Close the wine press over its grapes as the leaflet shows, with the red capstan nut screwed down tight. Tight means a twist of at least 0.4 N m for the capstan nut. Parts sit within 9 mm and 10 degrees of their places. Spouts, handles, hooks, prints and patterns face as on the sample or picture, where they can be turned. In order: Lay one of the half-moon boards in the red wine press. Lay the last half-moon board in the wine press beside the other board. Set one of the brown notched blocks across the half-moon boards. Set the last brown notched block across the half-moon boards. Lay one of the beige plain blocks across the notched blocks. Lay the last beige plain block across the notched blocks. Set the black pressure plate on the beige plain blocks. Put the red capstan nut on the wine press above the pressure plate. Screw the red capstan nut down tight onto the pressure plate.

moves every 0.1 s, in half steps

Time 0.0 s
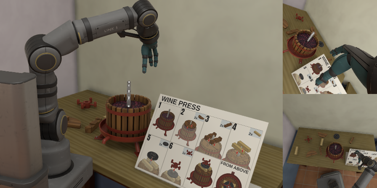C519 R509572530500600500531500595080t513490603i518589604m503590605e434552481

R501500502
R501496502
R501486502e500486500
R501468502e500468500
R501452502e500452500
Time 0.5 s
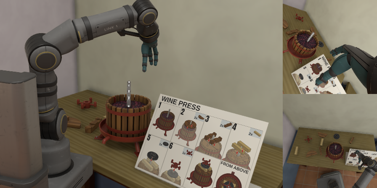C519 R509571530500600500531500595080t513490603i518589604m503590605e434550482

R501436502e502442503
R501430502e503440505
R501432502e503440505
R501440502e501442502
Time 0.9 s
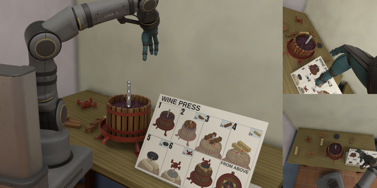C519 R509560530500600500531500595080t513490603i518589604m503590605e434542482

R501444502e500442500
R501442502e500442500
R501442502e500442500
R501442502e500442500
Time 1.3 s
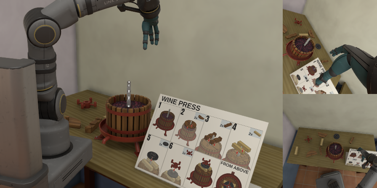C519 R509551530500600500531500595080t513490603i518589604m503590605e434533482

R501442502e500442500
R501442502e500442500
R501450502e498442497
R499464503e497452495
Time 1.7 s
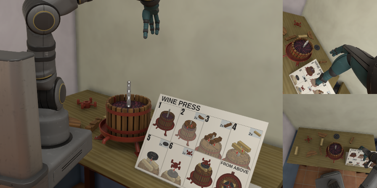C519 R509543530500600500531500595080t513490603i518589604m503590605e434524482

Re498470494
hold
hold
hold
hold
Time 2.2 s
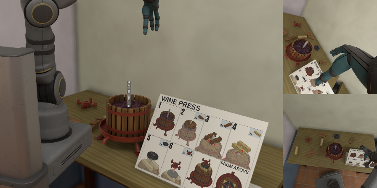C519 R508540530500600500531500595080t513490603i518589604m503590605e434520481

hold
Ri501500500m501500500
Ri502500500
Rm502500500
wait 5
B502505496
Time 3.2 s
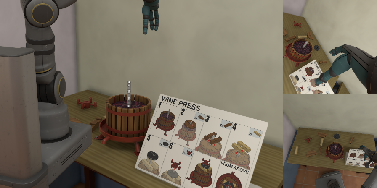C519 R508540530500600500531500595080t513490603i520589604m506590605e434520481

B506515489
B511527481
R496498508 B516537473
B520546466
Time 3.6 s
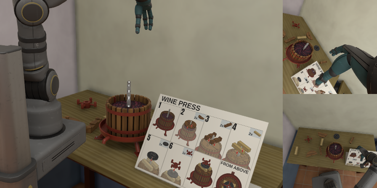C519 R502540533500600500537500593080t513490603i520589604m506590605e425520488

B524554460
B526559457
B527562454
B528562454
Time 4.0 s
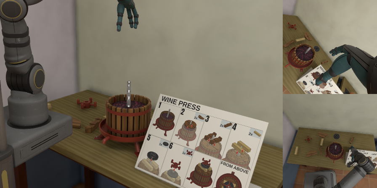C519 R487540541500600500549500587080t513490603i520589604m506590605e407520505

R501500501 B527560455
B525556458
B522550463
B518542469
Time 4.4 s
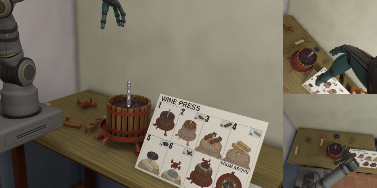C519 R476540550500600500557500582080t513490603i520589604m506590605e390520525

B514532476
B509521484
B504510493
hold
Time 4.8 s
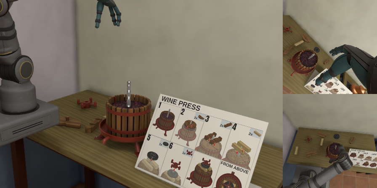C519 R471540554500600500562500579080t513490603i520589604m506590605e385520534

hold
hold
hold
R503508517500498500500t500502501i500495501m500498500
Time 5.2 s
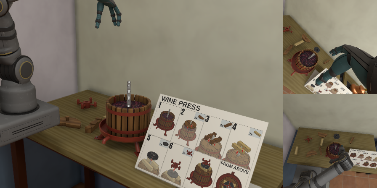C519 R471540554500600500561500579080t513490603i520589604m506590605e384520534

R505520531498496499500t500507501i500490501m500492500
R507538558498492499500t500512501i500486501m500488500
R511554583498488496500t500511501i500488500m500488500
R513568604498484496500t500509500i500489500m500488500
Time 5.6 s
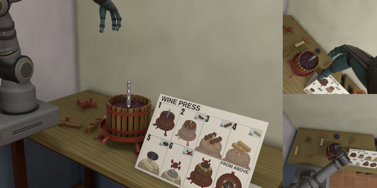C519 R472544560501600499559500581064t513500606i520574606m505578605e384520534

R515578618496482495500t500505499i500490500m500488500
R514584625496480495500t500504498i500489500m500488500
R515588628496480495500t500508500i500495500m500489500
R512588628498480496500t500511500i500495500m500495500
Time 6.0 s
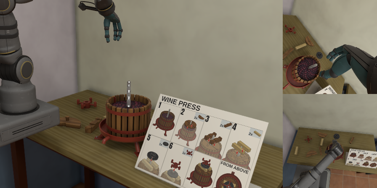C519 R475558581504600497549501587040t513509605i520562606m505562605e387519538

R512590628499480494500t500511500m500496500
R513590627499480494500t500503499i500495499m500497499
R513590627498480493500t501516496i499490497m500490497
R516590626498480493500t500503500i501500500m500499500
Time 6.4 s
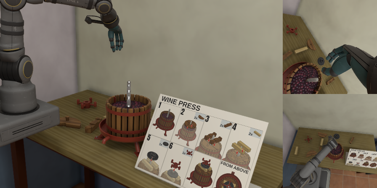C519 R476572601506600497539500592020t513522603i519554604m505555604e392517548

R513592627498480493500t501511498i500497499m500496499
R514592625498480493500t499496501i501505501m500505501
R514594625499480494500
R516596624499478494500i500504501m500504501
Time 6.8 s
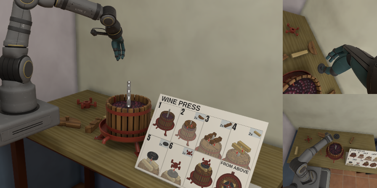C519 R478584617510599496531501595024t513522604i520558605m505558604e397519568

R516596624500478493500t500497501
R514598622500478493500
R514598622500480493500
R514600620502480494500e543568589
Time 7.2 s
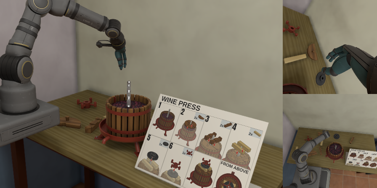C519 R480599636513599496520501598028t513519605i520560605m506560605e403527584

R514602620502480494500
R513602617502480494500
R511604616500478493500
R511606613502478494500
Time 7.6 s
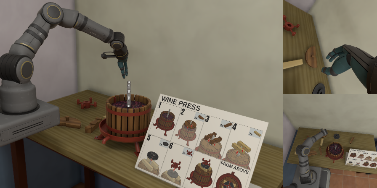C519 R483617656517598498508501600028t513519605i520560605m506560605e410539597

R511610610502478494500
R511614606502480494500
R512616598502480494500
R509612582502482494500
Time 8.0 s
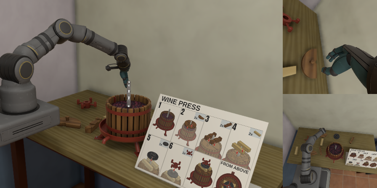C519 R484632670520598499498501600028t513519605i520560605m506560605e417555605

R507604565501484496500
R505586544502488497500
R504566525502490497500
R503540512
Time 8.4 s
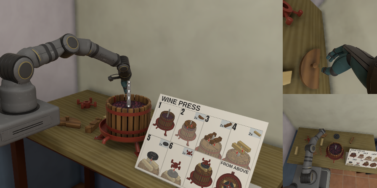C519 R485647679522598501490501600028t513519605i520560605m506560605e423571607

hold
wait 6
R501498498
hold
hold
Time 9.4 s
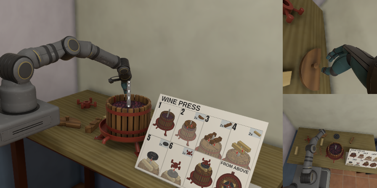C519 R485649680522597502489500599028t513519605i520560605m506560605e424573607

R501510498
R502524497
R502544497
R502558497
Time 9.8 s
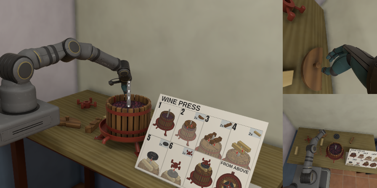C519 R485653679522597502489500599028t513519605i520560605m506560605e425575607

R501564498
R501562498
R501552498
R501538498502500501500
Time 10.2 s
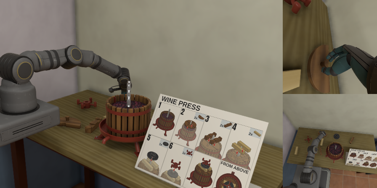C519 R486662679522597502489500599028t513519605i520560605m506560605e426583606

R500524500
hold
hold
hold
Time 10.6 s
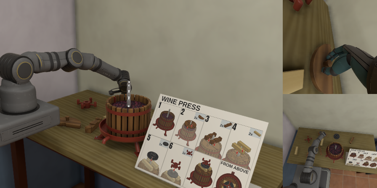C519 R486665679522598502489500599028t513519605i520560605m506560605e427586606

hold
Rt500504500i500497500m500498500
Rt500506500i500495500m500495500
Rt500506500i500495500
Rt500505500i500495500m500495500
Rt500505500i500495500m500495500
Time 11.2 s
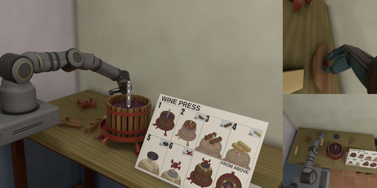C519 R486665679522598502489500599016t513525605i520554605m505555605e427586606

Rt500505500i500495500m500495500
Rt500505500i500495500m500495500
Rt500502499i500499500m500499500
Rt500507498i499498499m500498499
Rt501511496i499496498m500497498
Rt501512496i499495498m499495498
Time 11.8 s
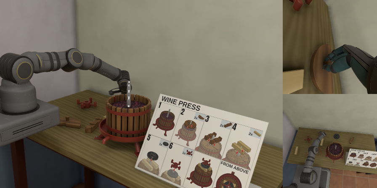C519 R486665679522598502489500599010t513528605i520551605m506551605e427586606

Rt501512496i499494498
Rm500494497
hold
hold
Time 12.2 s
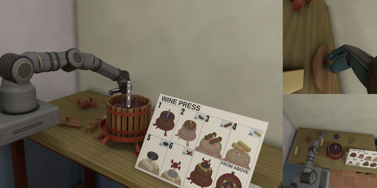C519 R486665679522598502489500599009t513529604i520551605m506551605e427586606

R501482498
R500464497e488466509
R495432494e479432515
R486408482
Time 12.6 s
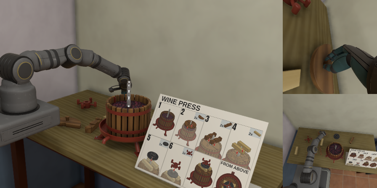C519 R486661679522598502489500599009t513529604i520551605m506551605e426582607

R467396461499498502500
R446400435
R426412415
R411424402498496503500e439348462
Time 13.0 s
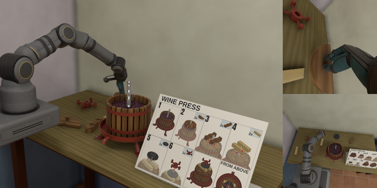C519 R480646671522598503489500599009t513529604i520551605m506551605e420560606

R404432394
R405436390495494504500
R405438390
R408438389495496504500
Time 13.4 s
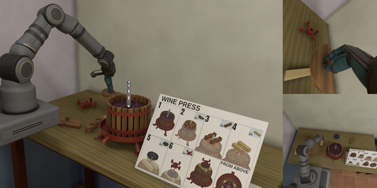C519 R464634654521598502487501599009t513529604i520551605m506551605e410539598

R409438388496496505500
R416436385496496505500
R426434381496494505500
R443432376
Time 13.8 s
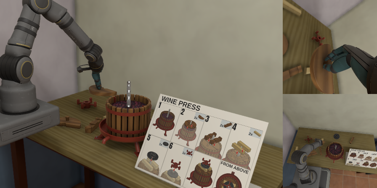C519 R451624636520598501485502599009t513529604i520551605m506551605e402525582

R465430372496494502500
R488428369495496504500
R515428369495496504500
R536430370495496504500
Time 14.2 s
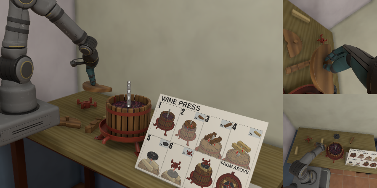C519 R449613617518598500482503598009t513529604i520551605m506551605e395518563

R557432373
R570434378496496502500
R579434380496496502500
R584436380496496502500
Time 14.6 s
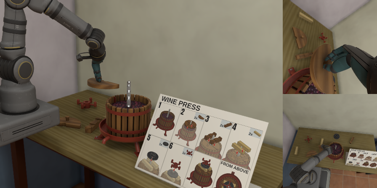C519 R459603598517598500480504598009t513529604i520551605m506551605e394517555

R588440381495496504500
R590452385
R594484400495496504500e582528574
R596522421496496502500
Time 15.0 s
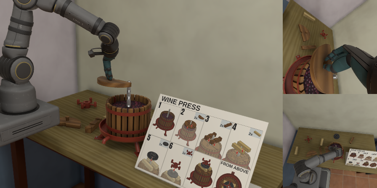C519 R473597581515599498478505597009t513529604i520551605m506551605e400519561

R581558455496496502500
R561578488497496500500
R537576507
R521562515
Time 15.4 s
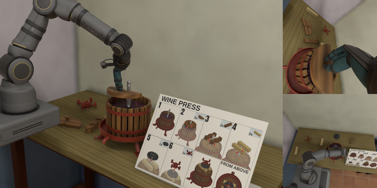C519 R482608578515599497476507597009t513529604i520551605m506551605e415526571

R510538513
hold
hold
hold
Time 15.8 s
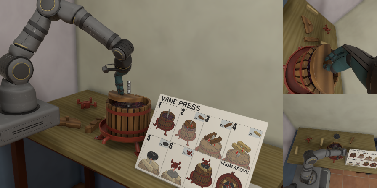C519 R483611580515599497476507597009t513529604i520551605m506551605e418528573

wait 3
R502506504499500504500
R504512505
R505518506500500507500
R505516506500502507500
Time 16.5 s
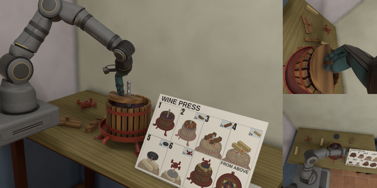C519 R483613580513599497476507597009t513529604i520551605m506551605e419529574

R504512505
hold
hold
R502500501
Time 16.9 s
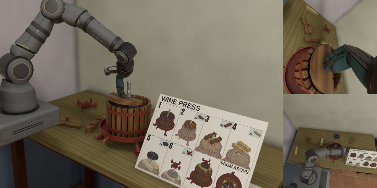C519 R483615581511599496476506597009t513529604i520551605m506551605e421530575

hold
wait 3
R500500500502498501500
R503504500
R503508500
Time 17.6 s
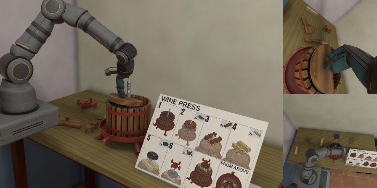C519 R484615581510599497476505597009t513529604i520551605m506551605e421531575

R503510500
R502510501502500501500
R503508502
R503506502
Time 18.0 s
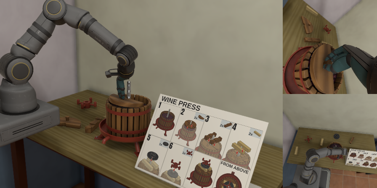C519 R484617581510600498475505597009t513529604i520551605m506551605e422532575

R503508502501500498500t501510497m499494498
R500510503502500497500
R500512500505500496500
R498512499506500495500
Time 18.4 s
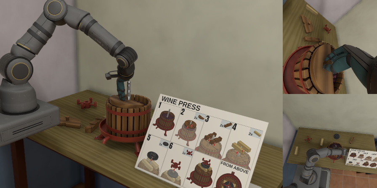C519 R484618581511599499475503597009t513529604i520550605m505551605e423532575

R498514496506500495500
R496514495508500493500
R496514495508500493500
R498514496510500493500
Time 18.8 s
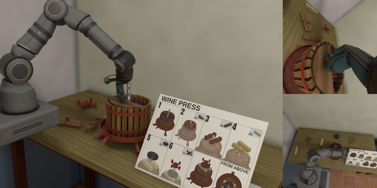C519 R484621581514599503475501597009t513529604i520550605m505551605e423532574

R497514498509500494500
R498514499506500495500
R498514499505500496500
hold
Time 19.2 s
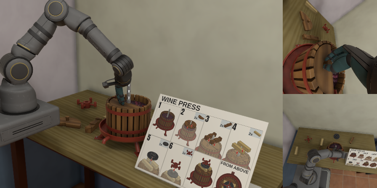C519 R484623581517598507475497597009t513529604i520550605m505551605e424532573

hold
R500502500
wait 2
Rt500506498i500496499m500497498
Rt500501500i500499500m500499500
Rt500499500i500501500m500501500
Rt500499500i499502500m500502500
Rt500498500i500502500m500502500
Rt500498500i500503500m500503500
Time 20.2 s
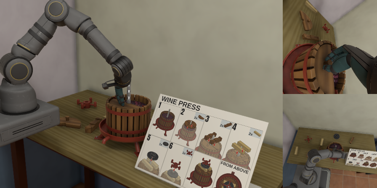C519 R484623580517598508475497597013t513527605i520552605m505553605e425533573

Rt500493500i500508500m500507500
Rt500492500i500510500
Rt500494500i500510500
Rt500496500i500503500
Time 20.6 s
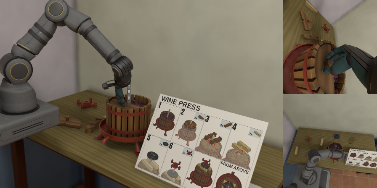C519 R484623580517598508475497597028t513520605i520562605m505560605e425533573

Rt500497500i500499500
Ri500497500
R500494500
R500482500e492496504
R495464504t501500500
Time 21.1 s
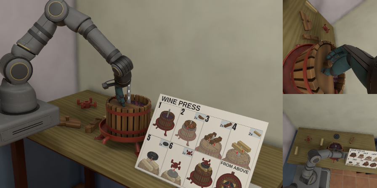C519 R484623580517598508475497597030t512517605i520560605m505560605e424532573

R482444514498498503500t500501500
R462444531498496506500t500501500
R435470551496494512500
R412504569495492514500
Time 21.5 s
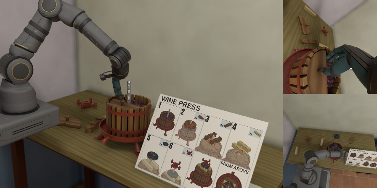C519 R479616584515599507474497597029t513518605i520560605m505560605e418528573

R397530578493492517500
R391542583493490517500
R388548584494490518500e463488517
R388548584494490518500e467494521
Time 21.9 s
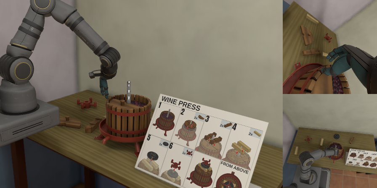C519 R465620594507600504471499596029t513518605i520560605m505560605e411525574

R388550584493492520500e471498526
R388548584491492518500e475500527
R388548584491490518500e477504531
R388550584493490517500e481508536
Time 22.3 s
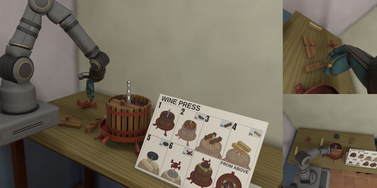C519 R445628609496600499466499594029t513518605i520560605m505560605e406525578

R388550584493490517500
R389554582493492517500
R390556581493492517500
R397562575494492515500
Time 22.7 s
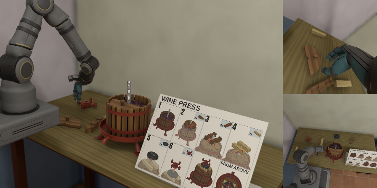C519 R428637622488599495461500592029t513518605i520560605m505560605e404527584

R411564566495492514500
R431562553494494511500
R454554535
R473544520
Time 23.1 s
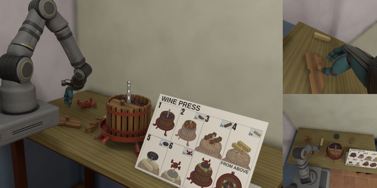C519 R416646631482598491458501591029t513518605i520560605m505560605e404533593

hold
hold
R500504500
hold
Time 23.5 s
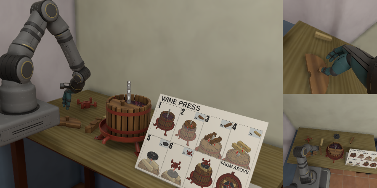C519 R414649632482598491458501591029t513518605i520560605m505560605e405535595

hold
R503510500t500501500
R503524500500500503500
R503544500e515534531
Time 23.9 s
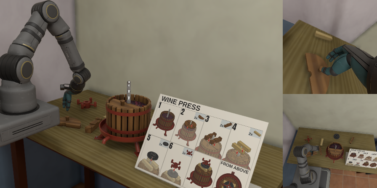C519 R414651632481598491458500591028t513519605i520560605m505560605e406536596

R503558500
R502562501
R502560501
R503548500
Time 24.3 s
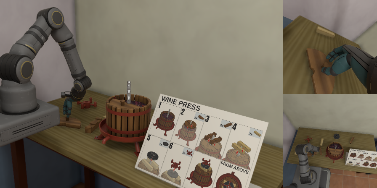C519 R414661632480598491457500590028t513519605i520560605m505560605e409543601

R501538498
hold
R500512500
hold
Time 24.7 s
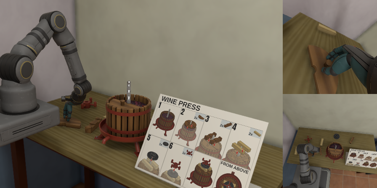C519 R414664632480598491458500591028t513519605i520560605m505560605e411546604

hold
hold
Rt500503500i500497500m500497500
Rt500505500i500495500m500495500
R503500500t500505500i500495500
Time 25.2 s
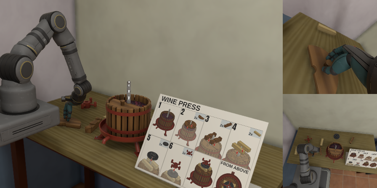C519 R414665632480598491458500591021t513522605i520557605m505556605e411547604

Rt500505500i500495500m500495500
Rt500504500i500495500m500495500
Rt500504500i500495500m500495500
Rt499500500i500495500m500495500
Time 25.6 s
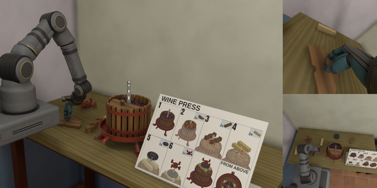C519 R414665632480598491458500591012t513526605i520551606m505551605e411547604

Rt500499500i500494500m500495500
Ri500494500m500501500
Ri500494500m500502500
Rt500507498i499498499m500498499
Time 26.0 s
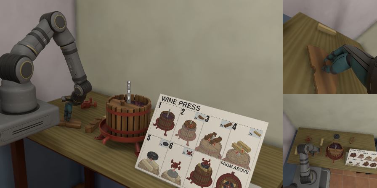C519 R414665632480598491458500591012t513524605i521547607m505550605e411547604

Rt500511497i499497498m500495498
Rt501511497
Ri499497498m500496499
Ri499496498
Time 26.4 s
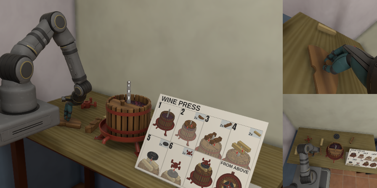C519 R414665632480598491458500591009t513526604i520547605m505549605e411547604

hold
hold
R501484498
R501468498
R503438500500502500500
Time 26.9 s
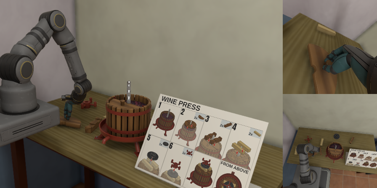C519 R415662632481598491458500591009t513526604i520547605m505549605e410545603

R507412500503504500500
R516386502503506500500
R530372503503508500500m500494497
R549368504503510500500t500510497m499493496
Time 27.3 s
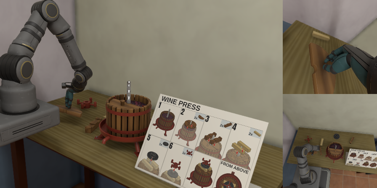C519 R417646632481598493461499592006t514528604i520544604m506550606e406535595

R568374508503510500500t500510497m499492496
R587388510503512500500i499498500e486466455
R605402513503512500500t499508498
R619418514503512500500
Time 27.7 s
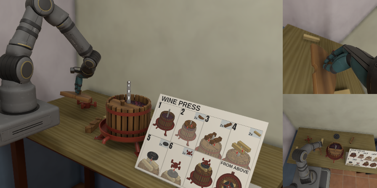C519 R430629634481598496466497594004t514529604i519542604m505549605e403528586

R629430514504512498500
R636440508504514498500
R636446501502514497500
R637448490504514498500
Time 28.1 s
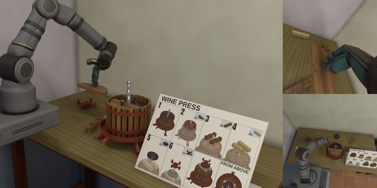C519 R451619636482598499473496596004t514529604i519542604m505549605e409530587

R635448478504514498500t498509497m500491496
R632446466504514498500
R629446454504514498500e555532496
R624446440502514497500
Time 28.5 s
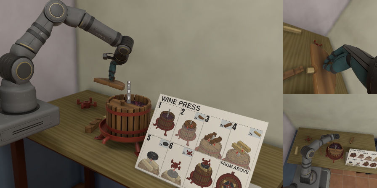C519 R468612632482598502479495598004t514529604i519542604m505549605e417535587

R617448430504512498500
R611452418502512497500
R605460406504512498500t497508497i500499499
R595478396504514495500
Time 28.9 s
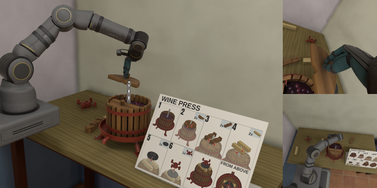C519 R486605621484599505485493599004t514529604i519542604m506549605e426539584

R584500390505514496500
R561524398502514497500
R537542410502510497500
R516546435501508498500e518514489
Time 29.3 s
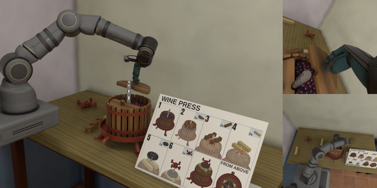C519 R497608603486599508493491599004t512528604i519541603m506549605e433543578

R503542455
R499528474
hold
hold
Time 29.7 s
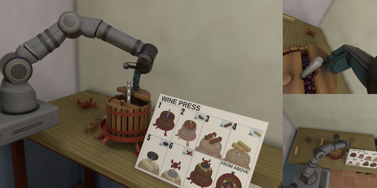C519 R497612599486599508494491599004t512528604i519541603m506549605e435544577

hold
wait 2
Rt500509498i500501501
R498498499502502497500
R495500496505502494500t500508498i500499500
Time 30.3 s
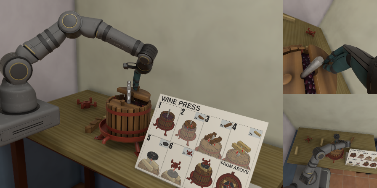C519 R497612599487599509495490599004t513528604i519542604m506549605e435544577

R491502496508504489500
R489504494511504486500
R488506493511504481500
R486506492511504481500
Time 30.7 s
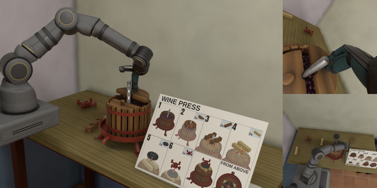C519 R496613598495599514496485599004t513528604i519541604m506549605e432541576

R486506495510504483500
R486506495509504484500
hold
R494502498505502494500
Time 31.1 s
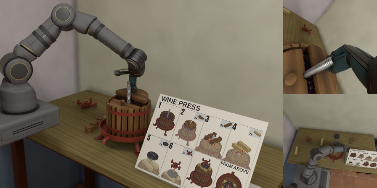C519 R495614598503598519496481598004t513528604i519541604m506549605e429537575

hold
hold
hold
hold
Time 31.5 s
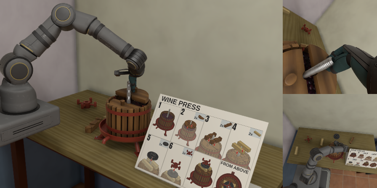C519 R495614598503598519496481598004t512528604i519541604m506549605e429537575

R494504498
R492508497501502496500
R491512496500502493500
R491516496
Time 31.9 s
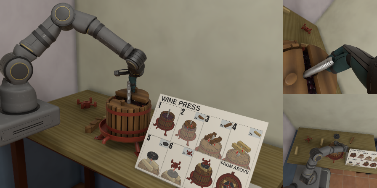C519 R495614598504598519496481598004t512529604i519541604m506549605e429537575

R491518496m499490495
R498498499502500501500t502510497m499493498
R497496500502500501500
hold
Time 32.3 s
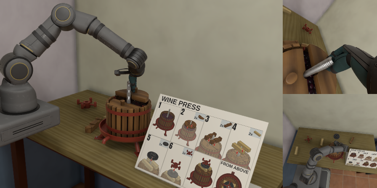C519 R495614597502598517496483598003t513530604i519541604m505550607e429537575

Rt501510497i500499500m500491496
hold
hold
R497492500
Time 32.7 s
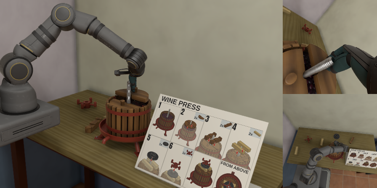C519 R495614598503598518496482598003t513530604i519540604m505550607e429537575

R497488500
R497488500
hold
hold
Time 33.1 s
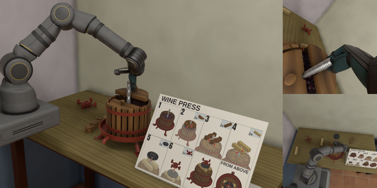C519 R495613598503598519496481598003t513530604i519540604m506550607e428537575

hold
R498496499t499509497m499490495
hold
hold
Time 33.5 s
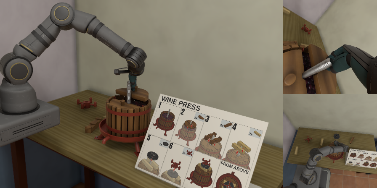C519 R495613598503598519496481598002t513530604i519540604m505550606e428536575

R499498502496500502500
R500498503492500507500
R500500503488500509500
R502500504484502511500
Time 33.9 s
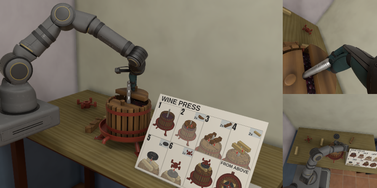C519 R495613598500599515496485599002t513530604i519540604m505550606e429537575

R502502504484502511500
R504502505484502511500
R503502502487500510500
R503500502488500509500
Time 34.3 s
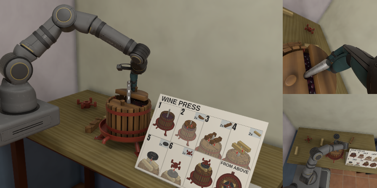C519 R495613598495600508498491600002t513530604i519540604m505550606e429539577

R502500501t498509497
hold
R502498501499500502500
hold
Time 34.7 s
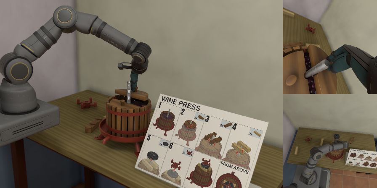C519 R495613598493600505498495600002t513530604i519540604m505550606e430540578

R500498500
hold
R500500500
R500504500500498503500
R502508501501496508500t497508497
R500512500501496508500
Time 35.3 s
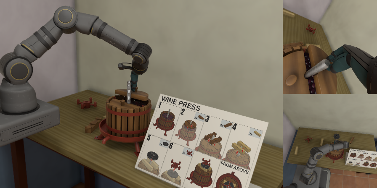C519 R495614598491599505497494600002t512530604i519540604m505550606e431540578

R500516500
R500514500500498503500
R502514501
R502512501503500500500
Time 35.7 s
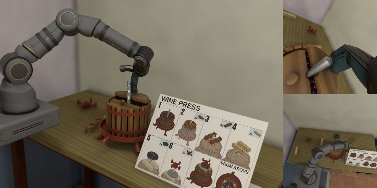C519 R495616598488599506496494600003t512529604i519540604m505550606e433542578

R502510501
R502508501504500498500
R500510500
R500512500502500497500
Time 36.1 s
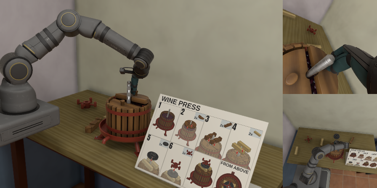C519 R495618598489599507496492600002t512530604i519540604m505550606e433543577

R500514497504500495500
R498514496505500496500
R498514496506500495500
R498514499
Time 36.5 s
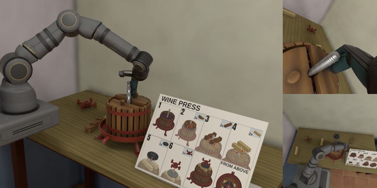C519 R495620598491599509495490599002t512530604i519540604m505550606e434543577

R498514499505500496500
R498514499505500496500
R497512498
R498508499502500497500
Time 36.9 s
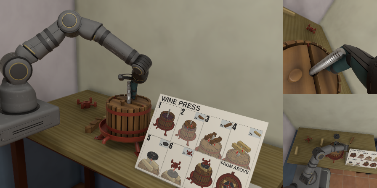C519 R495622598492599512495488599002t512530604i519540604m505550606e434543577

R498504499
hold
hold
R500498500500500500500
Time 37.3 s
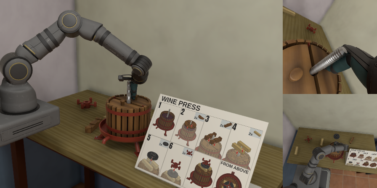C519 R495623598493599512495488599002t512530604i519540604m505549606e434544576

hold
hold
hold
hold
R500500500t499504499m500495498
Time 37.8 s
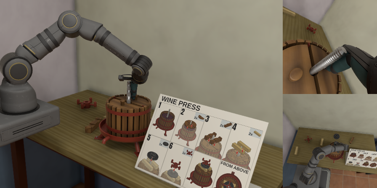C519 R495623598492599512495488599002t512530604i519540604m505549606e434544576

R498502499t499500500m500499500
R497502500501500498500t500499500i500501500m500501500
Rt500499500i500502500m500502500
Rt500498499i500503500m500502499
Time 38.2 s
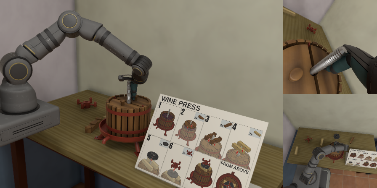C519 R495623598492599512495488599006t512527604i519541604m505551606e434544576

Rt500498499i500504500m500503499
Rt500491500i501514501m500508500
R498500499t500484500i501520502m500512500
Rt501480500i501519502m500512500
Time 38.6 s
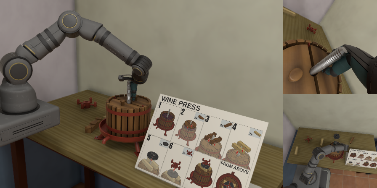C519 R495623598492599512495488599024t512519604i520554605m505559606e434544576

Rt501482499i500512500
Rt501487499i500506500
Rt501493499
R498492499502502501500t501498500
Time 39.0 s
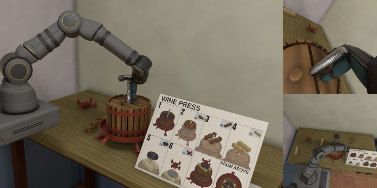C519 R495623598492599512495488599052t513502603i520566605m505566605e434544576

R500480497501500506500t500501501
R501458498501498508500t500503501
R503432500500496507500t501505501
R507406500497488500500t501506500
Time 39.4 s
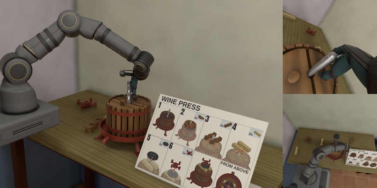C519 R495616598488599512494487599048t513505604i520566605m505566605e434543576

R516388499496476489500t500505500
R521384498494466481500t500505500
R527394497496460475500t499504500
R524414498498462476500
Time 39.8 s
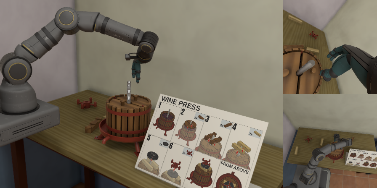C519 R498600598496600508476491597043t513511604i520566605m505566605e433541574

R518436499499468477500
R513458500500478483500t500501500
R507476500
hold
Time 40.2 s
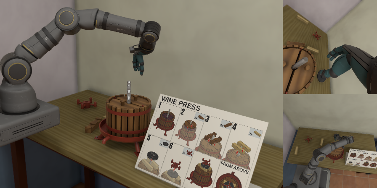C519 R501593597504600508465494593042t513512604i520566605m505566605e433541572

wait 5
R499500502
hold
hold
hold
hold
B500495500
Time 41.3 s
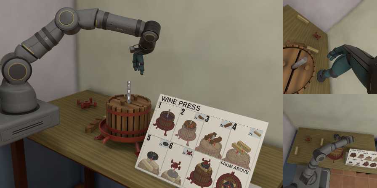C519 R501593597504600508464494593042t513512604i520566605m505566605e433541572

B501487500
B502478500
B504469499
B504460499
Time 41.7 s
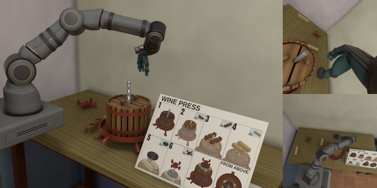C519 R506593594504600508464494593042t513512604i520566605m505566605e440540568

B505452499
B505445500
B506439499
B506435499
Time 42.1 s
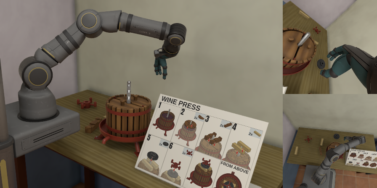C519 R526593581504600508464494593042t513512604i520566605m505566605e459540556

B507431499
B507429499
B507427499
B507427499
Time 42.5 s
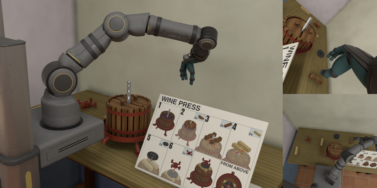C519 R551593565504600508464494593042t513512604i520566605m505566605e484540540

R500500500 B507428499
B507431499
B507435499
B506440499
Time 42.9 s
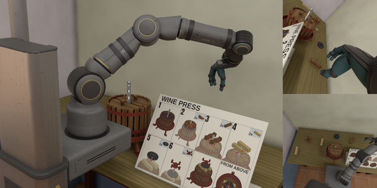C519 R576593549504600508465494593042t513512604i520566605m505566605e509541524

B505447499
B504453499
B504461500
B503469500
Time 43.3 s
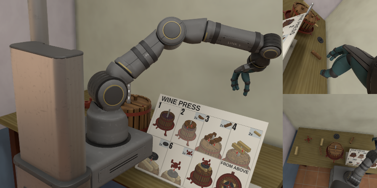C519 R593593537504600509465493593042t513512604i520566605m505566605e526541513

B502479500
B501488500
hold
hold
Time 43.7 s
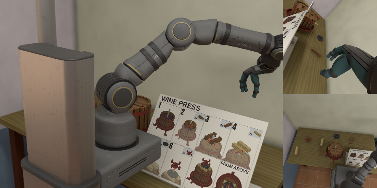C519 R598593534504600508465494593042t513512604i520566605m505566605e531541510

hold
hold
hold
R500484500
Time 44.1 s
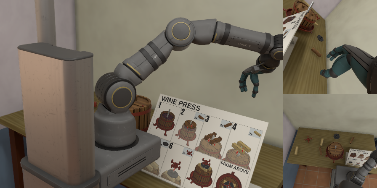C519 R598593534504600508465494593042t513512604i520566605m505566605e530541510

R498466503
R493444517
R484436535500498497500
R472470566
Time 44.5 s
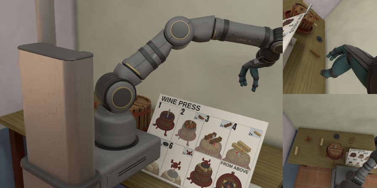C519 R598588535504600508465494593042t513512604i520566605m505566605e529539510

R460516589499496494500
R453560606499496494500
R449582611499494494500
R448590613499494494500
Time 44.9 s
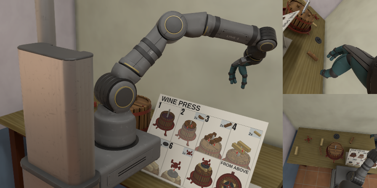C519 R592590548507599508463495593042t513512604i520566605m505566605e523536515

R448594613499494494500e472504549
R447594615500496493500e475510551
R448594613500496493500
R449598611500496493500
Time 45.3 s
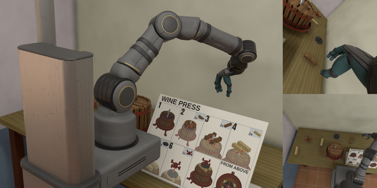C519 R584604566510599508460496592042t513512604i520566605m505566605e520537522

R453602606500494493500
R456610599499494494500
R460618589499494494500
R465628576499496494500
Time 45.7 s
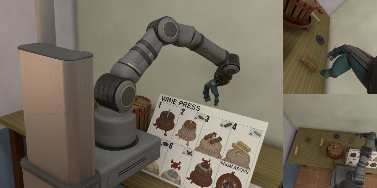C519 R576622584513599508457498590042t513512604i520566605m505566605e519543530

R470634562500496493500
R478630544e516566539
R484620528501496496500
R491596516
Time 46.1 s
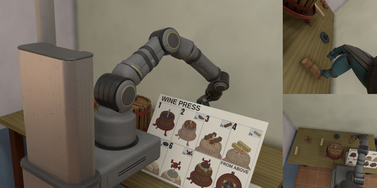C519 R573642592516598508455500589042t513512604i520566605m505567605e522552536

R495572506
R499542502501500498500
R500522500
R500508500501500498500
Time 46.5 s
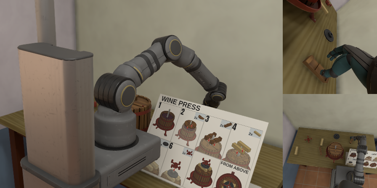C519 R572651593516598508455500589042t513512604i520566605m505567605e524558538

hold
hold
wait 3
R501510498
R503522500
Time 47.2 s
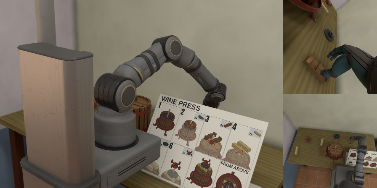C519 R572652593517598509455500589042t513512604i520566605m505567605e524558538

R503544500
R503558500
R501564498
R501562498
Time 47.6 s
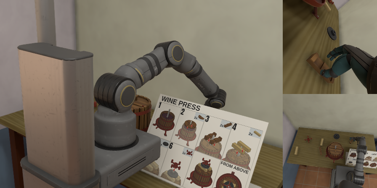C519 R572659593517598508454500589042t513512604i520566605m505567605e526563538

R500550500
R501538498
R501522498
hold
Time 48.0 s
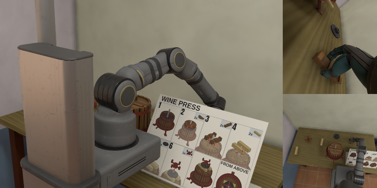C519 R572666593517598508455500589042t513512604i520566605m505567605e528568538

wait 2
R500500500
hold
Rt500503500i500497500m501497500
Rt500505500i500495500m501495500
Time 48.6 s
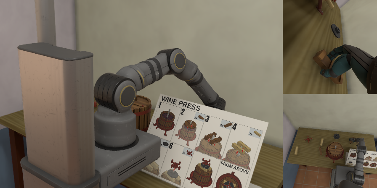C519 R572667593517598509455500589039t513513604i520565606m505565605e528569538

Ri500495500m500495500
Rt500504500i500494500m500495500
Rt500504500i500494500m500495500
Rt500504500i500494500m500495500
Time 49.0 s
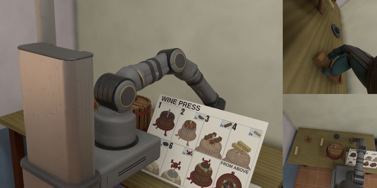C519 R572667593517598509455500589029t513517604i520559606m506559606e528569538

Rt500501500i500494500m500494500
Rt500503499i500498499m500498499
Rt501511498i499495498m500496498
Rt502519496i499493498m499494497
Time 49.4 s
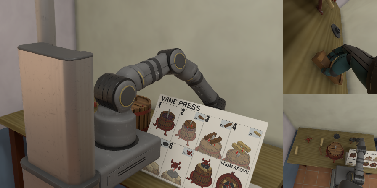C519 R572667593517598509455500589026t513518604i520556605m506557605e528569538

Rt502520495i499491498m499492497
Rt502520495i499490497m499491497
Ri499489497
Rt501519495
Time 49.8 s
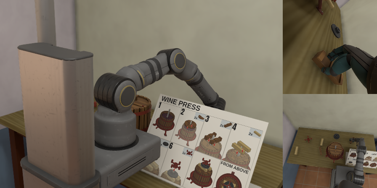C519 R572667593517598509455500589025t513519604i520556605m505557605e528569538

Rm500491497
hold
hold
R500484500
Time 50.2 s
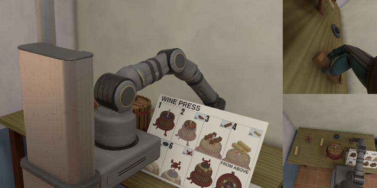C519 R572667593517598509455500589025t513519604i520556605m505557605e528569538

R500466500
R499436502500498500500
R495410504500496500500e473440500
R486386512500494500500
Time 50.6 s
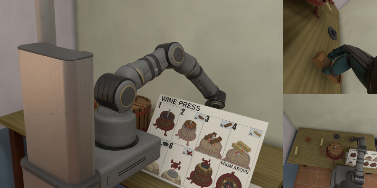C519 R572658593517598509454500589025t513519604i520556605m505557605e526563538

R475372521498494499500
R457370536500492500500
R440378548500490500500
R424394561499490502500
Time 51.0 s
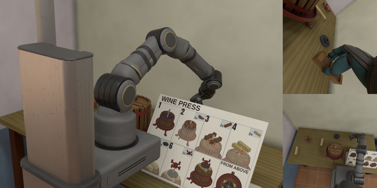C519 R567641598517598509450500587025t513519604i520556605m505557605e519551538

R411412571499490502500
R401430579500490500500
R395444584500488500500e440478518
R391454589500488500500e441488524
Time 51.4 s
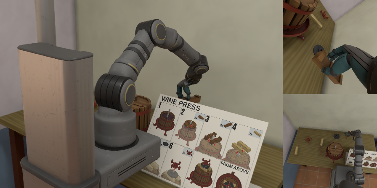C519 R551628611516598510445501584025t513519604i520556605m505557605e510545539

R388458589500488500500e442496525
R385460584500488500500
R380460576500488500500
R373456559502488501500
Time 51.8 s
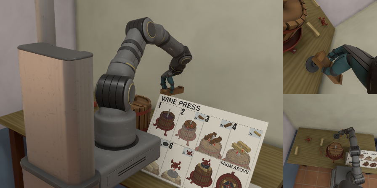C519 R533622624516598511440501580025t512519604i520556605m505557605e501544542

R367454540502488501500
R365452513502486501500
R365454489500486500500
R371456461500488500500
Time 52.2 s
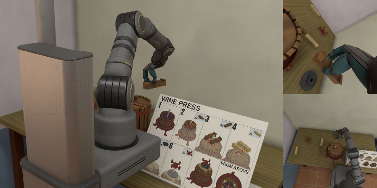C519 R512615627515598512434501575025t512519604i520556605m505557605e493538540

R375456441500488500500e443432432
R380458423500488500500
R385460414499488502500t503520495
R389462407499488502500
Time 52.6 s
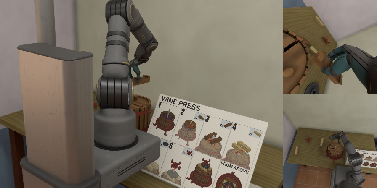C519 R493609616514598513430500571025t513519604i520556605m505557605e485528529

R392466404499488502500
R398480399498488499500
R410498395498486499500
R442526406498488499500
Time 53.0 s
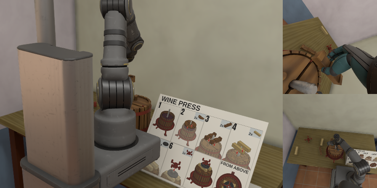C519 R478606601514598514426501567024t513519605i520556605m505556605e482520513

R475546422499488502500
R502554447
R513548468499494502500
R515532483
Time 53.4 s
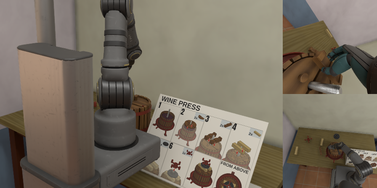C519 R477613592512598514423501563024t513519605i520556605m505556605e483519509

hold
hold
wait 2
Rt501520494i498489497
hold
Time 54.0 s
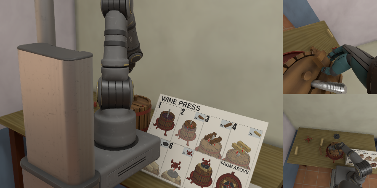C519 R477615592512598514422501563024t513519605i520556605m505556605e483519510

hold
R503498500
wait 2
R507502497501500498500
R511508495502498497500
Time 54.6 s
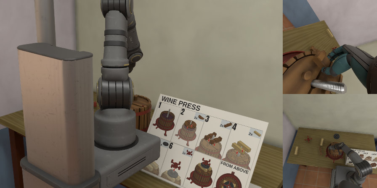C519 R478615592513598514422501563024t513519604i520556606m505557605e483519510

R514516495504498495500
R515522493
R511524495502498497500
R508524496
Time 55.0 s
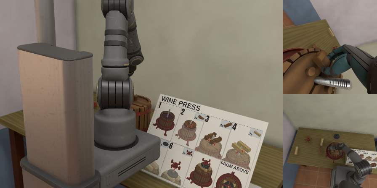C519 R479618591515598516422501562024t513519604i520556606m505557605e483520511

R504522498
R504520498
hold
hold
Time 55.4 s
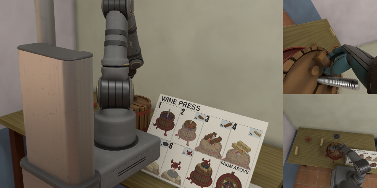C519 R480621591515598516422502562024t513519604i520556606m505557605e484520513

hold
hold
Rt500515497i499492498m500493498
Rt500505499i500497499m500498499
R502500501t500499500i500501500m500501500
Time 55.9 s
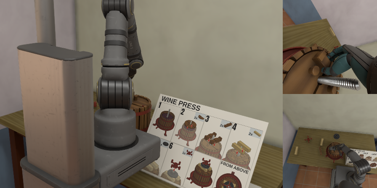C519 R480621591515598516422502562026t513518605i520557605m505557606e484520514

Rt500499500i500502500
Rt500499500i500502500m500502500
Rt500498500i500502500m500503500
Rt500495500i500507500m500507500
Rt500494500i500508500m500508500
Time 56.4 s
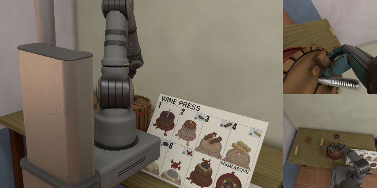C519 R480621591515598516422502562036t513514605i520562606m505563606e484520514

Rt500497500
Rm500502500
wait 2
R501498498
R501488498
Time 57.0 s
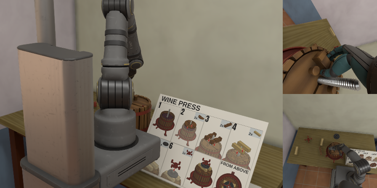C519 R480621591515598516422502562042t513512605i520567606m505566606e484520514

R501472498
R502448501502502501500
R499424504503508500500
R493402510504518498500
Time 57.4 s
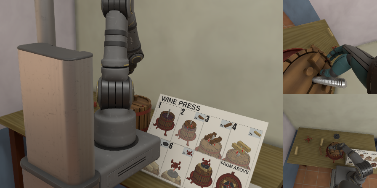C519 R480615591515597517422501563042t513512605i520567606m505566606e484519509

R487390515505530496500
R482396519506538495500
R482408522506542495500
R485430521505538496500
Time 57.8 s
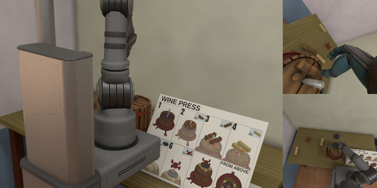C519 R477598593521596516436502577042t513512605i520567606m505566606e484517499

R488448516505530496500
R493470510504520498500
R498484506
hold
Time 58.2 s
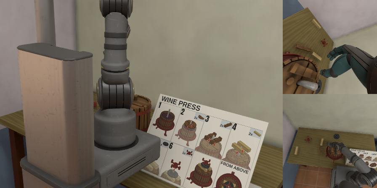C519 R476593595524596515444501583042t513512605i520567606m505566606e484517496

hold
hold
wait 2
B500504500
B501512500
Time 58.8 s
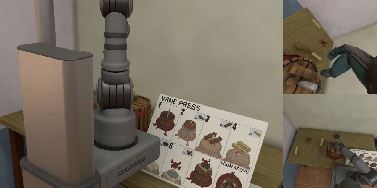C519 R475593596524596515445500583042t513512605i520567606m505566606e483517496

B502521500
B503529500
B503537501
B504544501
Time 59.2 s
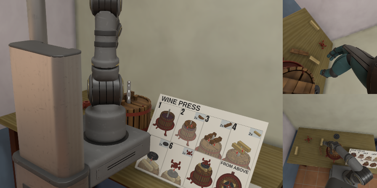C519 R466593605524596515445500583042t513512605i520567606m505566606e475517504

R499500502 B504551501
B505557500
B505563500
B506567501
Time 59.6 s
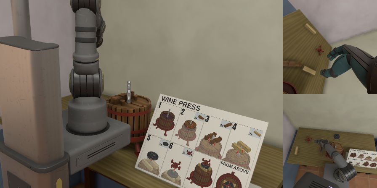C519 R448593621524596515445500583042t513512605i520567606m505566606e458517520

B506570501
B506572501
B506574500
B506574501
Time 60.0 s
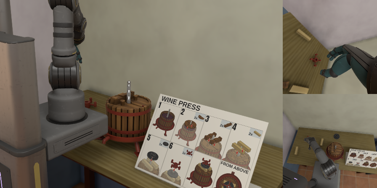C519 R428593640524596515444501583042t513512605i520567606m505566606e437517540

B506573501
B506571501
B506569500
B506565500
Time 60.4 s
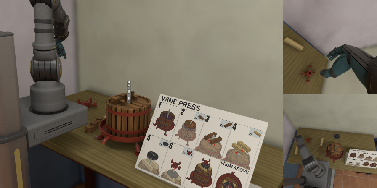C519 R403593662524596515444501583042t513512605i520567606m505566606e415517560

B505560501
B504553501
B504547500
B504540500
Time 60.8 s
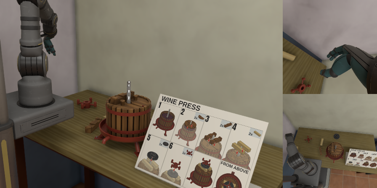C519 R387593677524596515444501583042t513512605i520567606m505566606e398517576

B503533500
B502524501
B501515500
B500507500
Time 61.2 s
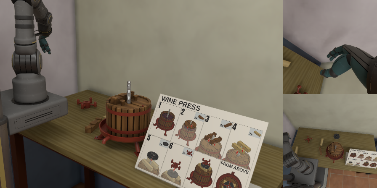C519 R381593683524596515444501583042t513512605i520567606m505566606e390517583

hold
hold
hold
hold
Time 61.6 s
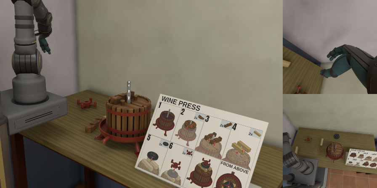C519 R381593683524596515444501583042t513512605i520567606m505566606e389517584

R503484500
R504468498500502500500
R510444493500508500500
R521432485500520500500
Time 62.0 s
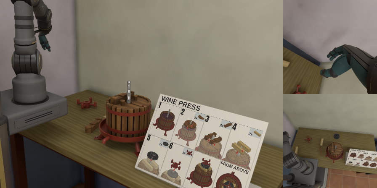C519 R381588683524596515446501584042t513512605i520567606m505566606e390517582

R540454470500538500500
R556490457501556498500
R566530447501568498500
R572552443501574498500
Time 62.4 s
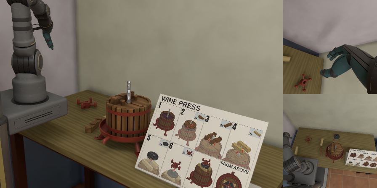C519 R389587676528596508471501596042t513512605i520567606m505566606e389517574

R574564443501578498500
R576568441500578497500
R577570443500578497500
R578570441500578497500
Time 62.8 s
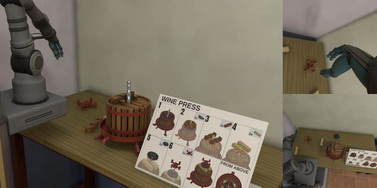C519 R400597667530595496511501599042t513512605i520567606m505566606e383518572

R578570441500578497500
R578570441500578497500
R577570440500578497500
R578570441501580498500
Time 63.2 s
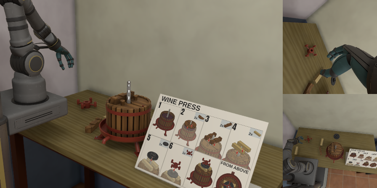C519 R410607659527595485545501589042t513512605i520567606m505566606e380518576

R578570441501580498500
R578570441501578498500
R578570441500578497500
R578570441500578497500
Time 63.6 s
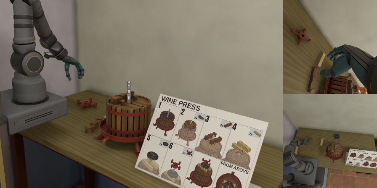C519 R422618649519595475578501563042t513512605i520567606m505566606e387517587

R578570441498578499500
R580572439498578499500
R580572439498578499500
R579576437497578498500
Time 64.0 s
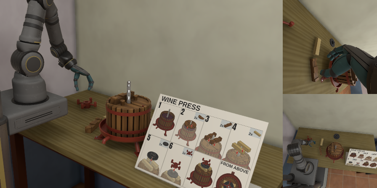C519 R435630639506595468598501521042t513512605i520567606m505566606e401520598

R578580438497576498500
R575584439497574498500
R569584444498566499500
R558582451498556499500
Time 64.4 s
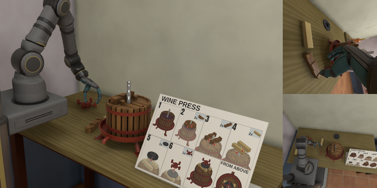C519 R444641631495594466599500487042t513512605i520567606m505566606e415529607

R542570466498540499500
R525556479498524499500
R514534488500512500500
R506518495
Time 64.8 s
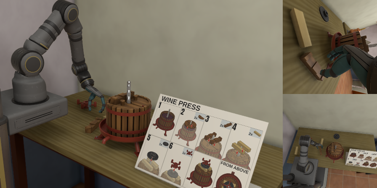C519 R450651626489594467595500469042t513512605i520567606m505566606e422536612

hold
hold
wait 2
R500510503
R500524503
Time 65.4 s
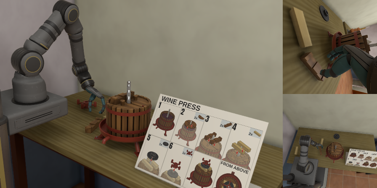C519 R450652626489594467595500469042t513512605i520567606m505566606e423536613

R499544504500502500500
R499560504
R498566503
R499564502
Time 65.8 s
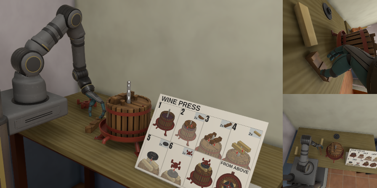C519 R450660627489594467595500468042t513512605i520567606m505566606e425542617

R500552500
R500538500
R502524501
hold
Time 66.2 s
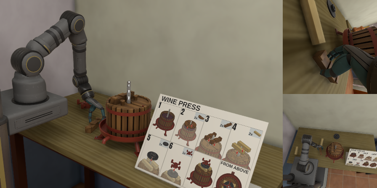C519 R449667627489594467595500468042t513512605i520567606m505566606e427548621

hold
hold
hold
R500498497t500504500i500497500m500497500
Rt500506500i500495500m500494500
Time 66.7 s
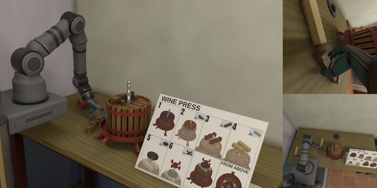C519 R450667627489594467595500468041t513513605i520566606m505566606e427549621

Ri500495500
Rt500505500i500494500m500494500
Rt500505500i500494500m500494500
Rt500505500i500494500m500494500
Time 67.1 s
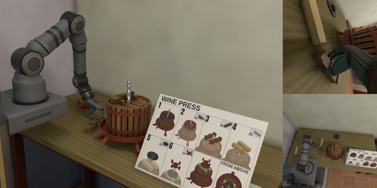C519 R449667627489594467595500468027t513518605i520559606m505558606e427548621

Rt500500499m500499500
R501500498t500508498i500496499m500496498
Rt501516496i499494498m500493497
Rt502522494i499492497m500491496
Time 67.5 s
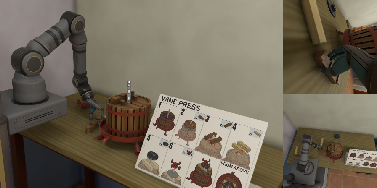C519 R449667627489594467595500468025t513519604i520557605m506557605e427548621

Rt502520494
Rt502520494i499491497m499490496
R500490500
R500476500e499482484
R502448501500502500500
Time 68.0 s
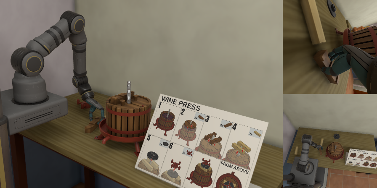C519 R449666627489594467595500468024t513520604i520557605m505557605e427547621

R503416500500504500500
R506388499500506500500
R510366497500508500500
R518354496500508500500
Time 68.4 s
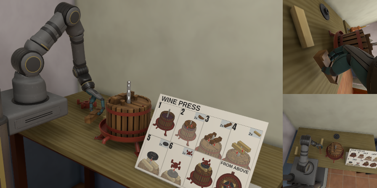C519 R450652627488594468594500465024t513520604i520557605m505557605e423537613

R526348495500508500500
R538350493500510500500
R550354492497510500500
R570366489497510500500
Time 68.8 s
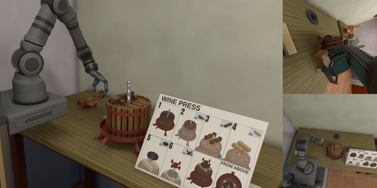C519 R455629626487594469592500461024t513520604i520557605m505557605e413525601

R589378486497510500500
R610396482500510500500
R624412477500508500500e524504481
R631422467500508500500
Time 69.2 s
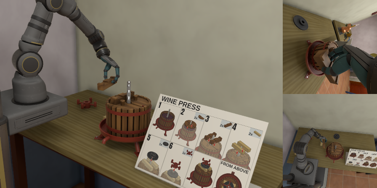C519 R470611624485594469590500456024t513520604i520557605m505557605e411523596

R628424455498510499500
R618418441498510499500
R605410428498512499500
R591404418500512500500
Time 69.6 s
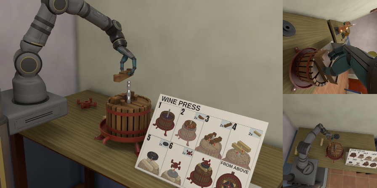C519 R488599616483594470588500452024t513520604i520557605m505557605e416525594

R576400407500514500500
R565406399500514500500
R557418386498516499500
R549460390498516499500
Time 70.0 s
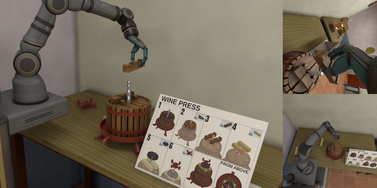C519 R499585601481594471584500445024t513520604i520557605m505557605e417524590

R537522403498516499500
R523582428498512499500
R512624457498508499500
R502636477500506500500e538522498
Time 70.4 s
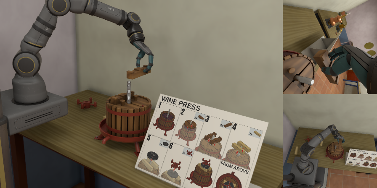C519 R504592589479594472579499439024t513520604i520557605m505557605e421526589

R497632490500504500500
R496612495
R497588498
R497558500
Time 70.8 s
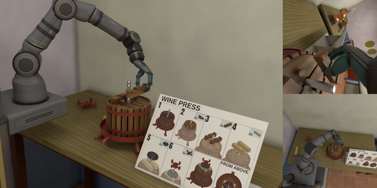C519 R504611587479594472578499438024t513520604i520557605m505557605e427530589

R497532500
hold
hold
hold
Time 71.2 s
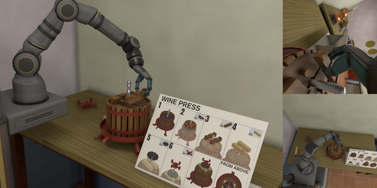C519 R503615587479594472578499438024t513520604i520557605m505557605e428531590

hold
R496506502499500502500
R492512501498500503500
R488520503496500505500
R485522504496498505500
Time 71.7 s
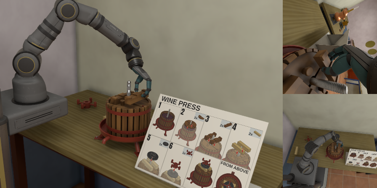C519 R502616587478593472578500438024t513520604i520557605m505557605e428531590

R488526503496498505500
R492528504
R496526502
R499522502
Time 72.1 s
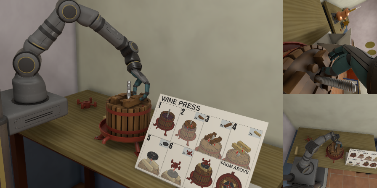C519 R501620588476592470579500438024t513520604i520557605m505557605e429532591

R500514500
R500508500
hold
hold
R502500501
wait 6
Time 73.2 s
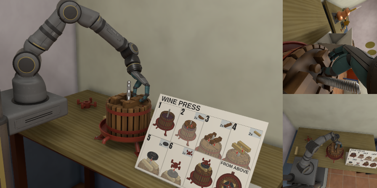C519 R501622588476592470579500438024t513520604i520557605m505557605e430533591

R500500500
Rt501518495m500491497
R500502500t500509498i499496499m500495499
R500504500t500499500i500501500m499500500
Rm500501500
Rt500499500i500502500m500502500
Rt500498500i500502500m500502500
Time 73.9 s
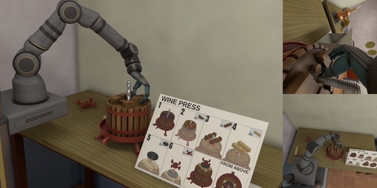C519 R501622588476592470579500438029t513518604i520559605m505559606e430533591

Rt500497500i500503500m500503500
R500500500t500494500i500506500m500507500
hold
Rt500497500i500504500
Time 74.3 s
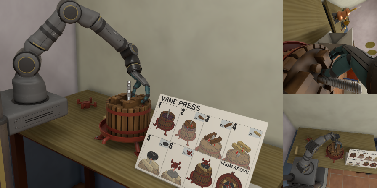C519 R501622588476592470579500438040t512512604i520565605m505566606e430533591

hold
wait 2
R500492500
R500478500
R501458508
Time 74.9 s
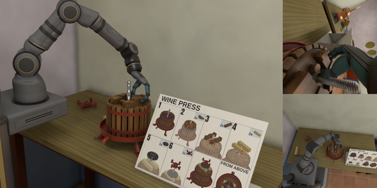C519 R501621588476592470579500439041t512512604i520566605m505567606e430532591

R504440525503502500500
R508450553504502498500
R511484586506502495500
R512518611508500493500
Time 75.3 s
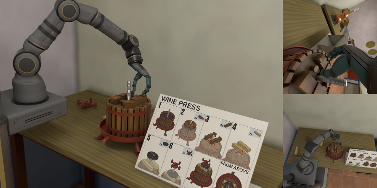C519 R502614596477593472578501438042t512512604i520566605m505567606e428531592

R515540625509500492500
R508550630510500493500
R501556630510502493500
R488560628510502493500
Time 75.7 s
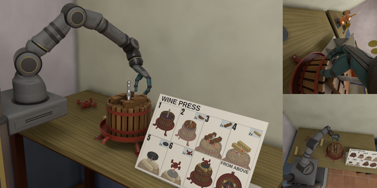C519 R503621613480595476578501438042t512512604i520566605m505567606e433538600

R475560625512502491500e514544552
R457560620512502491500e504536548
R440560612512502491500
R423558605512502491500
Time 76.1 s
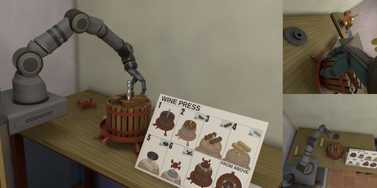C519 R498630632484597482577501437042t512512604i520566605m505567606e434544608

R412558596510500490500
R405560589509500492500
R405562582510500493500
R412564572509502494500
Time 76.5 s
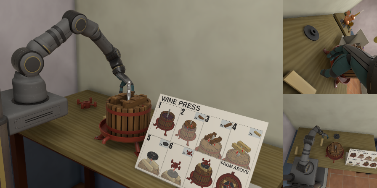C519 R483641648490599487577500436042t512512604i520566605m505567606e431547616

R426566560508502496500e489530539
R446562542505502496500
R465554527
R482538514
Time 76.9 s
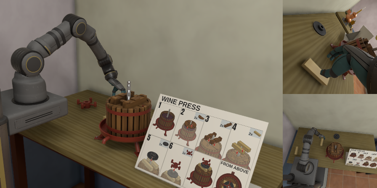C519 R474650655491599490577500436042t512512604i520566605m505567606e429551622

hold
R497510500
R500504500
hold
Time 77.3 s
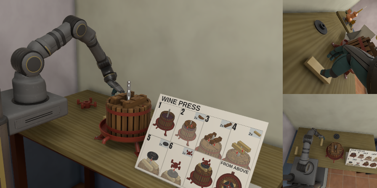C519 R474652655491599490577500436042t512512604i520566605m505567606e429553623

hold
R500500500
R500510500
R499522502
R499540502501498498500
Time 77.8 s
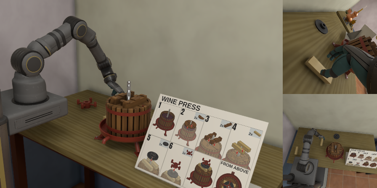C519 R474654656491599490577500436042t512512604i520566605m505567606e429554623

R499556502
R500562500
R500560500
R500548500
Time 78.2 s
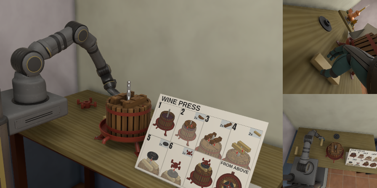C519 R473662656492599491577500436042t512512604i520566605m505567606e430559626

R500536500
R500522500
hold
hold
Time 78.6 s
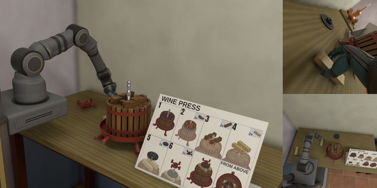C519 R473667656492599491577500436042t512512604i520566605m505567606e430563627

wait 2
Rt500506500i500495500m500494499
hold
Rm500495500
Rt500504500i500496500m500496500
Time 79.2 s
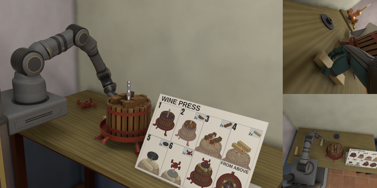C519 R473667656492599491577500436031t513517604i520562605m505561605e430563627

Rt500504500i500496500m500496500
Rt500504500i500496500m500495500
Rt500499500i500498500m500501500
Rt501507499i499498500m500498499
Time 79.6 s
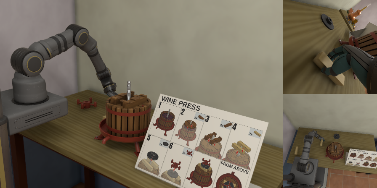C519 R473667656492599491577500436028t512518605i520558605m505559605e430563627

Rt501514497i499495499m500494498
Rt502520495i499492498m500491497
hold
Rt501519495i499490498m499490497
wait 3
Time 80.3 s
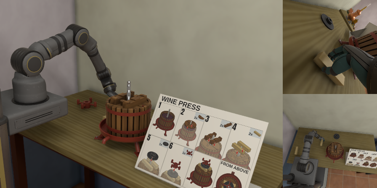C519 R473667656492599491577500436025t513521605i520558606m505558605e430563627

R500484500500496500500
R501466498500492500500
R503434500502482501500e497442473
R505406496502474504500
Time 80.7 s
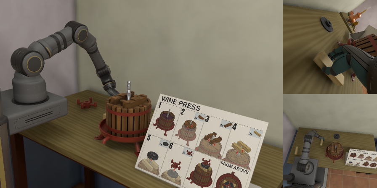C519 R474661656493599491580500441025t512520605i520558606m505558605e430559626

R513380492504462505500
R522364487502454507500
R538360478502446507500
R554364470502440507500
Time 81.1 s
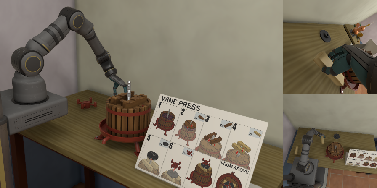C519 R477641654491599491592504462025t512520605i520558606m505558605e427543617

R574380457501434508500
R589396446501428508500
R597410432498424509500
R594420423498422509500
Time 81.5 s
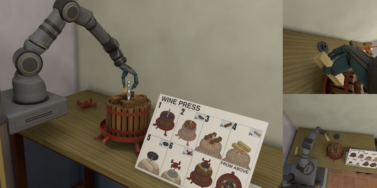C519 R490626646490599488600509498025t512520605i520558606m505558605e426533603

R580424412498422509500e503472395
R560426402498420509500e498474389
R531426391497420508500e481472384
R508428382495420506500e467472383
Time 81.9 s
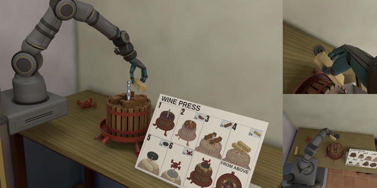C519 R498614631491598483591515538025t512521605i520558606m505558605e425528586

R485436372495422506500
R472448370495426506500
R465468375495436506500
R465490389496448505500
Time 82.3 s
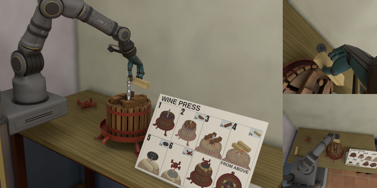C519 R495607612496598478571518568025t512521605i520558606m505558605e418525570

R471506411496464505500
R478514436498476503500
R486514462
R493508482
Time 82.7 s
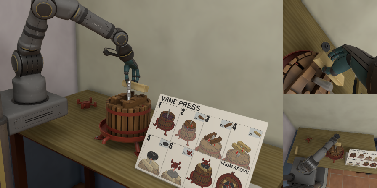C519 R492609602498597477561520577025t512521605i520558606m505558605e414525562

hold
hold
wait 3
R500504500496500499500
R498510499494500498500
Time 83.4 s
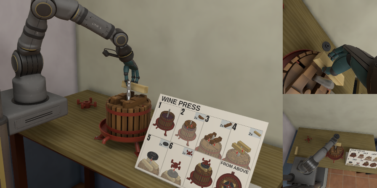C519 R491609601497597476561520577025t512521605i520558606m505558605e414525562

R497518498
R497522498496500499500
R497522498
R499520502
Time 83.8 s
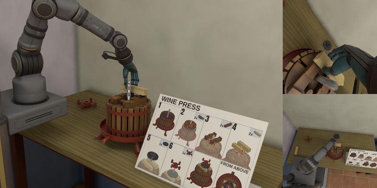C519 R491612601498597474561522577025t512521605i520558606m505558605e415525563

R502516501501500498500
R502510504505500496500
R500506500513500489500
R498506496522500484500
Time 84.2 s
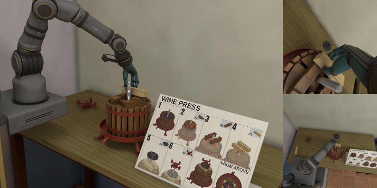C519 R491614601501597477561518577025t512520605i520558606m505558605e415525562

R494508491524500481500
R494508491524500481500
R495506494518500486500
hold
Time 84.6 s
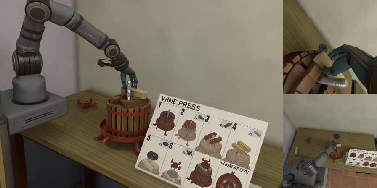C519 R490615600510599489562503578025t512521605i520558606m505558605e412527555

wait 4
Rt500510498i499495499m500495499
Rt501500500i500499500m500499500
Rt500499500i500501500m500501500
Rt500499500i500502500m500502500
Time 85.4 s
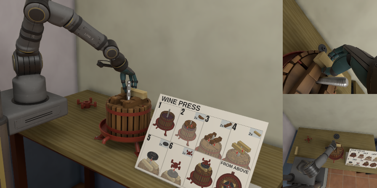C519 R490615600511599490562501579028t512518605i520560606m505560606e411527553

Rt500498500i500502500m500502500
Rt500498500i500503500m500503500
Rt500493500i500507500m500507500
Rt500494500m500506500
hold
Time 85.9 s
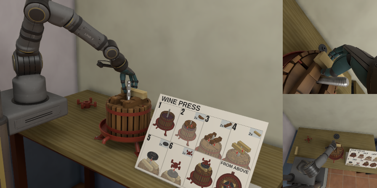C519 R490615600511599490562501579040t512513605i520566606m505566606e411527553

Ri500501500
Rm501500500
hold
R502492501
R502482501
R498464506
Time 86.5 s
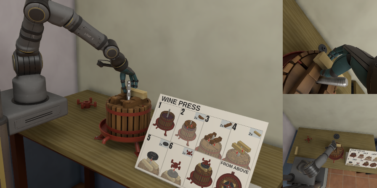C519 R490615600511599490562501579042t512512605i520567606m506567606e411527553

R495444514
R488436526
R482438541
R478450546
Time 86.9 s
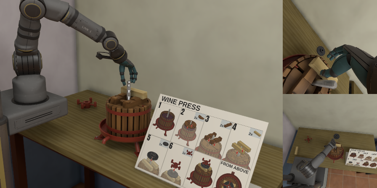C519 R489606603511599490562501578042t512512605i520567606m506567606e406524556

R480464545
R483476533
hold
hold
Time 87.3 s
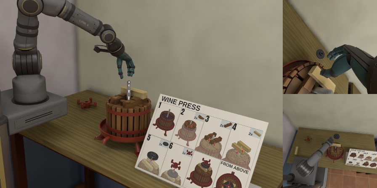C519 R486601609511599490562501578042t512512605i520567606m506567606e403522560

R499498504
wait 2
R502500501
hold
R500500503
R498502509500496500500
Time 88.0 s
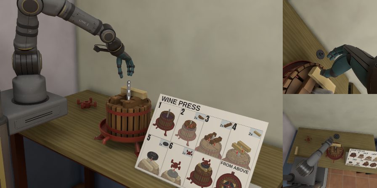C519 R486601609511599490562501579042t512512605i520567606m506567606e403522560

R494504518502494501500
R490508530502490504500
R485512541504486505500
R480516555504480508500e528508503
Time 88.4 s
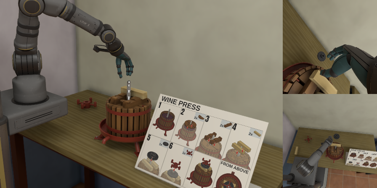C519 R484602613510599491558501581042t512512605i520567606m506567606e404522560

R473520564506476509500e532508507
R466524577506472512500e536508512
R457528585508468513500e541510515
R448532594507464515500e546510522
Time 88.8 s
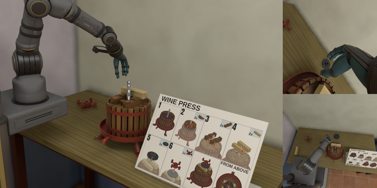C519 R479605623505600495547502588042t512512605i520567606m506567606e410523561

R439534599508460516500e550512527
R427538605507458518500e551512535
R418542608507454518500e552514544
R406546610507452518500e552516554
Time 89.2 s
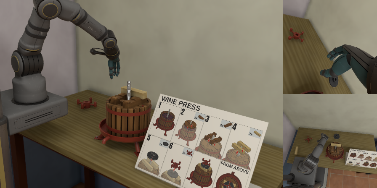C519 R471610637498600499529501596042t512512605i520567606m506567606e417525566

R396548607506450519500e551516562
R386550605504450518500e547518572
R376552600504448518500e541518580
R370556595503448517500e532520588
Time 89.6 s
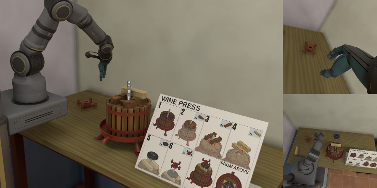C519 R454618653489599500503500600042t512512605i520567606m506567606e425528576

R364558586501448516500e523520597
R359558577499448514500e512520601
R359558567499448512500e502518606
R358558557500448510500e489520606
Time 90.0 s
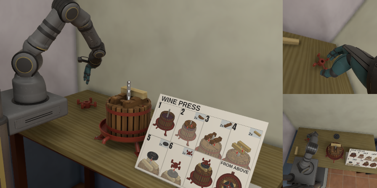C519 R431628668480598495473499596042t512512605i520567606m506567606e428531591

R358558547500450507500e477518605
R363556538501452506500e467518602
R369554530500454503500e456518597
R376550520501456498500e446516590
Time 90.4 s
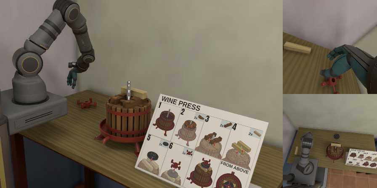C519 R410636674479597490449498586042t512512605i520567606m506567606e424534607

R383548513502458497500e439516582
R391544509504460495500e437514573
R402542505504462495500e434516566
R413536503504466495500e436514557
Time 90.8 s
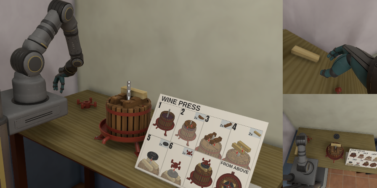C519 R393644676483598487431498573042t512512605i520567606m506567606e415536619

R422532502505468494500e436512547
R433528500505472494500e439510539
R441524499505474494500e445510531
R451518499505478494500e451508523
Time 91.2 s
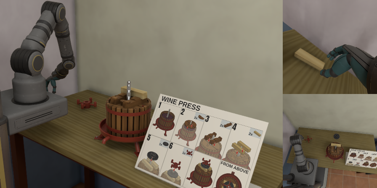C519 R381649676489598487421499561042t512512605i520567606m506567606e405538626

R460514498504482495500e457506518
R470510497504486495500e466504512
R478508499e476504509
hold
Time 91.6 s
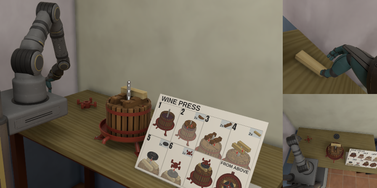C519 R376651676492599488416500554042t512512605i520567606m506567606e399539628

hold
hold
hold
R501510498500498500500
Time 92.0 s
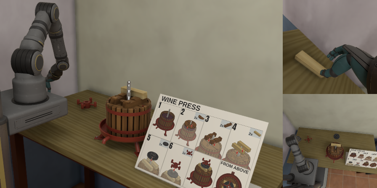C519 R375651676493599488415500553042t512512605i520567606m506567606e399539629

R501524498
R500544500502498501500
R500558500
R500564500
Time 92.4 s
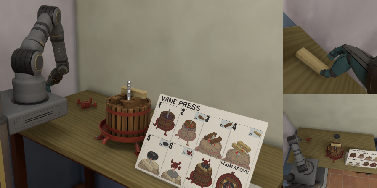C519 R375656676493599488415500552042t512512605i520567606m506567606e400543631

R501562498
R501550498
R501538498
R502524501
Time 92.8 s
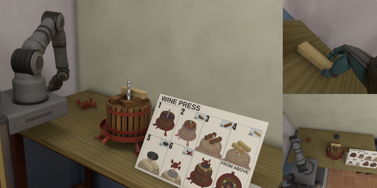C519 R375666676492599488415500552042t512512605i520567606m506567606e403549635

hold
hold
R501500498
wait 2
Rt500503500i500497500m500497500
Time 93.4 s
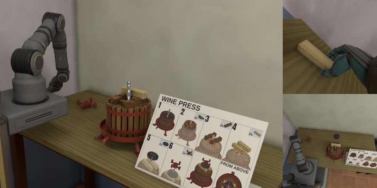C519 R375667676492599488415500552042t512512605i520567606m506567606e403551636

Rt500505500i500495500m500494500
Rt500505500i500494500
Rt500505500i500494500m500494500
Rt500505500i500494500m500494500
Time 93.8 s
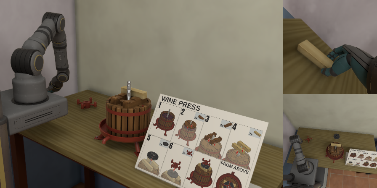C519 R375667676492599488415500552033t512516605i520561606m506561606e403550636

Rt500505500i500493500m500494500
Rt500501500i500495500m500499500
Rt501508498i500496498m499497498
Rt501516496i499494498m499494497
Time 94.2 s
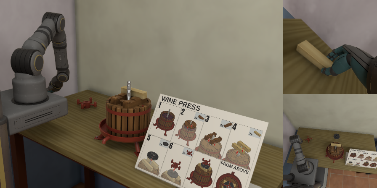C519 R375667676492599488415500552027t512517605i520557606m506557606e403550636

Rt502522494i499491497m499491496
Rt502520494m500491497
Rt502520494i499489497m500490497
hold
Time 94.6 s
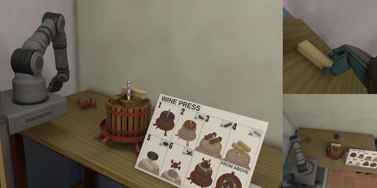C519 R375667676492599488415500552024t512520604i520557605m505557605e403551636

hold
R503484500
R503466500
R508436496500502500500
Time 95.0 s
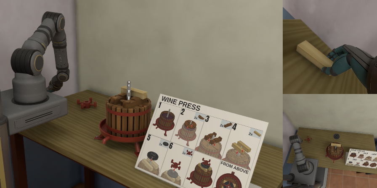C519 R375665676492599489415500553024t512520604i521557605m506557605e403549635

R518412489500506500500e483430455
R546402474502514501500e494420438
R574406457500524503500
R600420445502532504500
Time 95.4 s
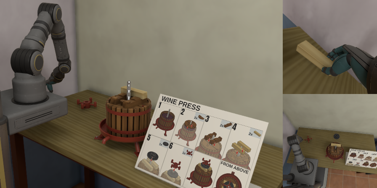C519 R379654674492599489417499556024t512520604i521557605m506557605e402538627

R615432435502536504500
R621442430502538504500
R623446427502538504500
R625448428502540504500
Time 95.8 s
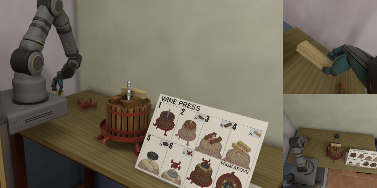C519 R398642664488599493431496572024t512520604i521557605m506557605e406529615

R625448428502540504500
R625446428503540502500
R625446428503540502500
R622448426503540502500
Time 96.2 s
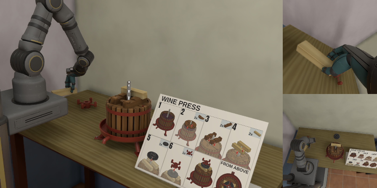C519 R417634653485599498448494585024t512520604i521557605m506557605e408524604

R620448425503540502500
R617448419503540502500
R613446414503540502500
R609446406503540502500
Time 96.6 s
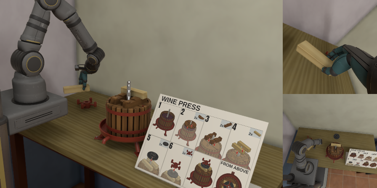C519 R435626641484599503467491594024t512520604i521557605m506557605e408522596

R604446403503540502500
R599448396503540500500
R592448392503542500500
R587448385503542500500
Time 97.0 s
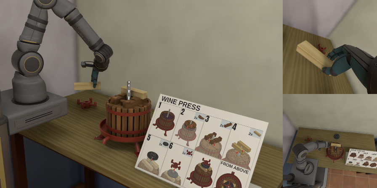C519 R450618626485598509488489599024t512520604i521557605m506557605e408520590

R582448382504540501500
R578448381504540501500
R576450380504540501500
R575450379504540501500
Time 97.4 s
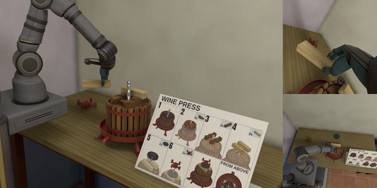C519 R461611610487598514507487599024t512520604i521557605m506557605e408520585

R575450379503540500500e523508489
R575450379503540500500
R576452380504542498500
R581464383504546498500
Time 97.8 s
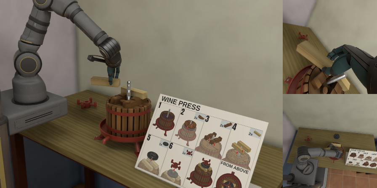C519 R474602590491598519530485594024t512520604i521557605m506557605e412521583

R587478393504548498500
R581510423504548498500
R571538458504544498500
R550550490502534497500
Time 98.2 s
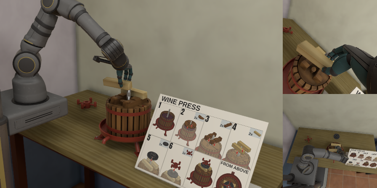C519 R486601577496597523550482585024t512520604i521557605m506557605e421525582

R531548508501522498500
R516532512
Rt503520495i498489497
hold
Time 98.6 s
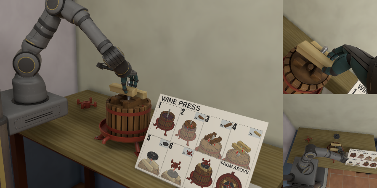C519 R491608577500597524560481578024t512520604i521557605m506557605e424527582

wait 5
R500500503
hold
hold
hold
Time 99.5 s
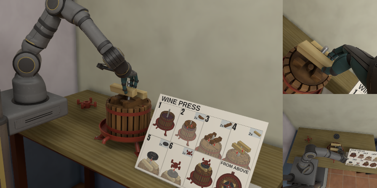C519 R491608577500597524560481578024t513519605i520557605m506556605e424527583

R500508503502500501500
R502516504
R504522505
R504524505502498501500
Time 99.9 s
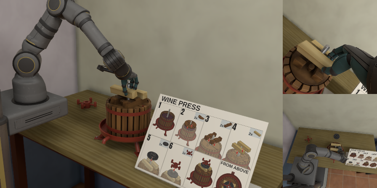C519 R491610578499597525560481578024t513519605i520557605m506556605e425528583

R502522504
R500520503
R500514500499500502500
R498510499495500504500
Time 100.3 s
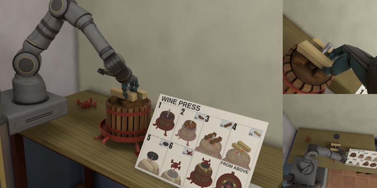C519 R491613578499597525560481578024t513519605i520557605m506556605e427529583

R502508501487500511500
R504508505478500516500
R507508510476500519500
R508510509474502518500
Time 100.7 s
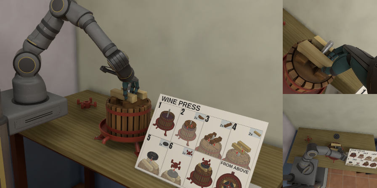C519 R491615578492598517561491579024t513519605i520557605m505556605e427529585

R507506508t501520494i498489497m500491497
R504504505490500507500
hold
hold
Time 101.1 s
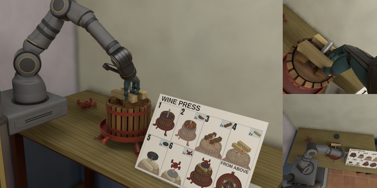C519 R492615579487599509561501579024t513519605i520557605m506556605e427529587

hold
Rt500515496i499492498m499494498
Rt500505499i500497499m500498499
Rt500499500i500501500m500501500
Rt500499500i500502500
Rt500499500i500502500m500502500
Rt500498500i500502500m500503500
Rt500495500i500505500m500507500
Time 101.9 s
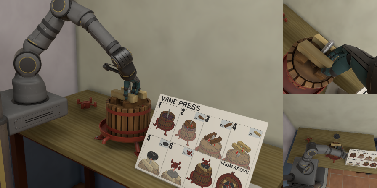C519 R492615579487599509561501579029t513516605i520559605m506558605e427530587

Rt500492500i500510500m500510500
Rt500494500i500508500
Rt500497500
hold
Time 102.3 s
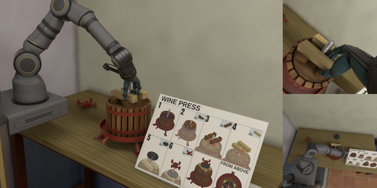C519 R492616579487599509561501579045t513510605i520568605m506568605e427530587

hold
R502496501m499501500
R502484501t500501500
R502468504
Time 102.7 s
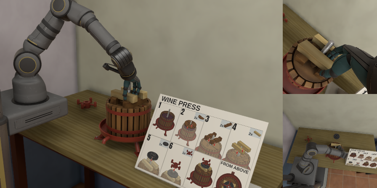C519 R492615579487599509561501579046t513509605i520568605m505569605e427529587

R511444516500506500500
R522430534498512499500e469480515
R543442566497522498500
R562468595497530498500
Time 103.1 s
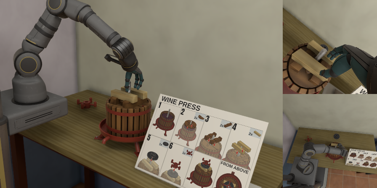C519 R495606583488599509565501576046t513510605i520568605m505569605e423527588

R576492616495536496500
R582506625496540495500
R584510629496542495500
R585510630496542495500
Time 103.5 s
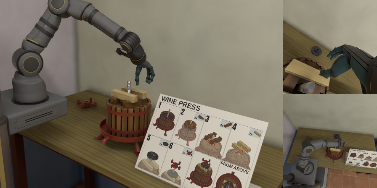C519 R507606600491599508578502562046t513510605i520568605m505569605e423528596

R585512630496542495500e519544576
R585514630495542494500
R584522629494544495500
R583530626494544495500
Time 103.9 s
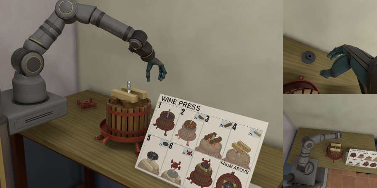C519 R520608620494600507590502543046t513510605i520568605m505569605e426536607

R578552620494548495500
R572574611494548495500
R558602593494548495500
R544622572492548497500
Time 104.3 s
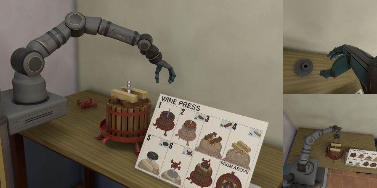C519 R531617637497600505598502519046t513510605i520568605m505569605e431552620

R529640549492544497500
R516646529492540497500
R508640513494534498500
R502624504497528498500
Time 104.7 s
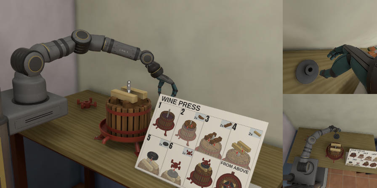C519 R535638643499600501600501497046t513510605i520568605m505569605e434572626

R500598500498522499500
R498572499498516499500
R498544499
hold
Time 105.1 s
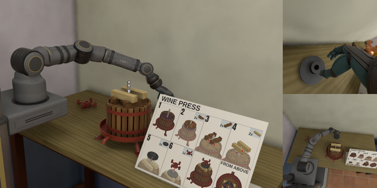C519 R535651643499600500599501487046t513510605i520568605m505569605e435582627

hold
R500502500500502500500
hold
hold
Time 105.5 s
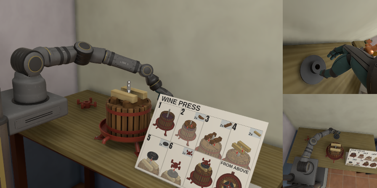C519 R535652643500600500599500486046t513510605i520568605m505569605e435583627

hold
R500510500t500497500i500503500m500502500
R500522503t500496500i500504500m500504500
R500542503
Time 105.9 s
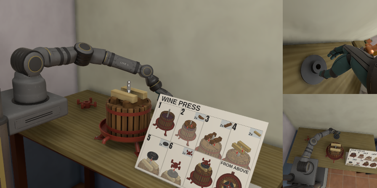C519 R535654643500600500599500486051t513508605i520571605m505572605e436584626

R500556503i500502500
R499562502
R499558502
R499548502
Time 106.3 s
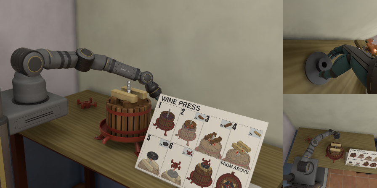C519 R535663644499600500599501486053t513506605i520572605m505573605e437590624

R500536500
R500522500
R500512500
hold
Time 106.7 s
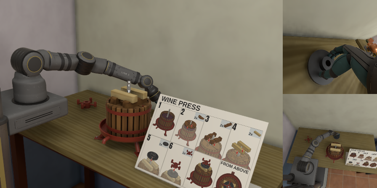C519 R535667644499600500599501486053t513506605i520572605m505573605e438593623

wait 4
R501498498
R500498497
hold
hold
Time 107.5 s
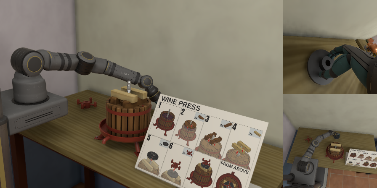C519 R535667643500600500599500486053t513506605i520572605m505573605e438593623

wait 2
Rt500504500i500496500m500495500
hold
Ri500496500m500495500
Rt500504500i500495500m500495500
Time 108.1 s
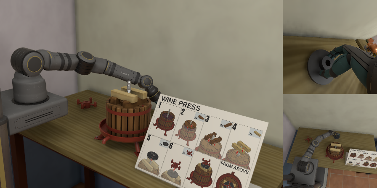C519 R535667643499600500599500486046t513510605i520569605m505568605e438593623

Ri500495500m500495500
Rt500504500i500495500m500495500
Rt500504500i500495500m500495500
Rt500504500i500499500m501500500
Rt500504499i500497499m500498499
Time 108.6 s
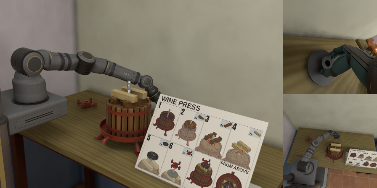C519 R535667643499600500599500486037t513513605i520564606m505563606e438593623

Rt501514497i499493498m500494498
Rt501522495i499488498m500489497
Rt502524494i499488498m500488497
Rt502525493i499487497m500488496
Ri498487497m499488496
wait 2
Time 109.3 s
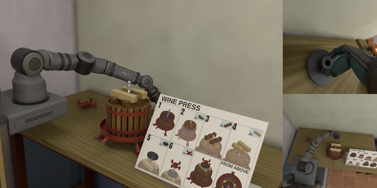C519 R535667643500600500599500486034t513515604i520562605m505562605e438593623

hold
R501484498500496500500e494492508
R501464498500492500500
R501430498498484499500
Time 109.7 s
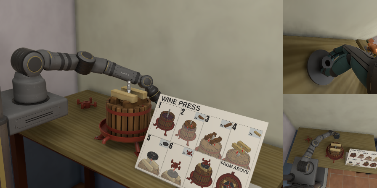C519 R535666643499600500599501487034t513515604i520562605m505562605e438592623

R497398498498476499500
R491370488500468500500
R483358480500462500500
R471354469500456500500
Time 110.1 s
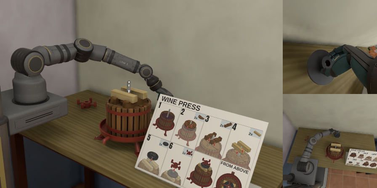C519 R534649642500600499600500501034t513515604i520562605m505562605e435576627

R461358459500450500500e476338465
R450364446499446502500
R443370436499442502500
R436378425500440500500
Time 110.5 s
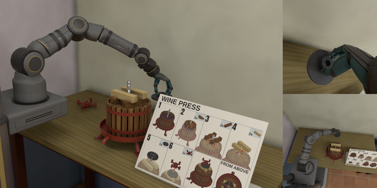C519 R528629635500600499596500527034t513515604i520562605m505562605e431551620

R430386416500438500500
R426392411500436500500
R424396407500436500500
R424398407500436500500
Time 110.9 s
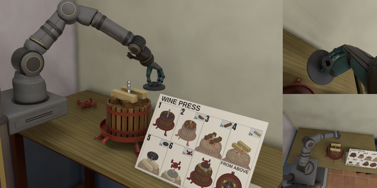C519 R518615624500600499585500553034t513515604i520562605m505562605e426534605

R424398404500436500500
R424400404500436503500
R424400401500436503500
R422406400499434502500
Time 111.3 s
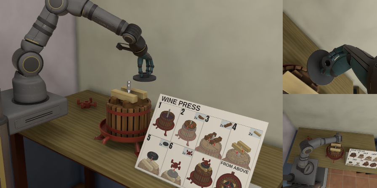C519 R505598608501600499559500581034t513515604i520562605m504562605e419525593

R420416399499432502500
R426444408499434502500
R437476421500440503500
R457506444500454503500
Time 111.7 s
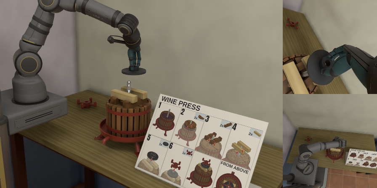C519 R494589594501600499528500596034t513515604i520562605m504562605e416523586

R476522465500468503500
R490522483e518512506
R495514494499492502500
R498504499
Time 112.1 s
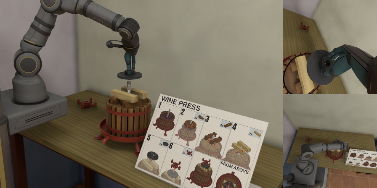C519 R491592590500600500515500599034t513515604i520562605m504562605e418524586

hold
hold
hold
R498502499
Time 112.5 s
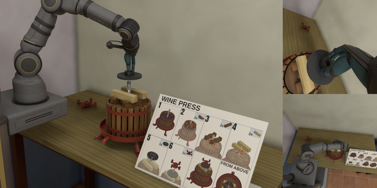C519 R491592590500600499514501599034t513515604i520562605m504562605e418524586

R497512498500500503500
R497524498
R498532499
R498538499
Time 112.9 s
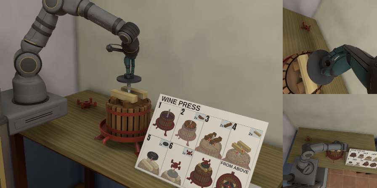C519 R490595589499600500514501599034t513515604i520562605m504562605e420525587

R500542500
R500542500
R500540500
R500536500
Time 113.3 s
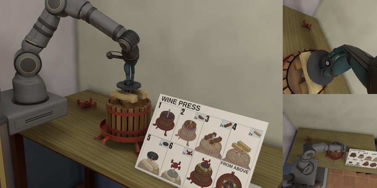C519 R490603589499600500514500599034t513515604i520562605m504562605e422526587

R500532500
R499524502
R499518502
R499510502
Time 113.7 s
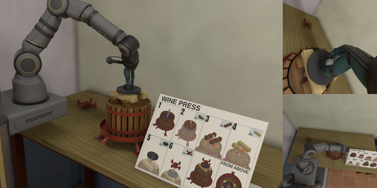C519 R490607589499600500514501599034t513515604i520562605m504562605e424527587

R500504500
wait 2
R500500500t501518496i499490498m500491498
Rt500506499i500496499m500497499
Rt500499500i500501500m500501500
Rt500499500i500501500m500501500
Rt500499500i500502500m500502500
Rt500498500i500502500m500502500
Rt500494500i500505500m500506500
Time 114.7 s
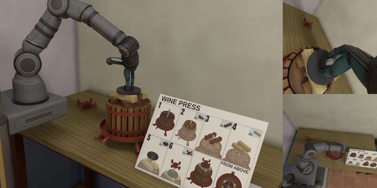C519 R490608589499600500514501599039t513513605i520565605m504564605e424528587

Rt500492500i500508500m500508500
Rt500494500i500506500m501507500
Rt500497500
R500498500
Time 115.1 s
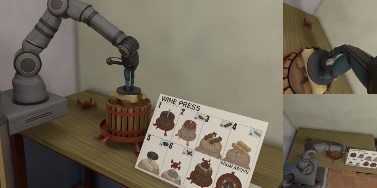C519 R490608589499600500514501599054t512506605i520572605m505572605e424528587

R500484500
R499468504
R491448518500498500500t500501500
R481442536500494500500
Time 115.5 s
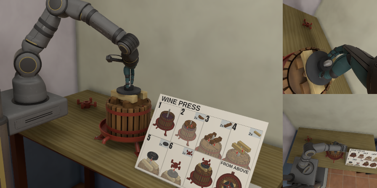C519 R490606589499600500514501599054t512505605i520572605m505573605e422527587

R463466564500488500500
R445500588500484500500
R433530607500482500500
R429546617500480500500
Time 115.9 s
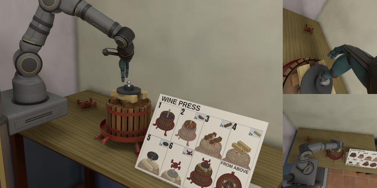C519 R483602601499600499507501600054t512506605i520572605m505573605e415523588

R428552618500478500500
R428554618500478500500
R428554618502478501500
R427554620502480501500
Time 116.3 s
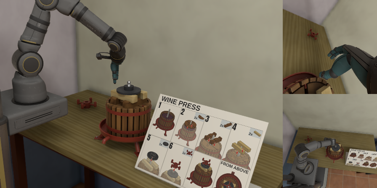C519 R474609617500600499497501600054t512506605i520572605m505573605e411522590

R427554620500480500500
R427554620500480500500
R428554618500478500500
R426556617500478500500
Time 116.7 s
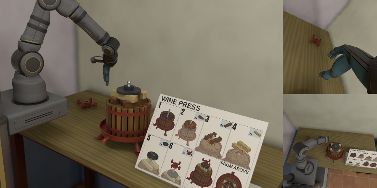C519 R461618637499600499485501599054t512506605i520572605m505573605e410522595

R428554618503478500500e507518555
R426554617503480500500
R428554618503480500500
R428554618500480500500
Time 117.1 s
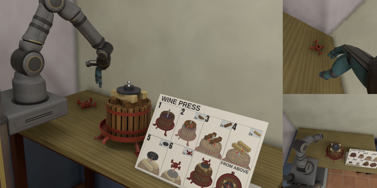C519 R450627655500600500474500596054t512506605i520572605m505573605e412525603

R428556618500480500500
R428558618500480500500
R427562615503480500500
R431564611503480500500
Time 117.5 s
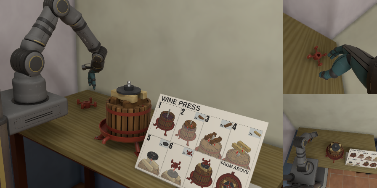C519 R439636673500600499463501593054t512506605i520572605m505573605e413531614

R439566596503482500500
R451566580500486500500
R465560554500490500500
R479550535
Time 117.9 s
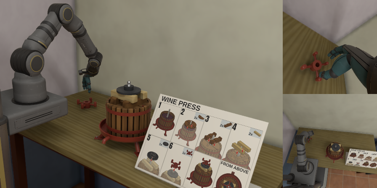C519 R430646687500600499456501590054t512506605i520572605m505573605e415540623

R490532517
hold
hold
hold
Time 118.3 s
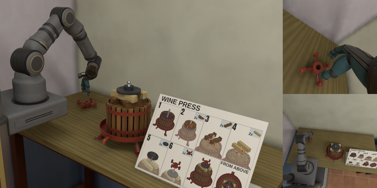C519 R429650689500600499455500589054t512506605i520572605m505573605e416543626

hold
hold
Rt500498500i499503500m500496499
Rt500493501i497508501m499482492
Rt500487500i495513500m499470477
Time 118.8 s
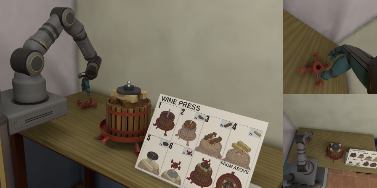C519 R429650689500600500455500589055t512501605i518579606m505560600e416543625

Rt500486498i494512498m500471467
Ri496508498m501483468
hold
Rm500499492
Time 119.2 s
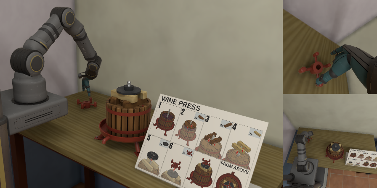C519 R429650689500600500455500589059t512490603i513588604m505537566e416543625

Rm500500497
R501500498t500505501i499494501
R501508498t500512502i499488502
R501520498t501515501i500485501
R502540501500498500500t500508501i500494501m500500499
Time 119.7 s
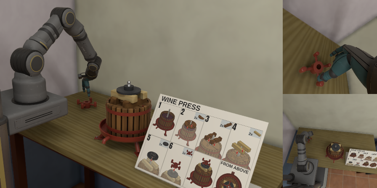C519 R429651689500600500455500589044t513500605i512577606m505537563e416544626

R502556501t500499500i500501500e515538521
R500562503t500502500i500498500e518546523
R500562500t500507500i500495500e517544520
R500552500503500500500t500499500i500501500e517538515
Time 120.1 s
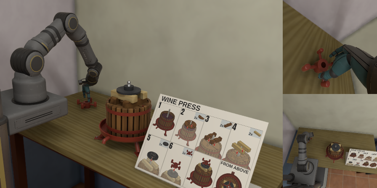C519 R429660689500600499454500589038t513504605i513574606m505537562e419550629

R501542498t500502500i500499500e514530511
R501526498t500506500i500493500e508520506
R501514498500500500500t500498499i500502499e505512504
Rt500498500i500502500
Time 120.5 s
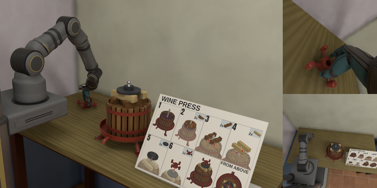C519 R429665689500600500454500589034t513507605i513571606m505537562e420554630

Rt500499500i500502500
R500500500t500501500
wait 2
Rt500504500i500497500
hold
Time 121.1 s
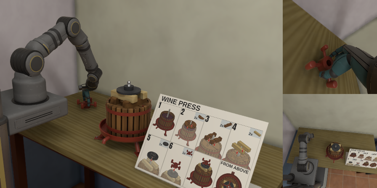C519 R429666689500600500454500589035t513507605i513572606m505537562e421554630

Ri500497500
Rt500503500i500497500
Rt500503500i500497500
Rt500504500i500496500
Rt500504500i500495500
Rt500504500i500495500
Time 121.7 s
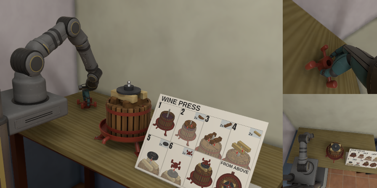C519 R429666689500600500454500589026t513513605i513566606m505537562e421554630

Rt500504500i500494500
Rt500501500i500499500
Rt500506499i501492499
Rt501515497i502484496m500500497
Rt502522494i503477493
hold
Rt502522494i503477494m500500497
hold
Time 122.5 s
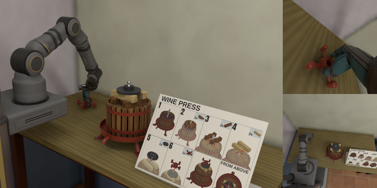C519 R429666689500600500454500589021t513516604i513563605m505537559e421554630

Rm500500497
hold
Rm500500498
hold
Rm500500498
R500486500
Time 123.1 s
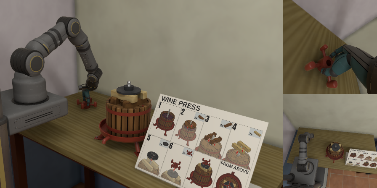C519 R429666689500600500454500589021t513516604i514563605m505537555e421554630

R501468498
R505436494500502500500
R512406484500506500500
R526388462500516500500
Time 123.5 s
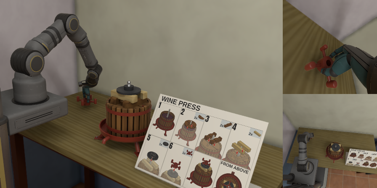C519 R429659689500600500455500589021t513516604i514563606m505537554e419549628

R541388434500526500500
R555396409500536500500
R564408393500540500500
R569416387500544500500
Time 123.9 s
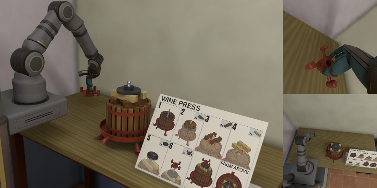C519 R435645679500600500466500594021t513516604i514563606m505537554e416535617

R572422382499546502500
R572424382499546502500
R573424380499546502500t503522494m500501499
R572424382500546500500
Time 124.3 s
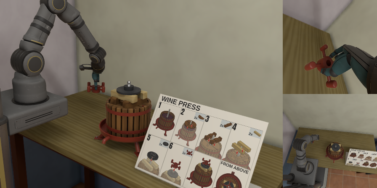C519 R448632660500600500493500600021t513516604i514563606m505537553e411525604

R572422382500546500500
R572422382500546500500
R572424382499546502500
R573424380499548502500
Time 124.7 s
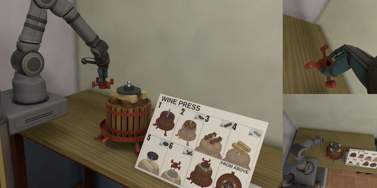C519 R457621644500600500514500599022t514516604i514563606m505538553e405520592

R573424380499548502500
R572424382500546500500
R572424382498546499500
R572424382498546499500
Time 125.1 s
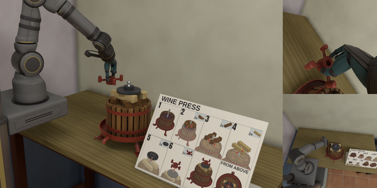C519 R469609624500600501541500591022t514516604i514563606m505538553e399518584

R572422382497546500500
R572424382499548502500
R574424383500548500500
R570434388500544500500
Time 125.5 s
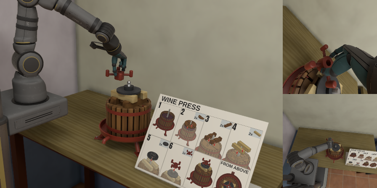C519 R479599608499600500559500580022t514516604i514563606m505538553e396517580

R563444397500540500500
R551464418500532500500
R538480438498524499500
R523492462498516499500
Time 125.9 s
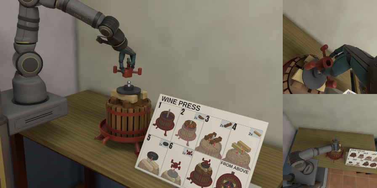C519 R489591592499600501576500565022t514516604i514563606m505538553e398518580

R511498481
hold
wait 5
R500498503
hold
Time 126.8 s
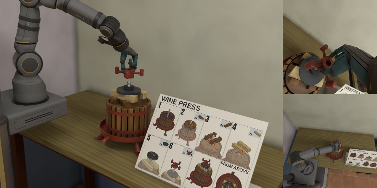C519 R490591589500600500578500562022t514516604i514563606m505538553e399518580

hold
R502496501
R502496501
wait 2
R499504502497498498500
R497512500495496496500
R497520500494496495500
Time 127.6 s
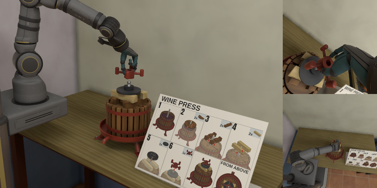C519 R491592589501600499578500563022t514516604i514563606m505538553e399518580

R497524500
R500524500
R500520500
R500514500
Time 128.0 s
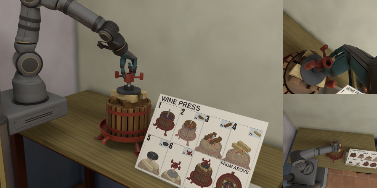C519 R490596589502600497577500564022t514516604i514563606m505538553e400518581

R500506500500504500500
R499500502500520500500
R499502502500540500500
R500502500501558498500
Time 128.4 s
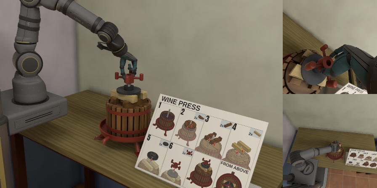C519 R490597589502600497580500560022t514516604i514563606m505538553e399518580

R500502500501570498500t504522494i501477493
R500502500501578498500
R502500501501580496500
R500500503501580496500
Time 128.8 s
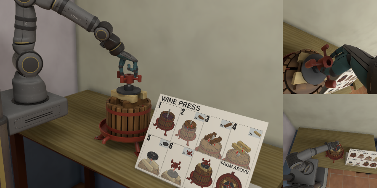C519 R490597589501600497596500528021t516517604i513564605m505538553e394517579

R500500503501580496500
R502500501501580496500t501521495i503477494
R502500501501588496500
R503500500502598494500
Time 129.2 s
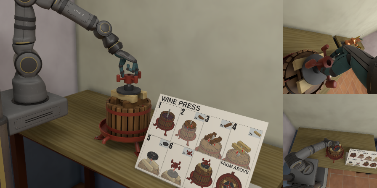C519 R490597589501600497598499481021t515517604i513564605m505538553e394517580

R503500500500584493500
R503500500499556494500
hold
hold
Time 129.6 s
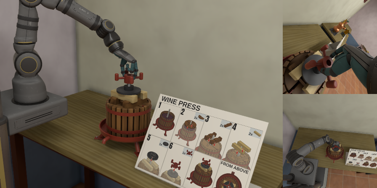C519 R490597589502600497585497448022t515516604i513563605m505538553e397518583

hold
hold
Rt500514497i501484496m499497500
Rt499485500i499511500
Rt503486501i499509500m499497501
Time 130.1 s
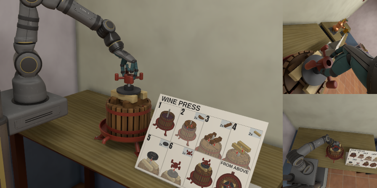C519 R490597589502600497585496447028t514510605i512567606m504535553e397518583

Rt507482500i498511500m500498501
R500502500t504483498i501507500
Rt500484497i504505501
Rt497486496i505504500
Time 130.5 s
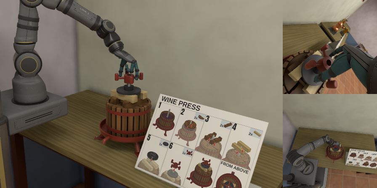C519 R490597589503600497585496447053t518489603i514577606m505534554e397518583

R502500501t497488495i504503500
Rt497489495i502504500
Rt498490494i501502500
Rt499493496i501502500
Ri501503500
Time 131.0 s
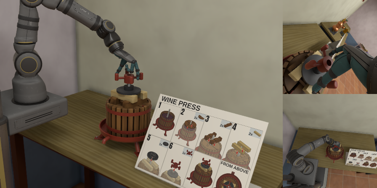C519 R490597589503600497585496447070t514474596i517581606m505534554e397518583

hold
Ri500503500
R500500500i500506498
R495500496500502503500
R485500494504502505500
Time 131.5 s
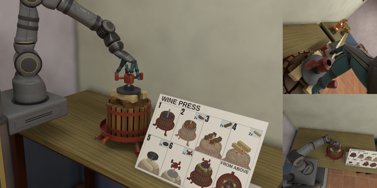C519 R490597589503600497585496447073t514474596i518586605m505534554e397518583

R472500491506504509500
R459500492509506512500
R444498491513510519500
R435494494518512523500
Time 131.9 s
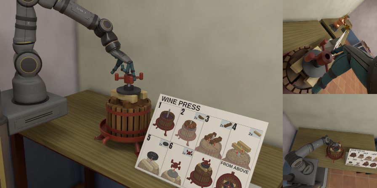C519 R484597588497600501583503444074t514474596i518587605m505534554e394517581

R434494511520514527500
R437496531519516524500
R454498556514516518500i498501500
R475500571507516510500
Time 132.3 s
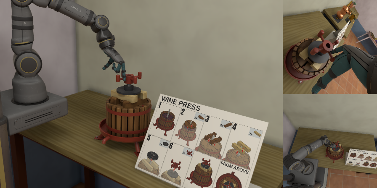C519 R476597590486599510578517440075t514474596i518589604m505534554e389517579

R501500576504514505500i498499500
R527502572500514503500i500496501
R550502557502514501500i503493503
R568502540500514500500i505493503
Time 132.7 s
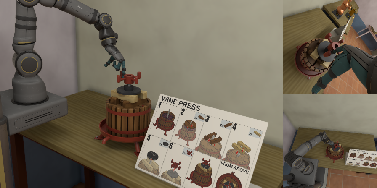C519 R476597602484598514571521433075t514474596i515589604m505534554e395517583

R576502511500514500500i507492503
R573502485500514500500i506494502
R559502457501514498500i504502499
R539502437501514498500i500512496
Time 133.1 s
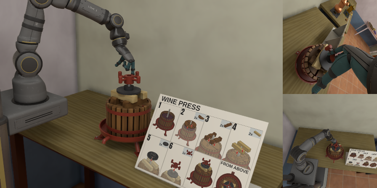C519 R487597602485598515566521428069t514474596i522578607m505534554e405519587

R508502429500516497500i495520492
R479502430498516499500i488519492
R452500450498516499500i487510495
R435500474500516500500i491496501
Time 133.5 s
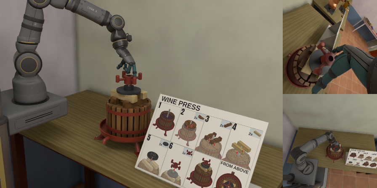C519 R487597593487598516561521424079t514474596i515597600m505534554e403519585

R431500509500516500500i496488504
R437502535499516502500i503488505
R457502558499516502500i510489505
R482502571499516502500i511490504
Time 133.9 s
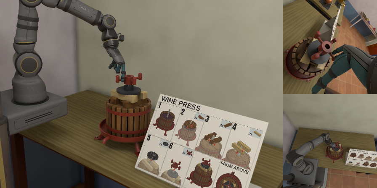C519 R477598595489598517554520418074t514474596i514588604m505534554e397517583

R511502576500516500500i510489503
R535502571502514501500i509489502
R556502552502514501500i505495501
R569502531500514500500i499500501
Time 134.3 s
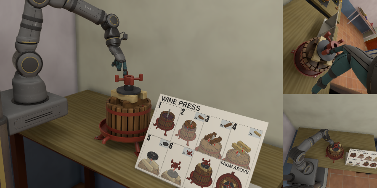C519 R480598605490598518547521414069t514474596i525577607m505534554e403519587

R575502503500514500500i491506499
R574502477500514500500i489513496
R557502450500514500500i488518493
R535502432501516498500i491518492
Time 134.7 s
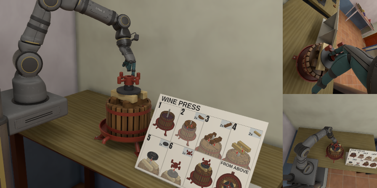C519 R490598604490598519540521411073t514474596i514585605m505534554e412522591

R503500425501516498500i494517491
R473500428498516499500i501516492
R447500454498516499500i511507497
R434500479498516499500i513496503
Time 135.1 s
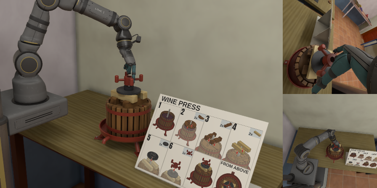C519 R489598594493598520532521408080t514474596i514602598m505534554e410521588

R432500512500516500500i512487506
R440502538500516500500i509489505
R462502562499516502500
R487502575499516502500
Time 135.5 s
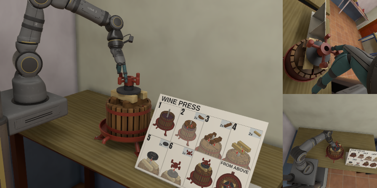C519 R480598596495598520524520405079t514474596i528597601m505534554e404519587

R517502577502514501500i501493503
R545502573502512501500
R569502551502512501500
R584504527501510498500
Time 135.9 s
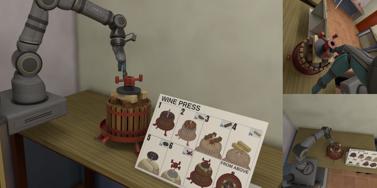C519 R481598606496598520516520403076t514474596i521592603m505534554e411522592

R582506493500512500500i505499500
R570502469501512498500i503498500
R549502447500514500500i502497501
R530500433501514498500i502499500
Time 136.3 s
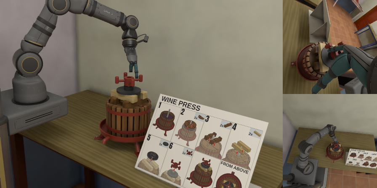C519 R494599605497598520509521403073t514474596i529586605m505534554e419526595

R499500427500514500500
R471500434498516499500
R446500455498516499500
R431500482498516499500
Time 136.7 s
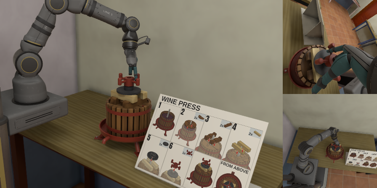C519 R493599595499598521502521402072t514474596i531583606m505534554e417524592

R432500515500516500500
R444502543500516500500
R466502567502516501500
R491502583500516500500
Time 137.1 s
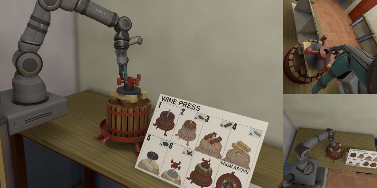C519 R484599596502598520494520402076t514474596i531591603m505534554e412522591

R520502587500514500500
R546502579500512500500
R567504557500510500500e566542531
R578504533500510500500e570546527
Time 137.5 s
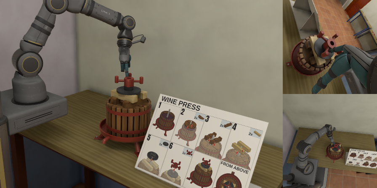C519 R487600609503598520484520403073t514474596i529586605m505534554e418526596

R578502508500510500500
R577502487500510500500
R566502464500510500500
R552502449501508498500
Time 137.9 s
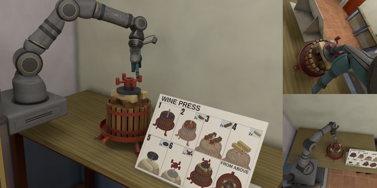C519 R499600608504598520479520404072t514474596i530584605m505534554e428533599

R534500441501508498500
R518500439501508498500
R503500442500508500500
R494500448500508500500
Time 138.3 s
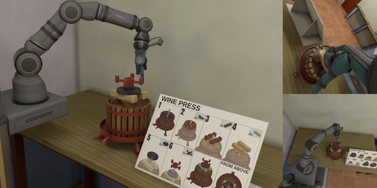C519 R503600601505598520475521405072t514474596i530584606m505534554e430534596

R485498457
R481498461500506500500
R481498469
R482500474
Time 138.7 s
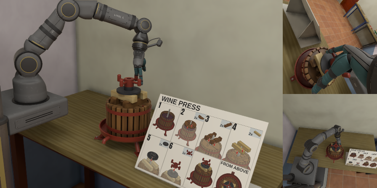C519 R502600595506598520473521406070t514474596i531579607m505534554e428532594

R484500481499504502500
hold
R490498487
hold
hold
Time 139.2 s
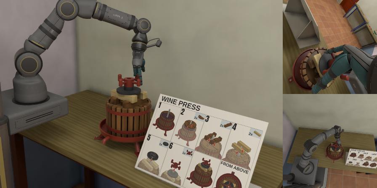C519 R501600593505598520473520406068t514474596i532575607m505534554e427531594

R498498496
R508498506
R518496516
R526490522
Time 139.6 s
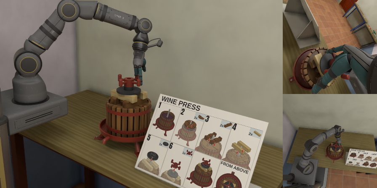C519 R502600594505598519472520406071t514474596i530582606m505534554e429532595

R525474521
R515462516
R506450509
R502446504
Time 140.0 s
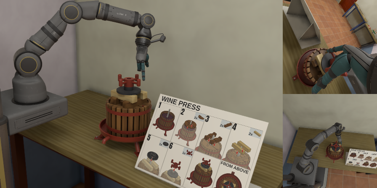C519 R504596596505598520471520406073t514474596i530585605m505534554e431535596

R502448501
R502456501
R500470500
hold
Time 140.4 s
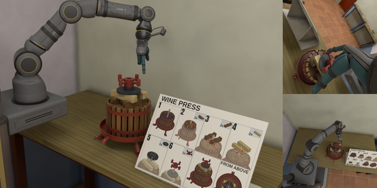C519 R505589597506598520471520406073t514474596i530585605m505534554e431534595

hold
hold
hold
R497504508500502500500
R494508515
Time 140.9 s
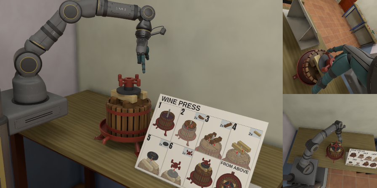C519 R504588597506598520471520407073t514474596i530585605m505534554e430534595

R490518520501504498500
R490528520501504498500
R494536515
R496542509
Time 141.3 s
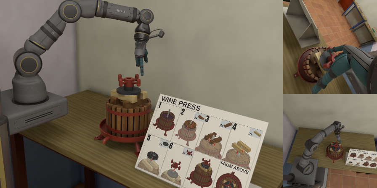C519 R503592600507598520469521407073t514474596i530585605m505534554e430534596

R499546504
R501546498
R501538488
R500526480
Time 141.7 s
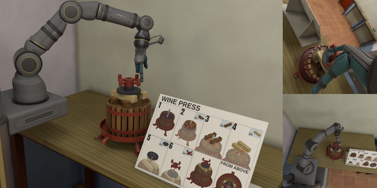C519 R503598600507598520469521407073t514474596i530585605m505534554e430534597

R497514473
R496506472
R493502475
R493500480
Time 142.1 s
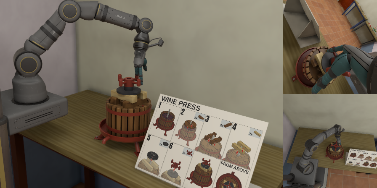C519 R502600595507598520469521407073t514474596i530585605m505534554e430533596

hold
hold
hold
hold
R508500503
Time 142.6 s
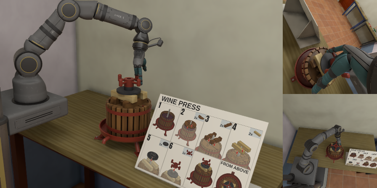C519 R502600595507598520469521407071t514474596i531582606m505534554e429533595

R516498509
R523492517
R526484522
R520472517
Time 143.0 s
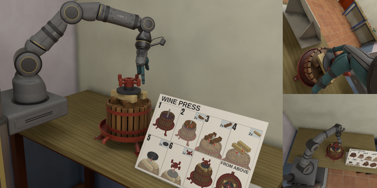C519 R505599597507598520469521407073t514474596i530585605m505534554e431535596

R512460511
R506452505
R502448501
R502452501
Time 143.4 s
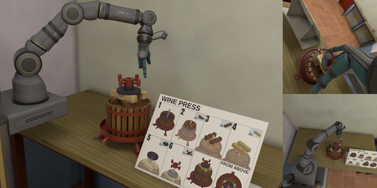C519 R506592598507598520469521407073t514474596i530585605m505534554e432536596

R500460500
R500474500
hold
hold
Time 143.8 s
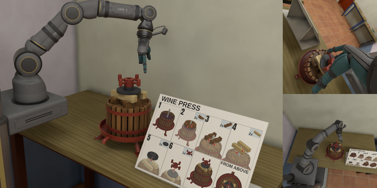C519 R506588598507598520469521407073t514474596i530585605m505534554e432536596

hold
hold
R494502505
R487508511
R484516515497500500500e490490497
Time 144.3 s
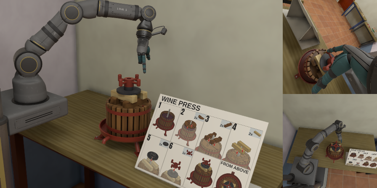C519 R505588598507598520469521407073t514474596i530585605m505534554e431535596

R481526516
R486534512
R492542507
R496546505
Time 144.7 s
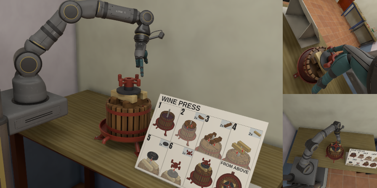C519 R503594600507598519469520407073t514474596i530585605m505534554e430534596

R498548499
R500538490
R500528480
R497516473
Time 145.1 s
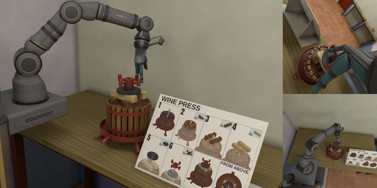C519 R503599598506598519469520407073t514474596i530585605m505534554e431534596

R496508472
R495502474
R494500478
hold
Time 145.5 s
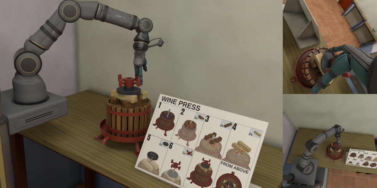C519 R502600595507598519469520407072t514474596i531584605m505534554e430533595

hold
hold
hold
R501498506t498516508i491506499m501503509
R502494514i478508497
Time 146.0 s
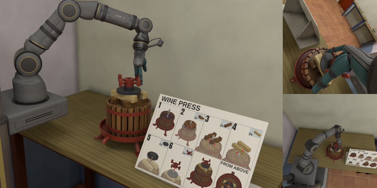C519 R502600594507598519469520407071t514474596i531582606m505534554e429533595

R503480520i477508496
R502464521t500505502i480508495
R501438516i487506495
R497418508i495505497
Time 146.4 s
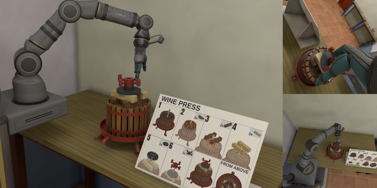C519 R503596597507598519469520407061t513489603i508589603m506537563e430533596

R483400500i502501500
R466392495i504499501
R453400490
R447414491
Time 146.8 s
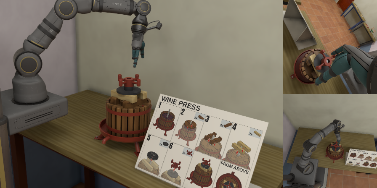C519 R499580597507598519469520407060t513490603i512588604m506537563e425530594

R453436490i501501500
R463454493
R476472495
hold
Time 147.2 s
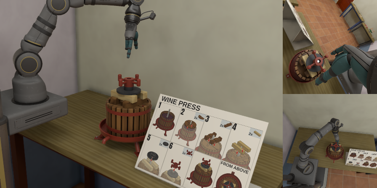C519 R492572596507598519469520407060t513490603i513589604m506537563e419525592

hold
hold
hold
hold
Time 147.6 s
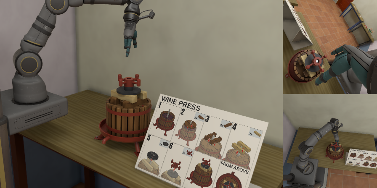C519 R492571595507598519469520407060t513490603i513589604m506537563e419525592

hold
hold
hold
hold
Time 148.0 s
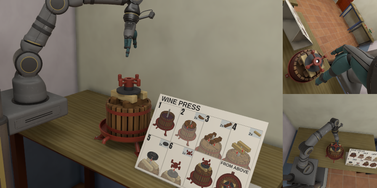C519 R492571595507598519469520407060t513490603i513589604m506537563e419525592

done
